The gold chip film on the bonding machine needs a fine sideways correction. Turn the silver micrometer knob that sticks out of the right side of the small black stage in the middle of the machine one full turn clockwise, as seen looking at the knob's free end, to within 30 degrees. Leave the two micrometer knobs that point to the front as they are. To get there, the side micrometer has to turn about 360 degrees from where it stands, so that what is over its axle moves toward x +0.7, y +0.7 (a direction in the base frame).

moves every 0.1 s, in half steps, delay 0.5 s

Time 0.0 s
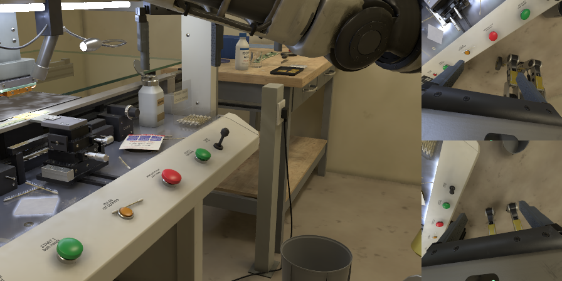C518 R551532515500600500593500536110e622488508 L488531443500600500593500536110e476492373

hold
L494506501504504502500e501504494
L483516506509508506492e504508483
L470528509515512512500e510508478
L460538515516516518489e513500468
L457542517517518525500e516494476
L458542519515518528486e514492480
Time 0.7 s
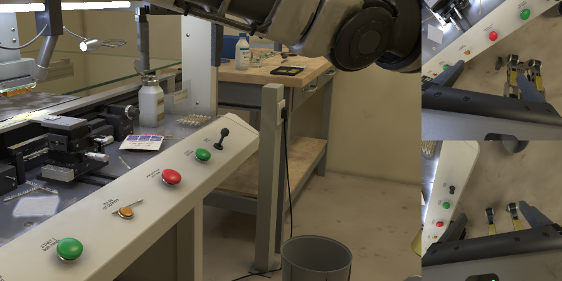C518 R551532515500600500593500536110e622488508 L488531443500600500593500536110e476492373

L461542521512516530500e506494494
L462542523508514533487
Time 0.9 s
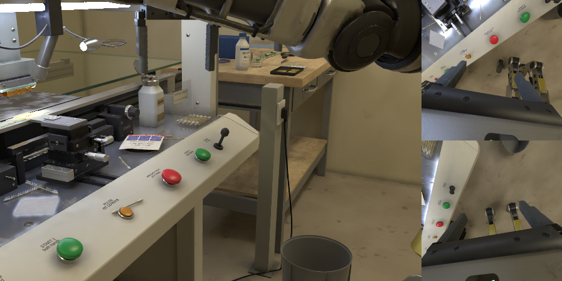C518 R551532515500600500593500536110e622488508 L485534444497600505595502532102e476492372

L465542524504514533500
L468540524502514534489
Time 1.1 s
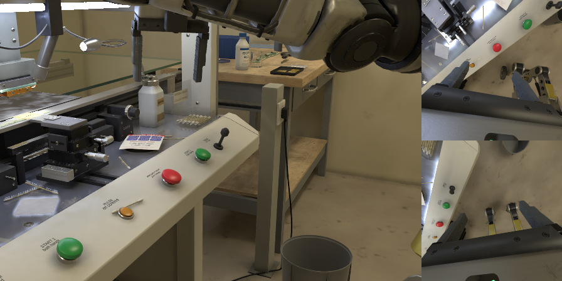C518 R551532515500600500593500536110e622488508 L482537445492599510596505528091e478493369

L471536525502512534500
L471534525500512535491
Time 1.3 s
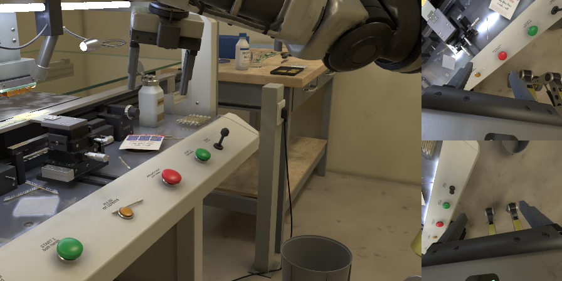C518 R551532515500600500593500536110e622488508 L476543448480596518596517521077e479492367

L471534525498512534500
L473534526498512534495
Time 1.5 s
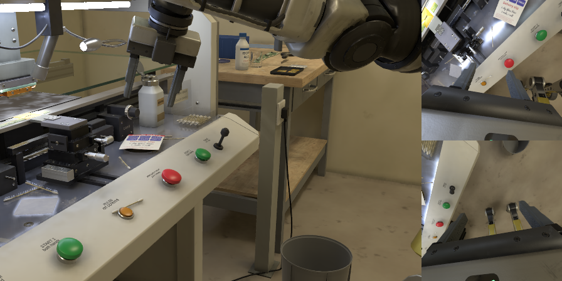C518 R551532515500600500593500536110e622488508 L472548450469593521595528516064e479492367

L473530526496512535500
L473528526495512534500
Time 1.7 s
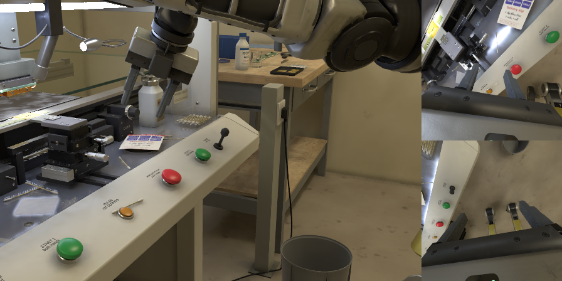C518 R551532515500600500593500536110e622488508 L470551453461589523592537512053e477494369

L472530527495510534500
L472530527493512535500
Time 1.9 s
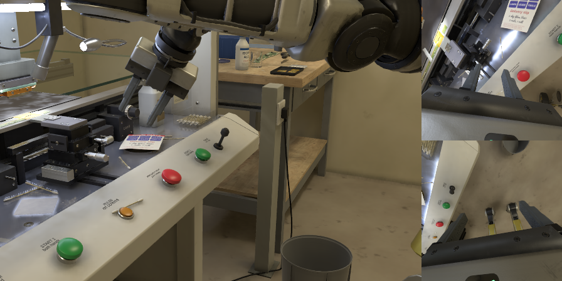C518 R551532515500600500593500536110e622488508 L466556456449582526586551507044e475498372

L472526527493512535500
L469526526495512534500
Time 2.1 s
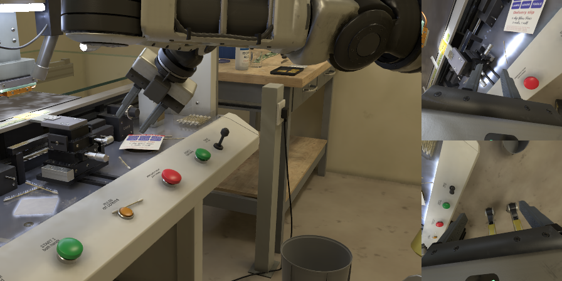C518 R551532515500600500593500536110e622488508 L463560459440575528579562502039e472505376

L469524526494514529500
L471520525494512525500
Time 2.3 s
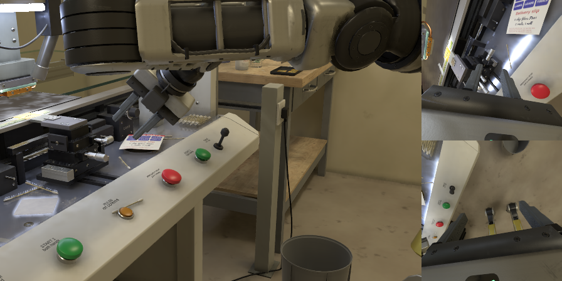C518 R551532515500600500593500536110e622488508 L460563462432568529570571498039e471513379

L474516518497508518500
L476512515498506513500
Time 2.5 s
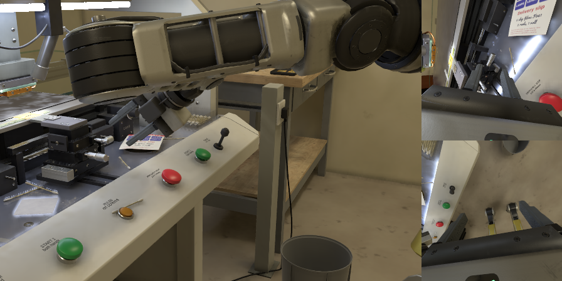C518 R551532515500600500593500536110e622488508 L457566465425559530560580493039e471521381

L484508508500504507500
hold
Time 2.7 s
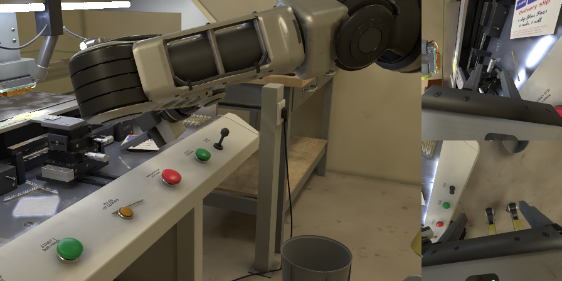C518 R551532515500600500593500536110e622488508 L453569468420550533549586488039e472527383

L498500501
hold
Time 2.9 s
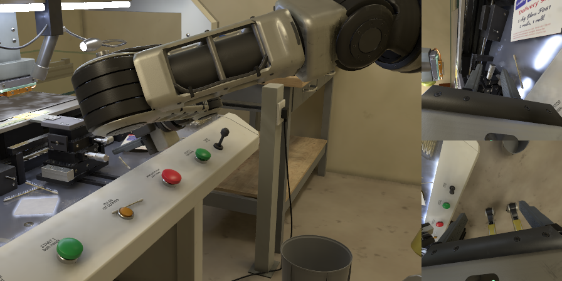C518 R551532515500600500593500536110e622488508 L450571470417544535541590485039e472530384

L500500500
hold
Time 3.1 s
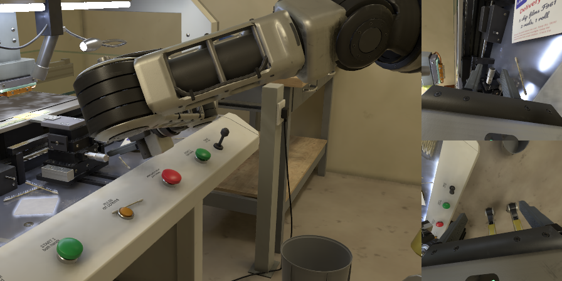C518 R551532515500600500593500536110e622488508 L448573472416541537537591483039e473532385

L500500500500500500468
L501498502
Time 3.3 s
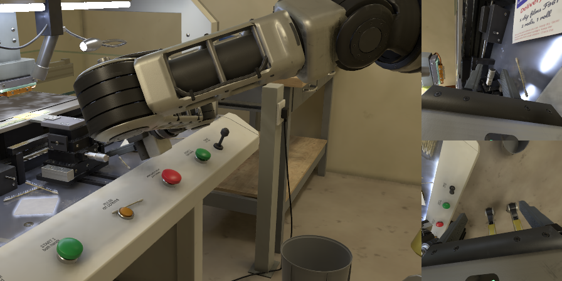C518 R551532515500600500593500536110e622488508 L447573472416540537537592484039e473532385

L503498501499500498500
L503502501494500487500
L504502500489500474500
L504504500485500467500
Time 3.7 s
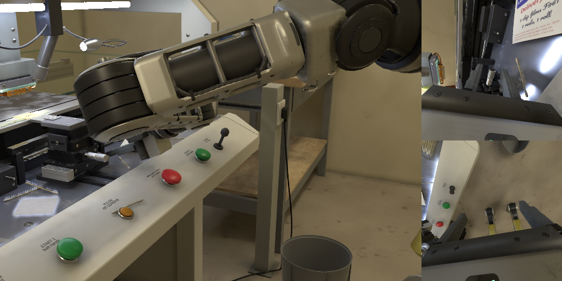C518 R551532515500600500593500536110e622488508 L447573472416540537537592484039e473532385

L504502500485500464500
L504502500485500464500
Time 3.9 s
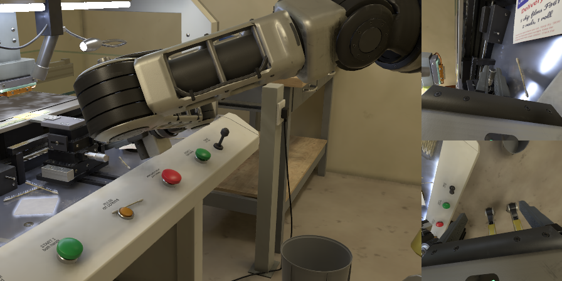C518 R551532515500600500593500536110e622488508 L447573472416540537537592484012e473532385

L504502500485500464500
L504502500485500464500
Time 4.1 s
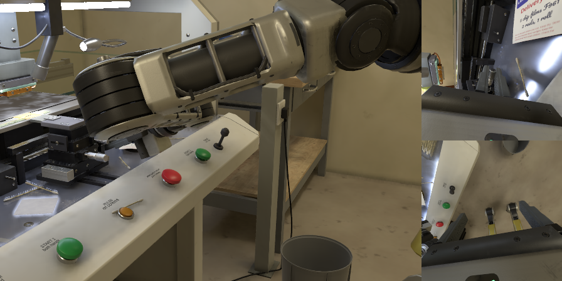C518 R551532515500600500593500536110e622488508 L447573472418544536540590482013e472531385

L504502500486500466500
L504502500486500466500
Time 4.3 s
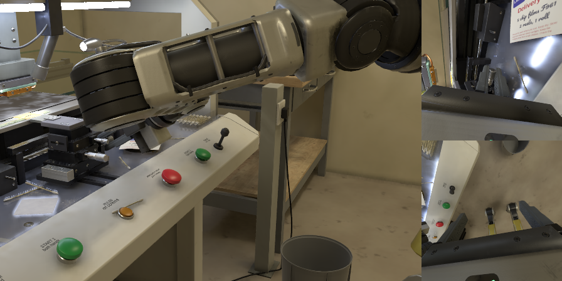C518 R551532515500600500593500536110e622488508 L448573472422553534548585479013e472529385

L504500500485500464500
L504500500485500464500
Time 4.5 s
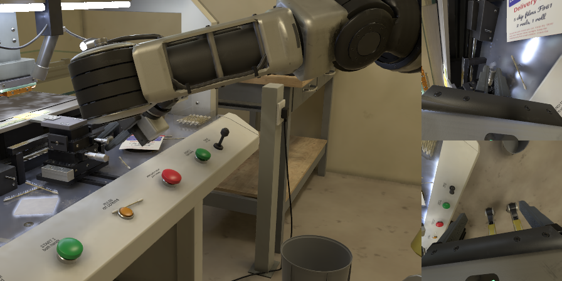C518 R551532515500600500593500536110e622488508 L448573472431565530560576474013e471527385

L504500500485500464500
L504500500486500466500
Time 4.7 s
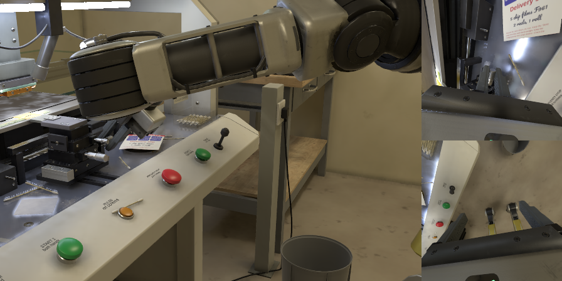C518 R551532515500600500593500536110e622488508 L448574471443578525572562468013e471527386

L504500500485500467500
L504500500484500466500
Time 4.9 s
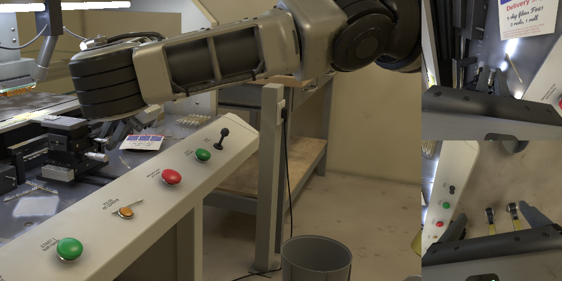C518 R551532515500600500593500536110e622488508 L449574471454586520579550465013e471527388

L504498500484500466500
L504498500486500469500
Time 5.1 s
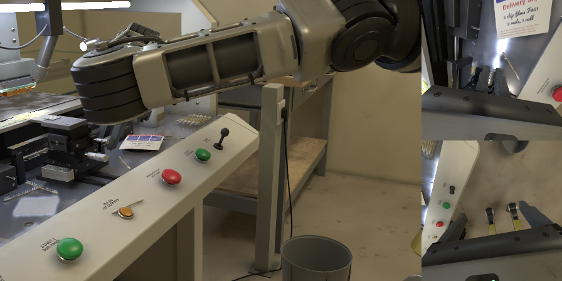C518 R551532515500600500593500536110e622488508 L449574471464592516584540463013e471529391

L504498500489500474511
L503498501492500484500
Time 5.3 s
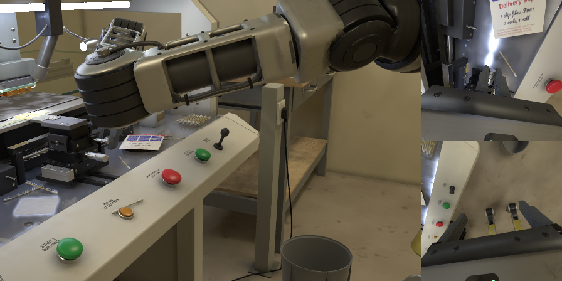C518 R551532515500600500593500536110e622488508 L449575471480598509589522460013e471531395

L499500498496500498500e498490504
L496502498504498514500e493484474
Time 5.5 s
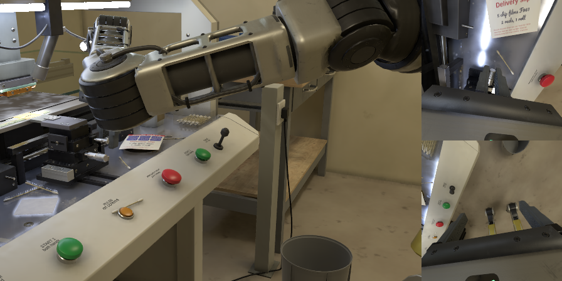C518 R551532515500600500593500536110e622488508 L450575471490599505591511460013e471533400

L494500499511498526500
L496502500515500533500
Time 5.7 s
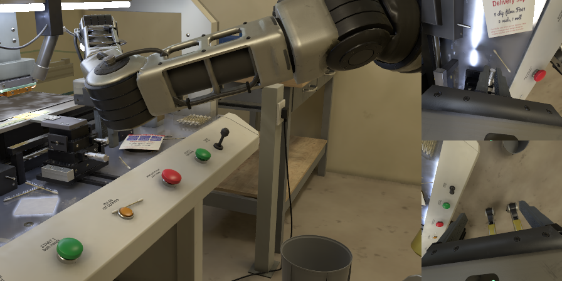C518 R551532515500600500593500536110e622488508 L450575470506600497591493459013e471534405

L497502502515500536500
L496500500515500536500
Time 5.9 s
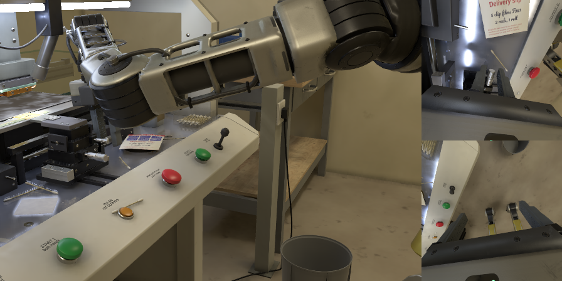C518 R551532515500600500593500536110e622488508 L451574471513599495590486459024e472534409

L496498500516500534500
L497498502517500536500
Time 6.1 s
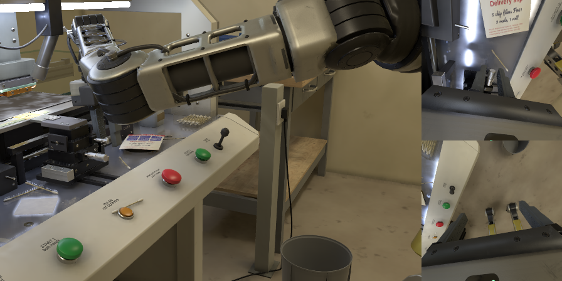C518 R551532515500600500593500536110e622488508 L451574471509599496591490460024e471532407

L497498502516500537500
L496500500515500536500
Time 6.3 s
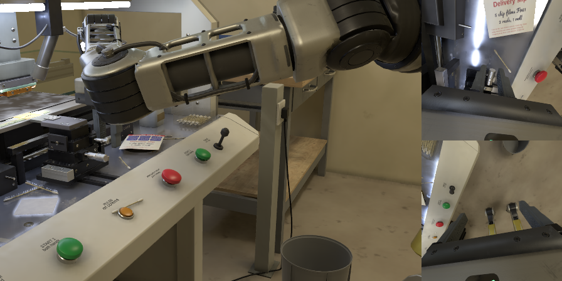C518 R551532515500600500593500536110e622488508 L450574471500600500591499460024e471531401

L496498500515500536500
L497498502515500536500
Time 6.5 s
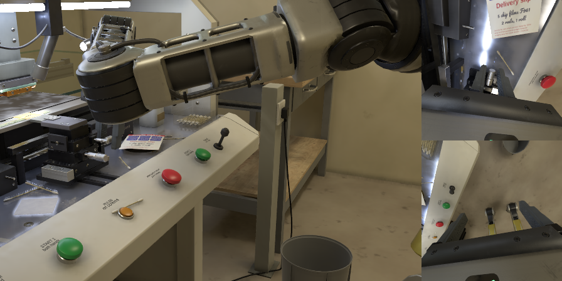C518 R551532515500600500593500536110e622488508 L450574471483598507590518460024e470530396

L497498502515500536500
L496498500515500536500
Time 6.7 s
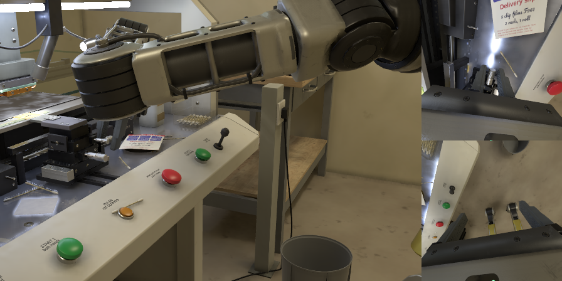C518 R551532515500600500593500536110e622488508 L449574471473596512588529461024e470527392

L496498500516500534500
L497496502516500534500
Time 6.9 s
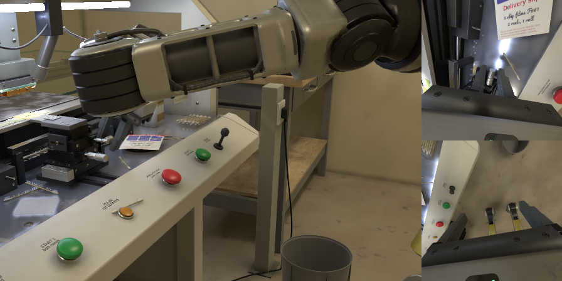C518 R551532515500600500593500536110e622488508 L449574471457588519581547464024e470526389

L498496501515500536500
L498496501514500534500
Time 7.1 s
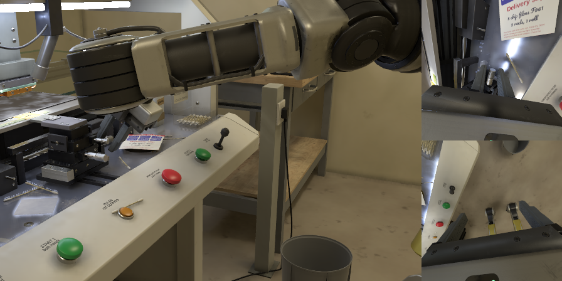C518 R551532515500600500593500536110e622488508 L449574471446581524574559467024e470525387

L498496501513500529483
L498498501509500518500
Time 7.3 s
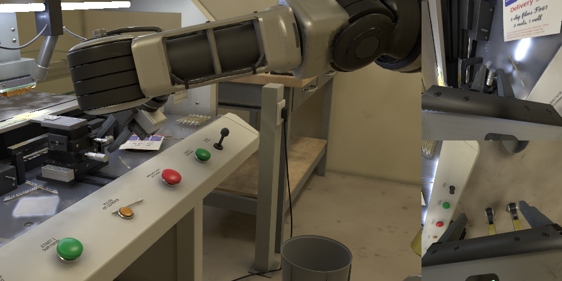C518 R551532515500600500593500536110e622488508 L448574471435571528565570471024e471525386

L500498500500500504500
L500502500493500488500
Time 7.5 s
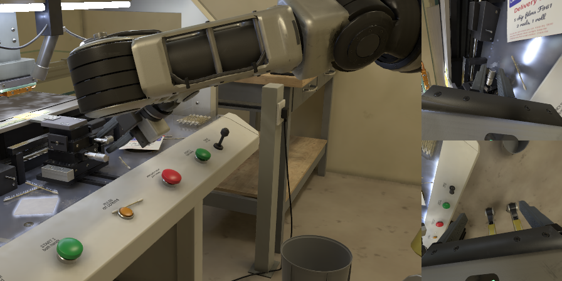C518 R551532515500600500593500536110e622488508 L448573472429563532558578475024e471526385

L502504499487500475500
L502504499486500469500
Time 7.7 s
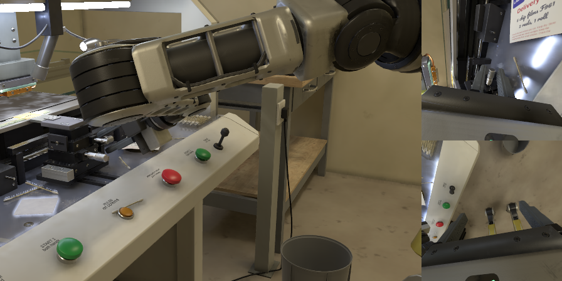C518 R551532515500600500593500536110e622488508 L448573472420548535544588481024e472529385

L502504499484500466500
L502504499485500464500
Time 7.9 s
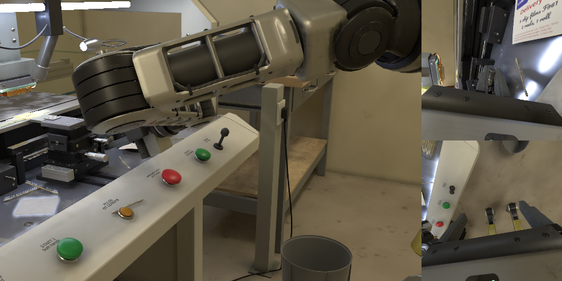C518 R551532515500600500593500536110e622488508 L448573472417541537537591484012e472530385

L502504499485500464500
L502504499485500464500
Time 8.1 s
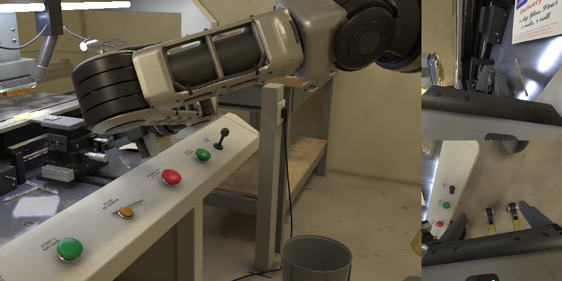C518 R551532515500600500593500536110e622488508 L448573472417542537539591483013e472530385

L502504499484500466500
L502504499484500466500
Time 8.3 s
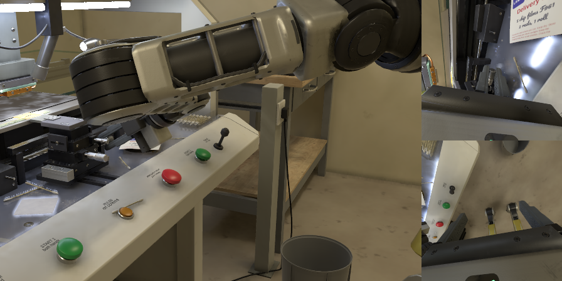C518 R551532515500600500593500536110e622488508 L448573472424556534551583477013e471527385

L503504498484500466500
L503502498485500467500
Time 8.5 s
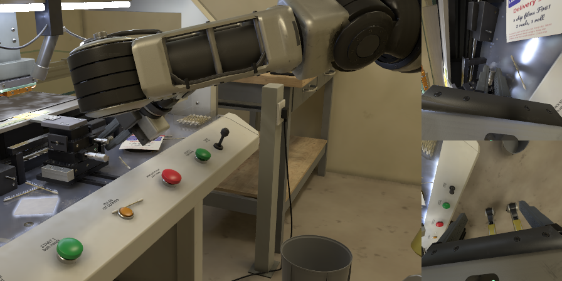C518 R551532515500600500593500536110e622488508 L448573472433568530562573472013e471525385

L503502498485500467500
L503502498484500466500
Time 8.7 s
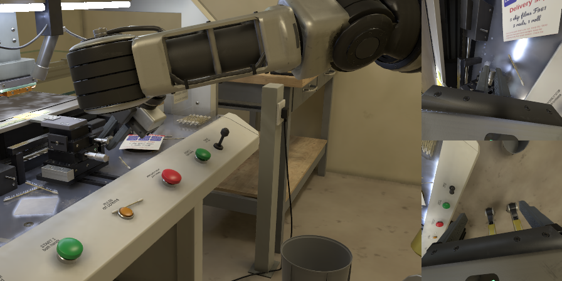C518 R551532515500600500593500536110e622488508 L448574471440576526569565469013e471525386

L503502498485500464500
L503502498484500466500
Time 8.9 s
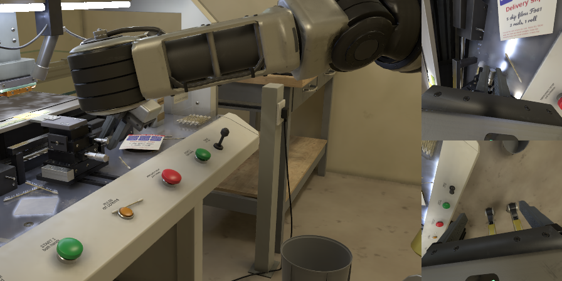C518 R551532515500600500593500536110e622488508 L449574471452585521577553466013e470526388

L503502498484500466500
L503502498486500469500
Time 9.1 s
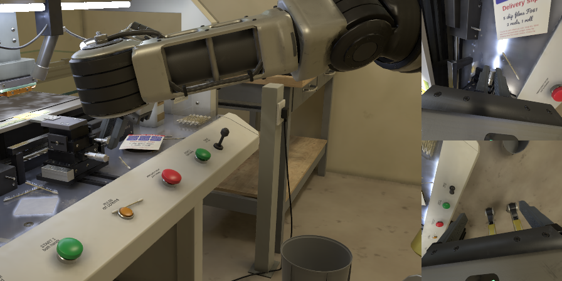C518 R551532515500600500593500536110e622488508 L449574471467593515585537462013e470527391

L503502498489500474500
L502502499493500485500
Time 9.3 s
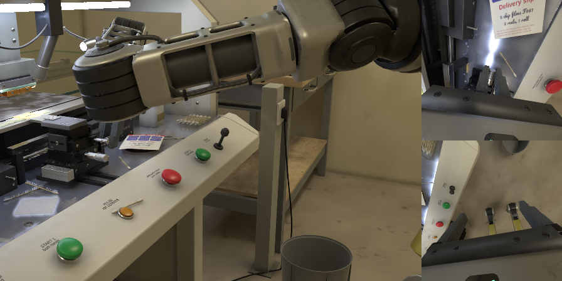C518 R551532515500600500593500536110e622488508 L450574471476597511588526461013e470529395

hold
hold
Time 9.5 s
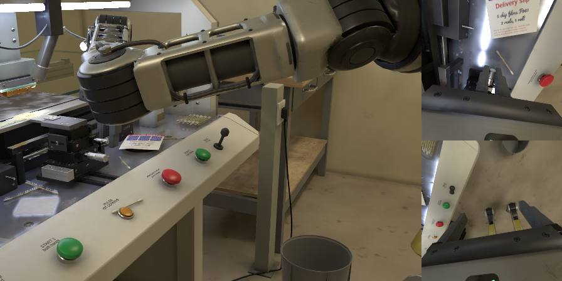C518 R551532515500600500593500536110e622488508 L450574471490599505591511460013e470531400

L500502500498500501511
hold
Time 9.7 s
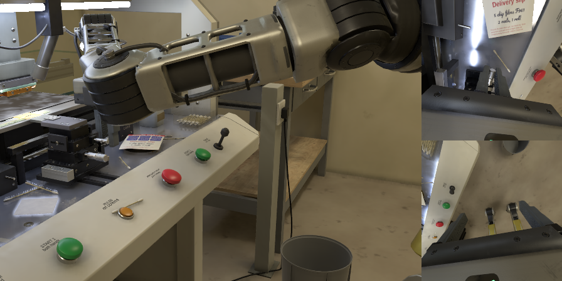C518 R551532515500600500593500536110e622488508 L450574471506600498591493459013e471532405

hold
L497500499505500511500
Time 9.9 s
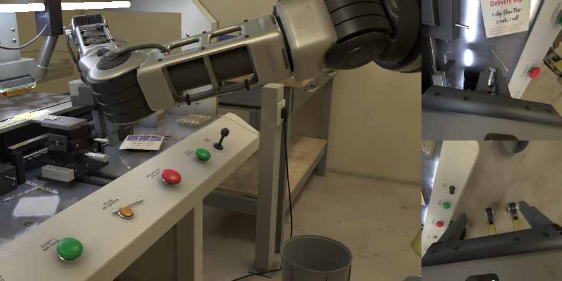C518 R551532515500600500593500536110e622488508 L451574471513599495590486460013e471532408

L497500499509500523500
L496498500514500531500
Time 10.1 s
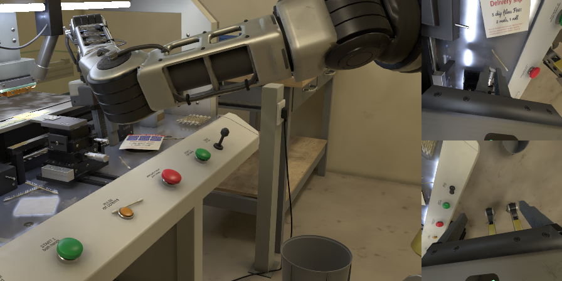C518 R551532515500600500593500536110e622488508 L451574471513599495590486460013e471532408

L497498502516500534500
L497500502516500534500
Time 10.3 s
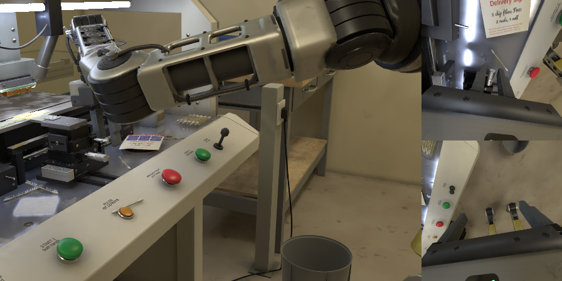C518 R551532515500600500593500536110e622488508 L451574471513599494590486460023e471533408

L497500502515500536500
L496498500515500536500
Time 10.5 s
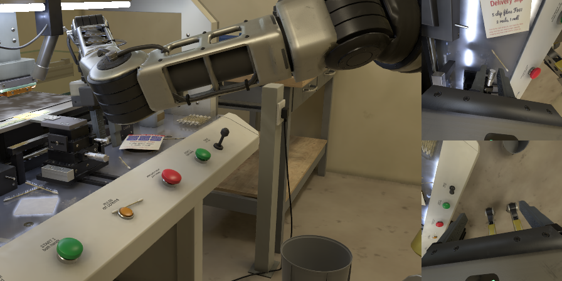C518 R551532515500600500593500536110e622488508 L451575471512599494591487460024e471533407

L496498500516500534500
L497498502516500534500
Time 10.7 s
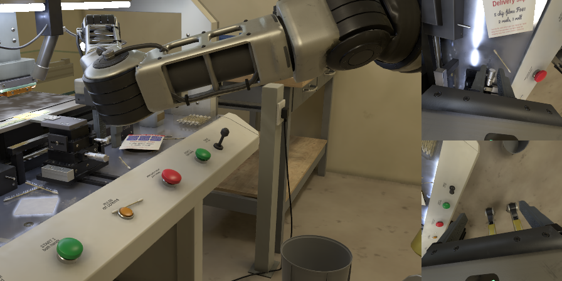C518 R551532515500600500593500536110e622488508 L450575471501600499591498459024e471532402

L497498502516500537500
L497498502516500537500
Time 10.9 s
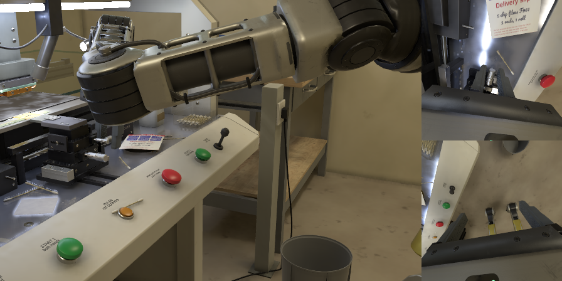C518 R551532515500600500593500536110e622488508 L450574471485599507590517460024e470530397

L497498502515500536500
L497498502515500536500
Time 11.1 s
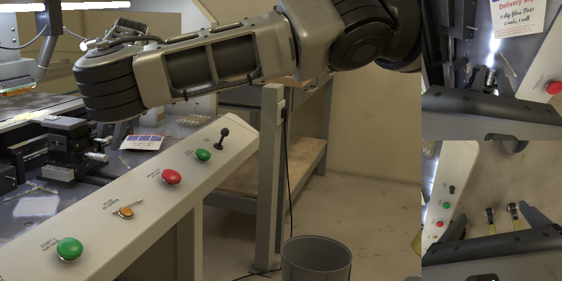C518 R551532515500600500593500536110e622488508 L449574471471595512587531461024e470528393

L496498500516500534500
L497498499516500534500
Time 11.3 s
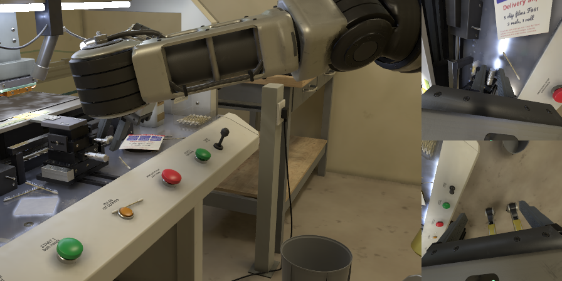C518 R551532515500600500593500536110e622488508 L449574471459589518582545464024e470526389

L498496501515500536500
L498496501514500534500
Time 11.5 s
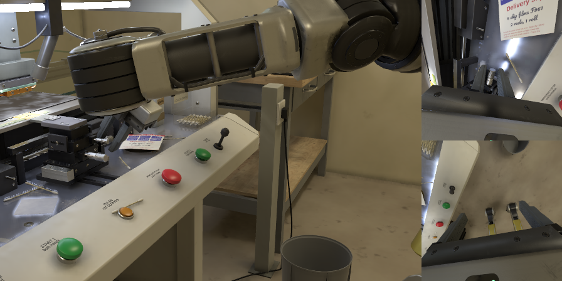C518 R551532515500600500593500536110e622488508 L449574471449583522576555466024e471525387

L498496501513500529483
L498498501509500518500
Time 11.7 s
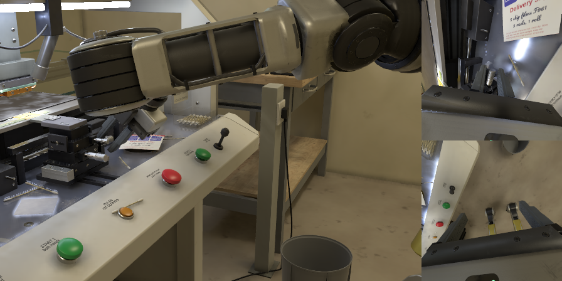C518 R551532515500600500593500536110e622488508 L448574472436572528566570471024e471526386

L498500501501500506500
L500502500494500490500
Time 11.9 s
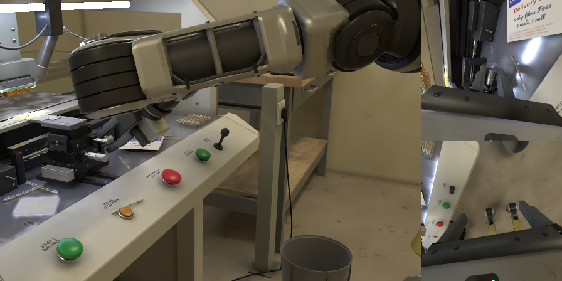C518 R551532515500600500593500536110e622488508 L448573472430564531558577474024e471526385

L500504500488500477500
L500504500486500469500
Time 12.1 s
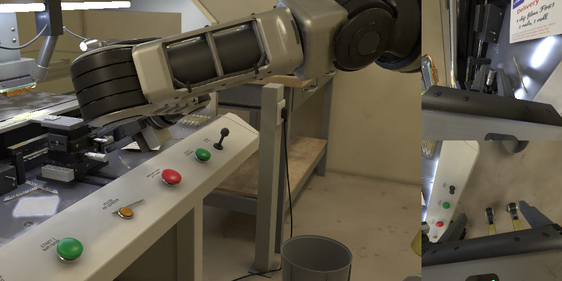C518 R551532515500600500593500536110e622488508 L448573472420549535545587480024e472529385

L500504500484500466500
L502504499484500466500
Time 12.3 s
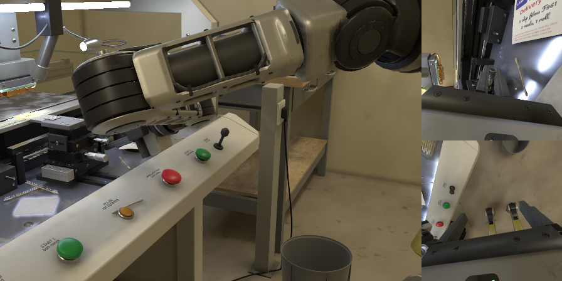C518 R551532515500600500593500536110e622488508 L448572472417542537538591483012e472531385

L502504499484500466500
L502504499484500466500
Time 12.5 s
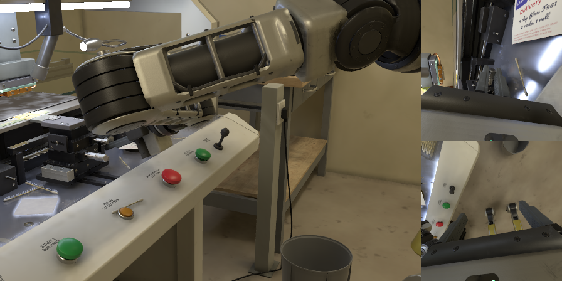C518 R551532515500600500593500536110e622488508 L448573472418545536541589482013e472530385

L502504499484500466500
L502504499484500466500
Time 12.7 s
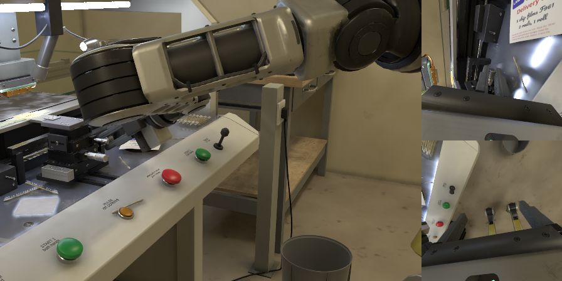C518 R551532515500600500593500536110e622488508 L448573472424556534551583477013e471527385

L502504499484500466500
L502504499485498467500
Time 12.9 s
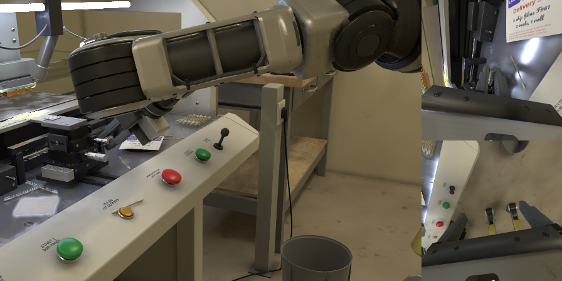C518 R551532515500600500593500536110e622488508 L448573472431565531560576474013e471526385

L502504499485498467500
L503504498485500464500
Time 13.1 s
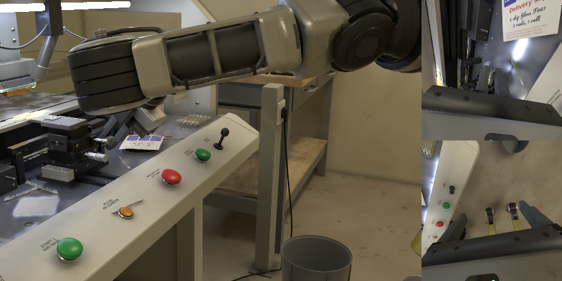C518 R551532515500600500593500536110e622488508 L449573471440576526569565469013e471525386

L503504498485500464500
L503504498484500466500
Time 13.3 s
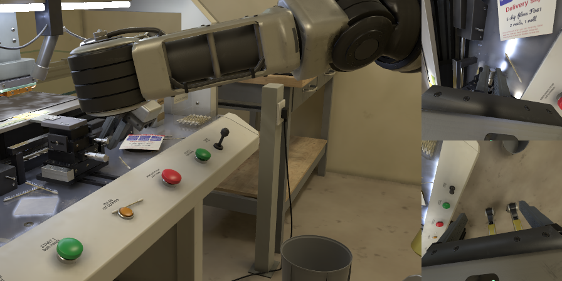C518 R551532515500600500593500536110e622488508 L449574471454587520579550465013e470526388

L503502498484500466500
L503502498486500469500
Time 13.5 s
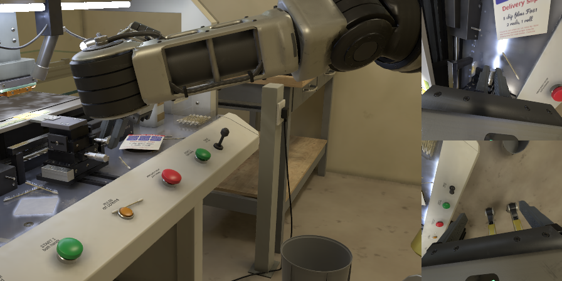C518 R551532515500600500593500536110e622488508 L449574471466593515585537462013e470528391

L503502498486500473511
L502502499492500484500
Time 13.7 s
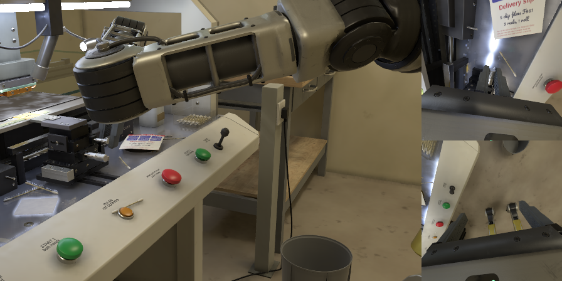C518 R551532515500600500593500536110e622488508 L450574471480597509589522460013e470530395

hold
L497500499505500511500
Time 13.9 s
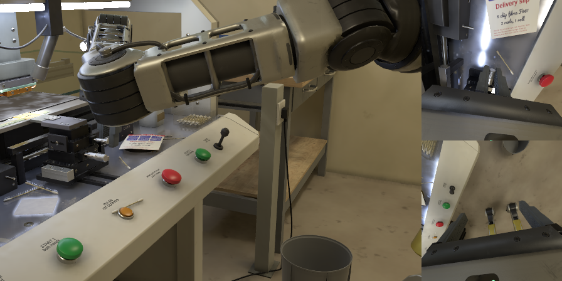C518 R551532515500600500593500536110e622488508 L450574471493600503591508459013e471531400

L496500500508498525500
L496500500513498532500
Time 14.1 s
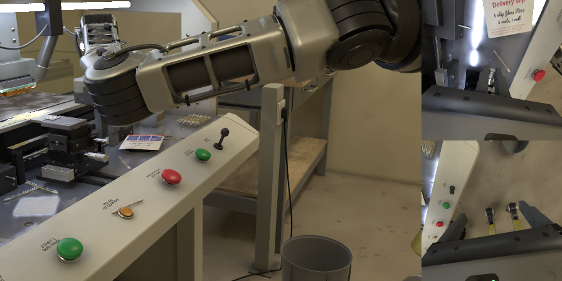C518 R551532515500600500593500536110e622488508 L450574471506600498591494459013e471532405

L496500500516500534500
L496500500517500536500
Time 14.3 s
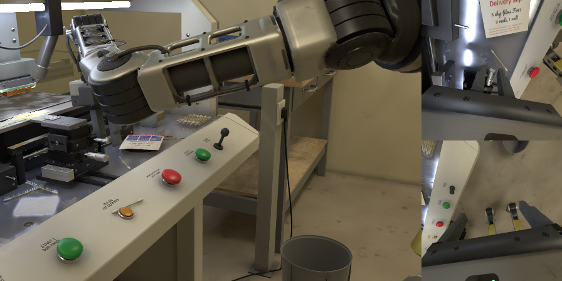C518 R551532515500600500593500536110e622488508 L451574471513599495590486460024e471533408

L497500502515500536500
L497498502515500536500
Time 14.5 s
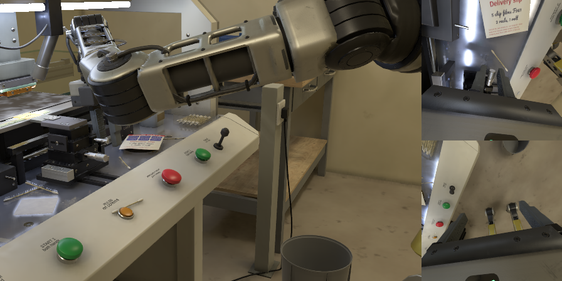C518 R551532515500600500593500536110e622488508 L451574471513599495590486460024e471533407

L497498502515500536500
L497498502515500536500
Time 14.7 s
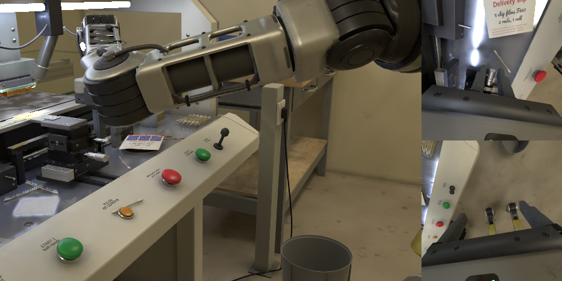C518 R551532515500600500593500536110e622488508 L450574471498600500592502460024e471532402

L497500502516500534500
L496498500517500536500
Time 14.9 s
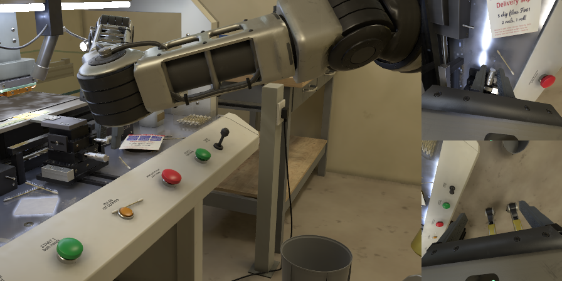C518 R551532515500600500593500536110e622488508 L450574471484599507590517460024e470530397

L496498500515500536500
L497498502515500536500
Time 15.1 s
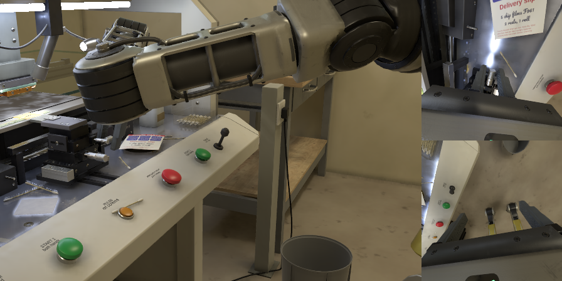C518 R551532515500600500593500536110e622488508 L449574471471595512587531462024e470529393

L497496502515500536500
L498496501516500537500
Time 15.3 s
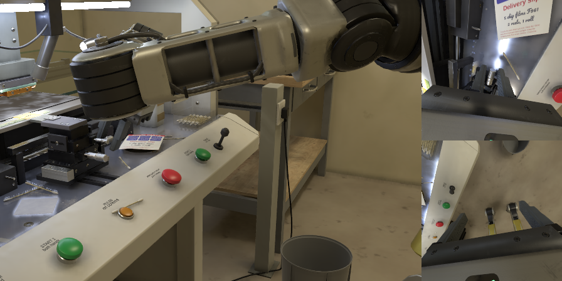C518 R551532515500600500593500536110e622488508 L449574471458589518582545464024e470527389

L498498501515500536500
L498498501514500534500
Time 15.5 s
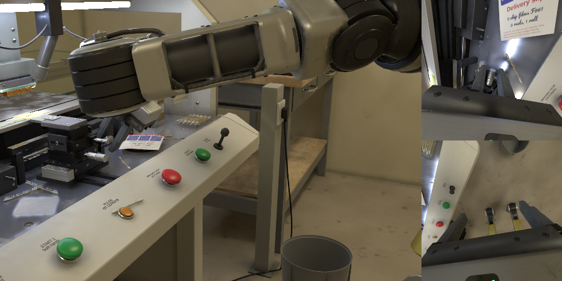C518 R551532515500600500593500536110e622488508 L449574471450584522577555467024e471526387

L498496501512500528500
L498496501508500516500
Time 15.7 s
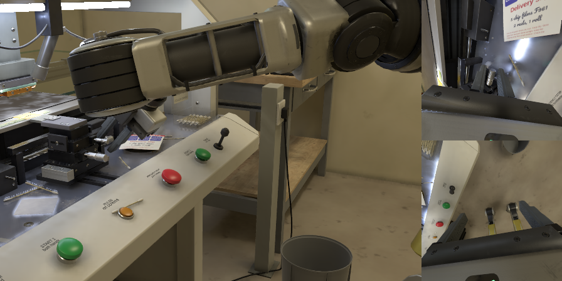C518 R551532515500600500593500536110e622488508 L448574472436572528566569471024e471526386

hold
hold
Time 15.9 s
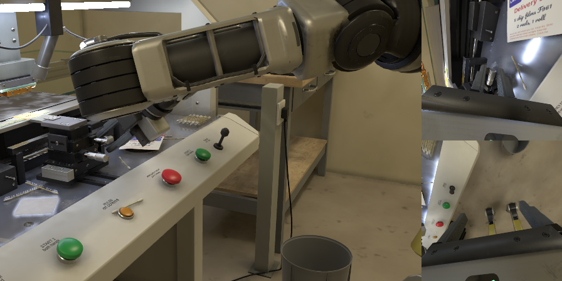C518 R551532515500600500593500536110e622488508 L448573472427561532556579475024e471527385

L499500498501500502483
L500500500500500500500
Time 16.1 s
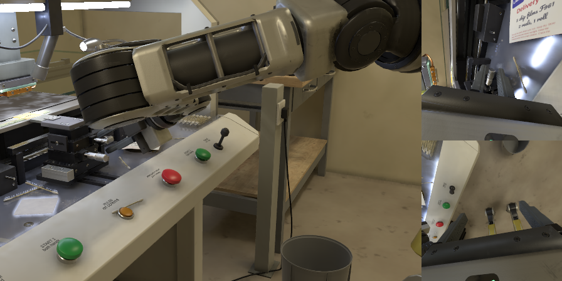C518 R551532515500600500593500536110e622488508 L448573472420549535545587480024e472530385

L500502500494500490500
L500504500488500477500
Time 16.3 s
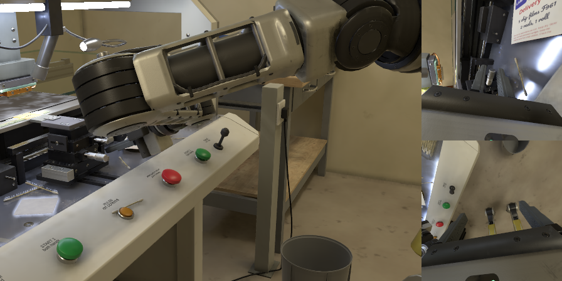C518 R551532515500600500593500536110e622488508 L448573472418543536540590483024e472531385

L502504499486500469500
L502504499486500466500
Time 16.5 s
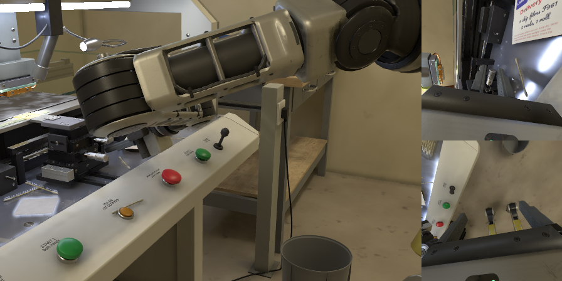C518 R551532515500600500593500536110e622488508 L448573472417542536539591483024e472531385

L502504499485500464500
L502504499485500464500
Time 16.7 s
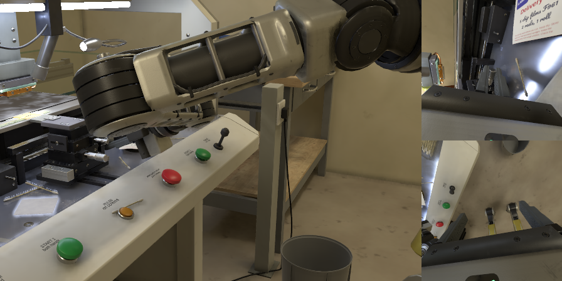C518 R551532515500600500593500536110e622488508 L448573472417542537538591483013e472531385

L502504499485500464500
L502504499485500464500
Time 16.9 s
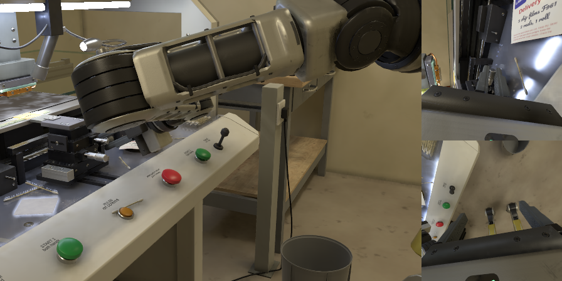C518 R551532515500600500593500536110e622488508 L448573472421550535546587480013e472529385

L502504499485500464500
L502504499486500466500
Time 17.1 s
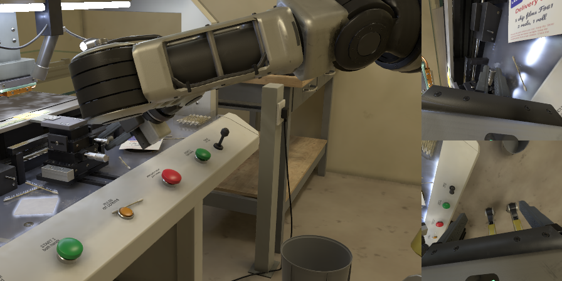C518 R551532515500600500593500536110e622488508 L448573472428562531557578475013e471527385

L503504498486500466500
L503502498485500464500
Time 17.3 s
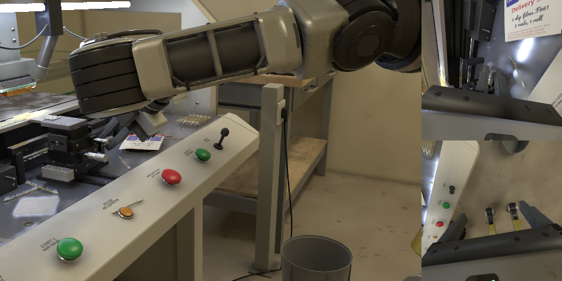C518 R551532515500600500593500536110e622488508 L448573471438573527567568470013e471526386

L503502498484500466500
L503502498484500466500
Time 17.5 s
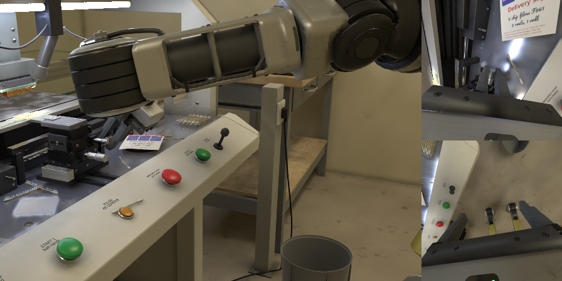C518 R551532515500600500593500536110e622488508 L449574471449583523576556466013e471526387

L503502498484500466500
L503502498485500467500
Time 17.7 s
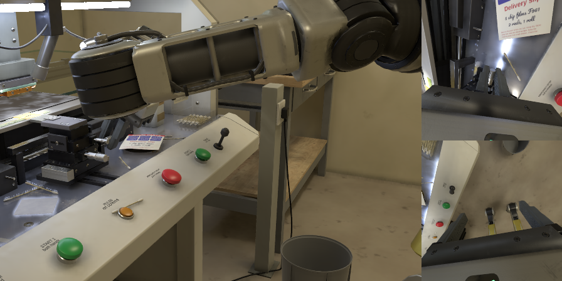C518 R551532515500600500593500536110e622488508 L449574471460590518582543463013e470527389

L503502498486500469500
L503502498488500472511
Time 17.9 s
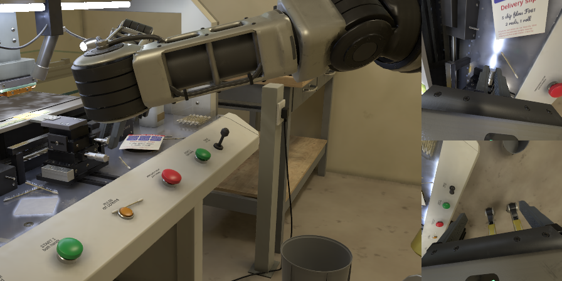C518 R551532515500600500593500536110e622488508 L449574471473596512587529461013e470529393

L502502499492500484500
L500500500498500497500
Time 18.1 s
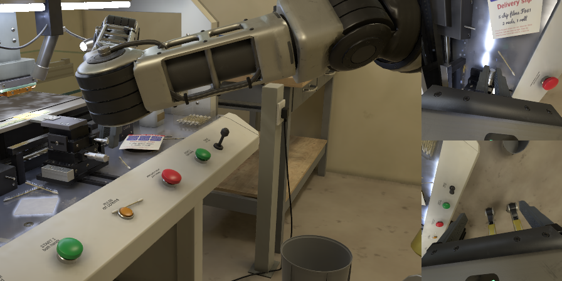C518 R551532515500600500593500536110e622488508 L450574471487599506590515460013e471531397

L497500499505500516500
L496500500512498530500
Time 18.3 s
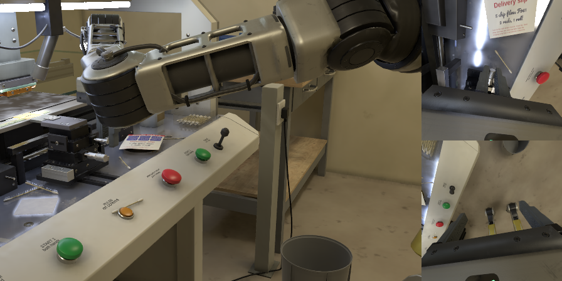C518 R551532515500600500593500536110e622488508 L450574471500600500591500459013e471532403

L496500500515500536500
L495500503517500536500
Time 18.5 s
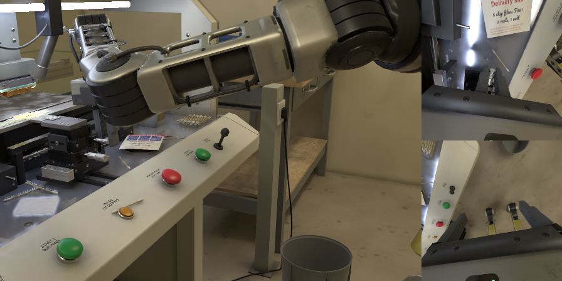C518 R551532515500600500593500536110e622488508 L451574470511599495591488460021e471533407

L495500503517500536500
L497498502516500537500
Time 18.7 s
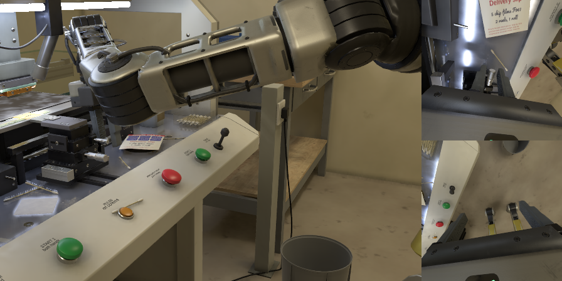C518 R551532515500600500593500536110e622488508 L451574471514599494590485460024e472533409

L497498502515500536500
L497498502516500534500
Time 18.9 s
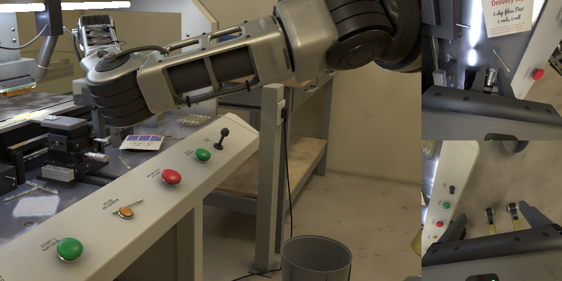C518 R551532515500600500593500536110e622488508 L450575470506600497591493459024e471533404

L496500500516500534500
L496498500515500536500
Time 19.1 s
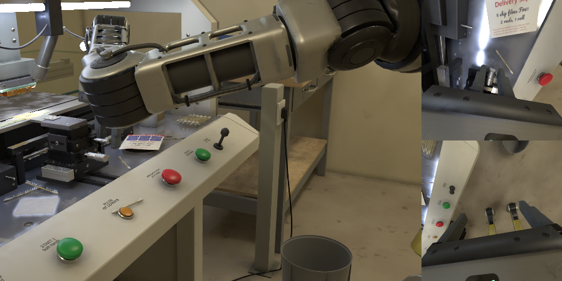C518 R551532515500600500593500536110e622488508 L450575471489599505591512460024e471531398

L497498502515500536500
L497498502515500536500
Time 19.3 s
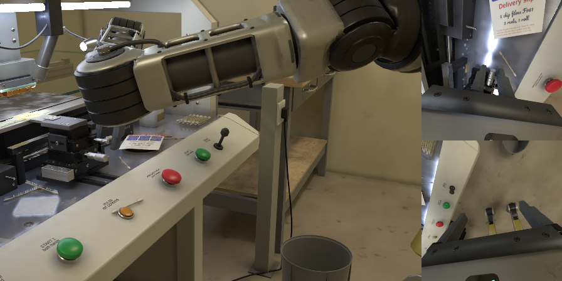C518 R551532515500600500593500536110e622488508 L449574471478597509589524461024e470530394

L498498501515500536500
L498496501516500537500
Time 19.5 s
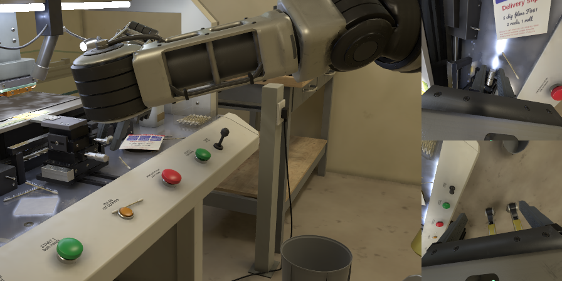C518 R551532515500600500593500536110e622488508 L449574471462591517583541463024e470528390

L496496500516500537500
L497496502516500534500
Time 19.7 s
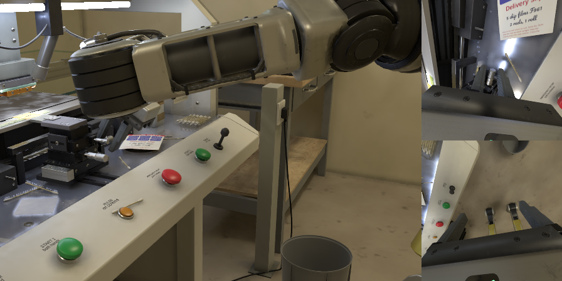C518 R551532515500600500593500536110e622488508 L449574471450584522577554466024e471526387

L498496501516500534500
L500496500514500534483
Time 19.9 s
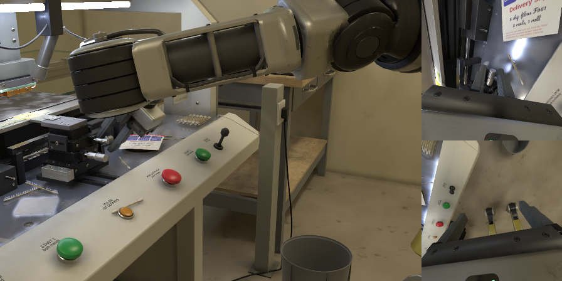C518 R551532515500600500593500536110e622488508 L448574471442577525571563469024e471526386

L498498501509500523500
hold
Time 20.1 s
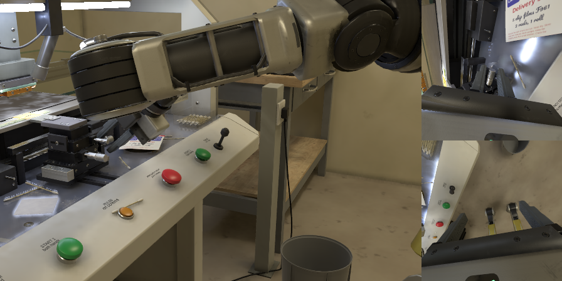C518 R551532515500600500593500536110e622488508 L448573472430564531559577474024e471527385

L500502500494500487500
L500504500487500471500
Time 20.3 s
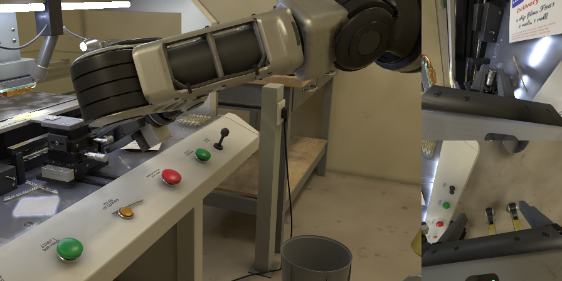C518 R551532515500600500593500536110e622488508 L448573472424555533550583478024e472529385

L500506500484500466500
L499506498485500464500
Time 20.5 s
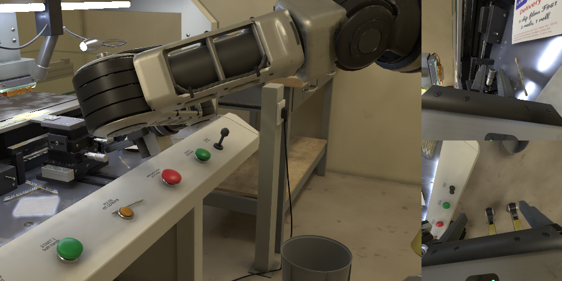C518 R551532515500600500593500536110e622488508 L448573472416540537537592484015e473532385

L499506498484500463500
L499506498484500463500
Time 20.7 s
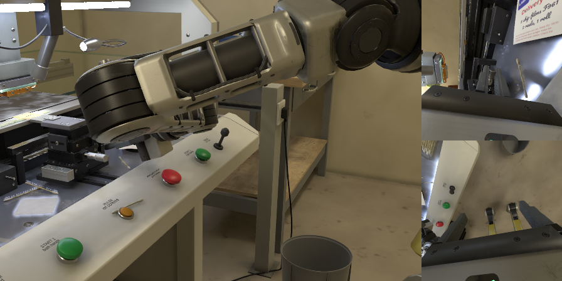C518 R551532515500600500593500536110e622488508 L448572472415536538533593486013e473533385

L502506499484500466500
L501506497484500466500
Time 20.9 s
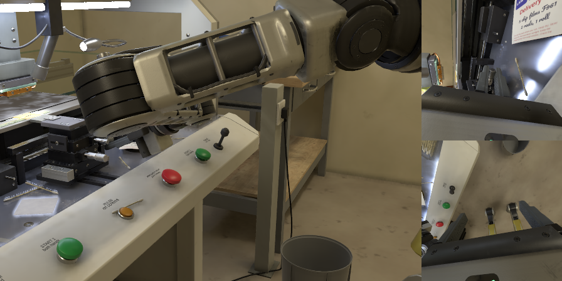C518 R551532515500600500593500536110e622488508 L448573472419547536543588481013e472530385

L501506497485500464500e497500518
L501504497484500466500
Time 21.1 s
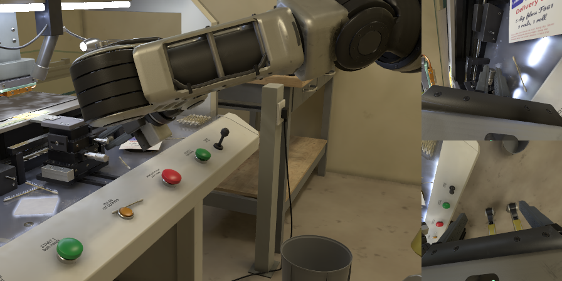C518 R551532515500600500593500536110e622488508 L448573472424556533551583477013e471528385

L501504497484500466500
L502504499484500466500
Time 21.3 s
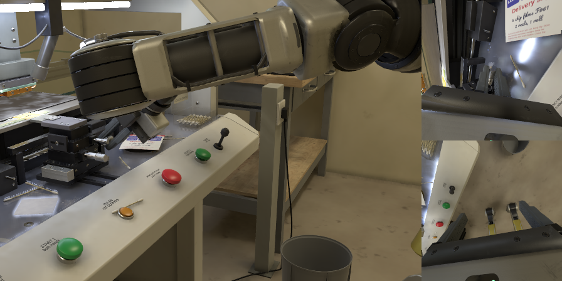C518 R551532515500600500593500536110e622488508 L448573472433569529563573472013e471526385

L501504497484500466500
L502504496484500466500
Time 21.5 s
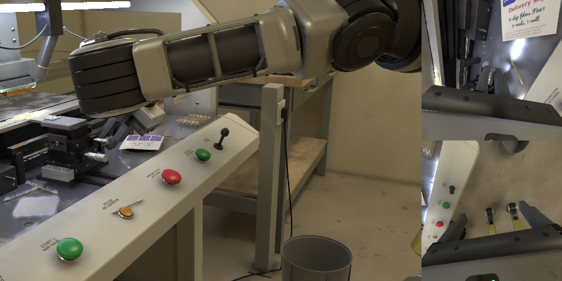C518 R551532515500600500593500536110e622488508 L449573471446581524574559467013e471526387

L502504496484500466500
L503504498484500466500
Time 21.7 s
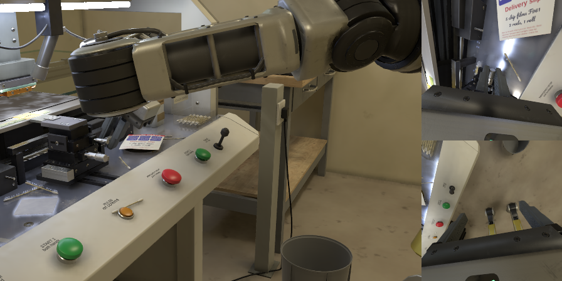C518 R551532515500600500593500536110e622488508 L449574471458589519581546464013e470526389

L503504498484500466500
L503504498485500467500
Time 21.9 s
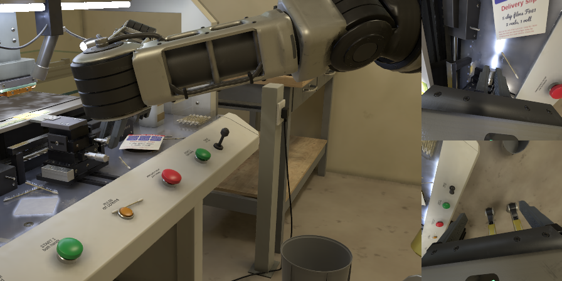C518 R551532515500600500593500536110e622488508 L449574471470595513586533462013e470528392

L503504498490500480500
hold
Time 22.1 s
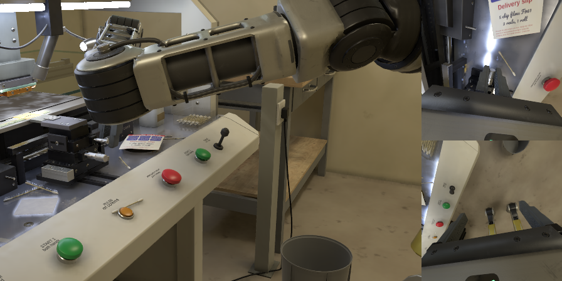C518 R551532515500600500593500536110e622488508 L450574471483598508590518460013e470530396

hold
L500500500500500500500
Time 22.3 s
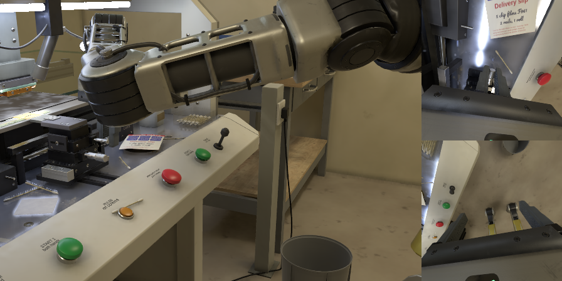C518 R551532515500600500593500536110e622488508 L450574471497600502591503459013e471532401

hold
hold
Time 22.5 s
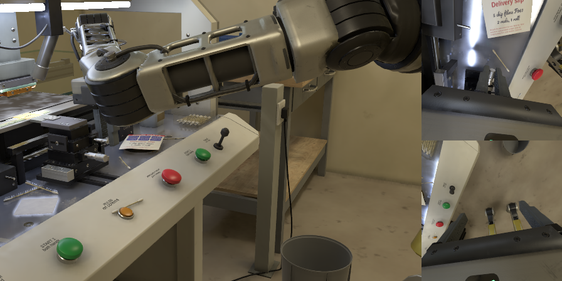C518 R551532515500600500593500536110e622488508 L451574471510599496591489460013e471533407

hold
L500502500500500500511
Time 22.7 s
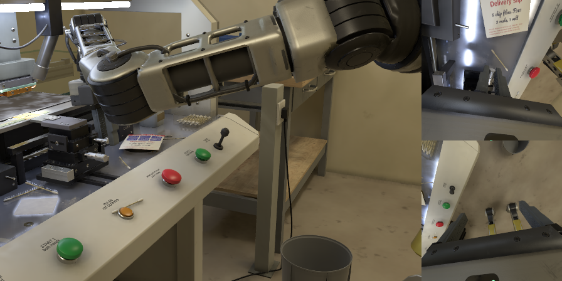C518 R551532515500600500593500536110e622488508 L451574471513599495591486460013e471533408

hold
L499496498501500506500
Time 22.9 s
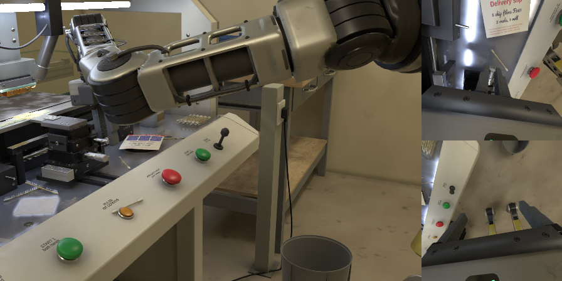C518 R551532515500600500593500536110e622488508 L451574471513599495591486460013e471533408

L497488499505500516508
L497476499510500524500
L500468500514500531524
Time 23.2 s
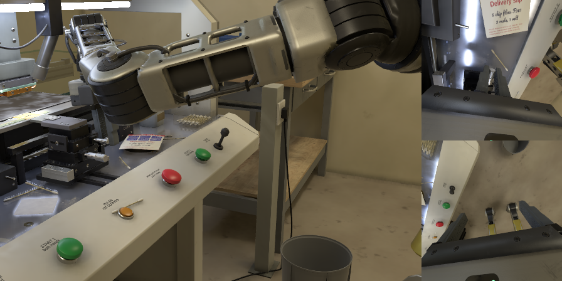C518 R551532515500600500593500536110e622488508 L451574471513599495591486460013e471533408

L505460497515500533500
L511456495514500531529
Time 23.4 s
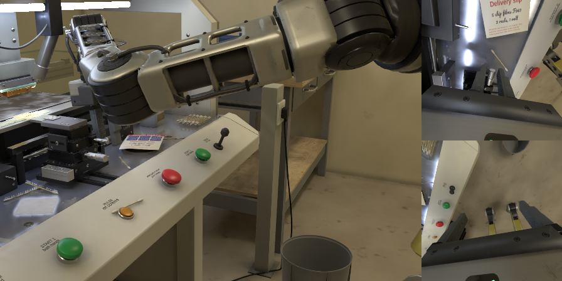C518 R551532515500600500593500536110e622488508 L451574471513599495590486460024e471533408

L516456492513500532500
L523456491513500532522
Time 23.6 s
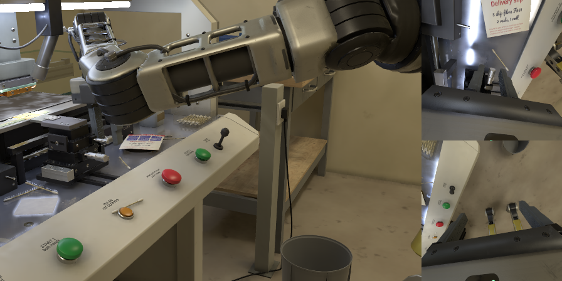C518 R551532515500600500593500536110e622488508 L450573471507600496591492459032e471532406

L529456487514500531500
L534458486514500531504
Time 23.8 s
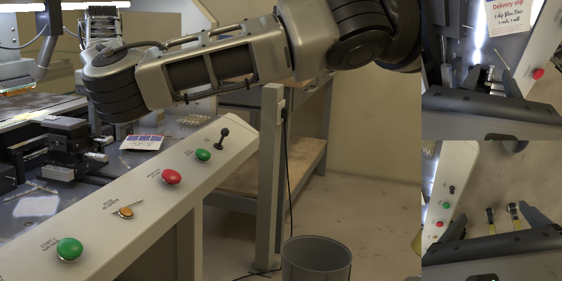C518 R551532515500600500593500536110e622488508 L450569471496600502591505459056e470531401

L534468486511500526500
L528476488510500520500
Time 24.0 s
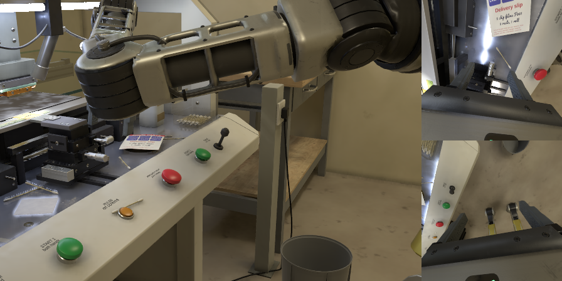C518 R551532515500600500593500536110e622488508 L452565470483598508590518460084e470528396

L516488492505500511500
hold
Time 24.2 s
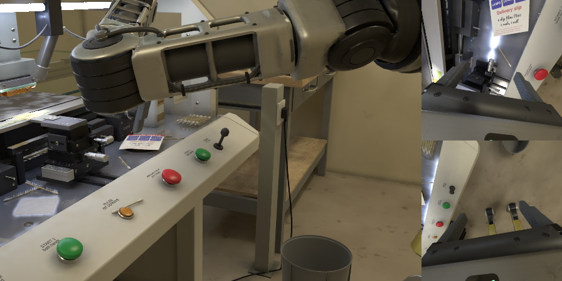C518 R551532515500600500593500536110e622488508 L454560469471595512587531461106e470525392

hold
hold
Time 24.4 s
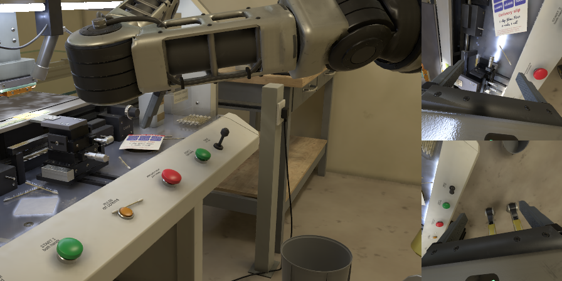C518 R551532515500600500593500536110e622488508 L458555467460590518582544464110e470521388

hold
hold
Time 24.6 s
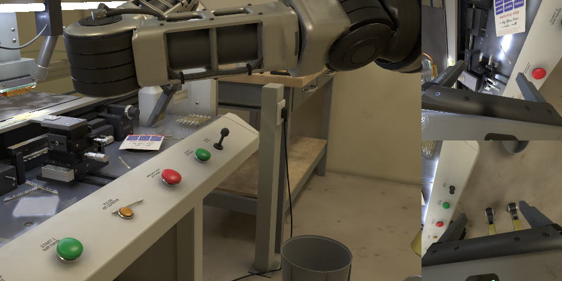C518 R551532515500600500593500536110e622488508 L460553466454587520579550465110e470519386

hold
hold
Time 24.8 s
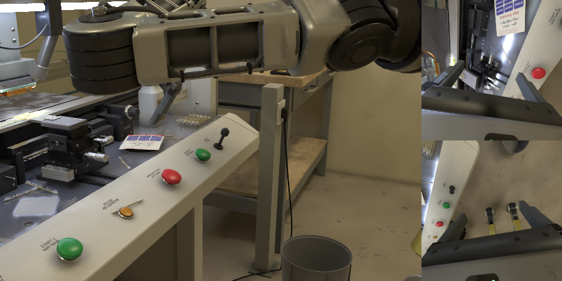C518 R551532515500600500593500536110e622488508 L462552466451585522577553466110e470519385

hold
hold
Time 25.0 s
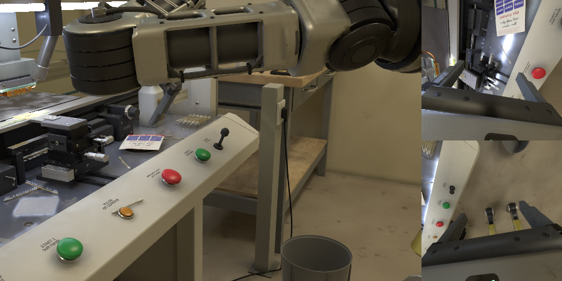C518 R551532515500600500593500536110e622488508 L462552466451585521577553466110e470519386

hold
hold
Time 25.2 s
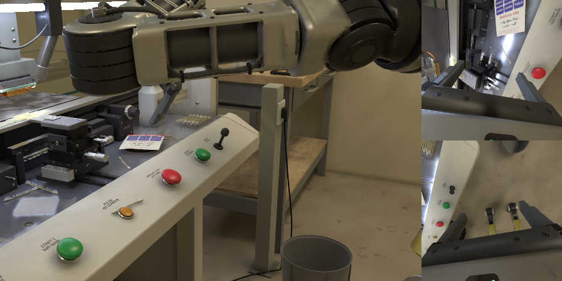C518 R551532515500600500593500536110e622488508 L462552466451585521577553466110e470519386

hold
hold
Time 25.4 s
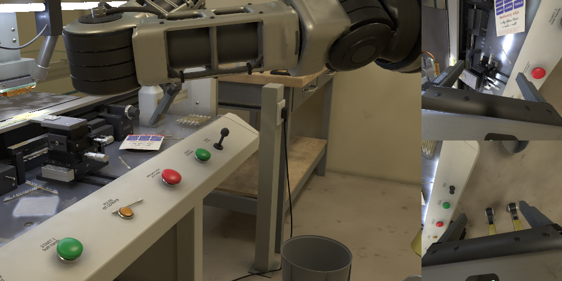C518 R551532515500600500593500536110e622488508 L462552466451585521577553466110e470519386

hold
hold
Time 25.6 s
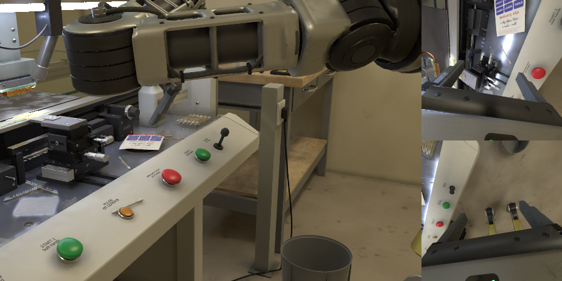C518 R551532515500600500593500536110e622488508 L462552466452585521577553466110e470519386

done
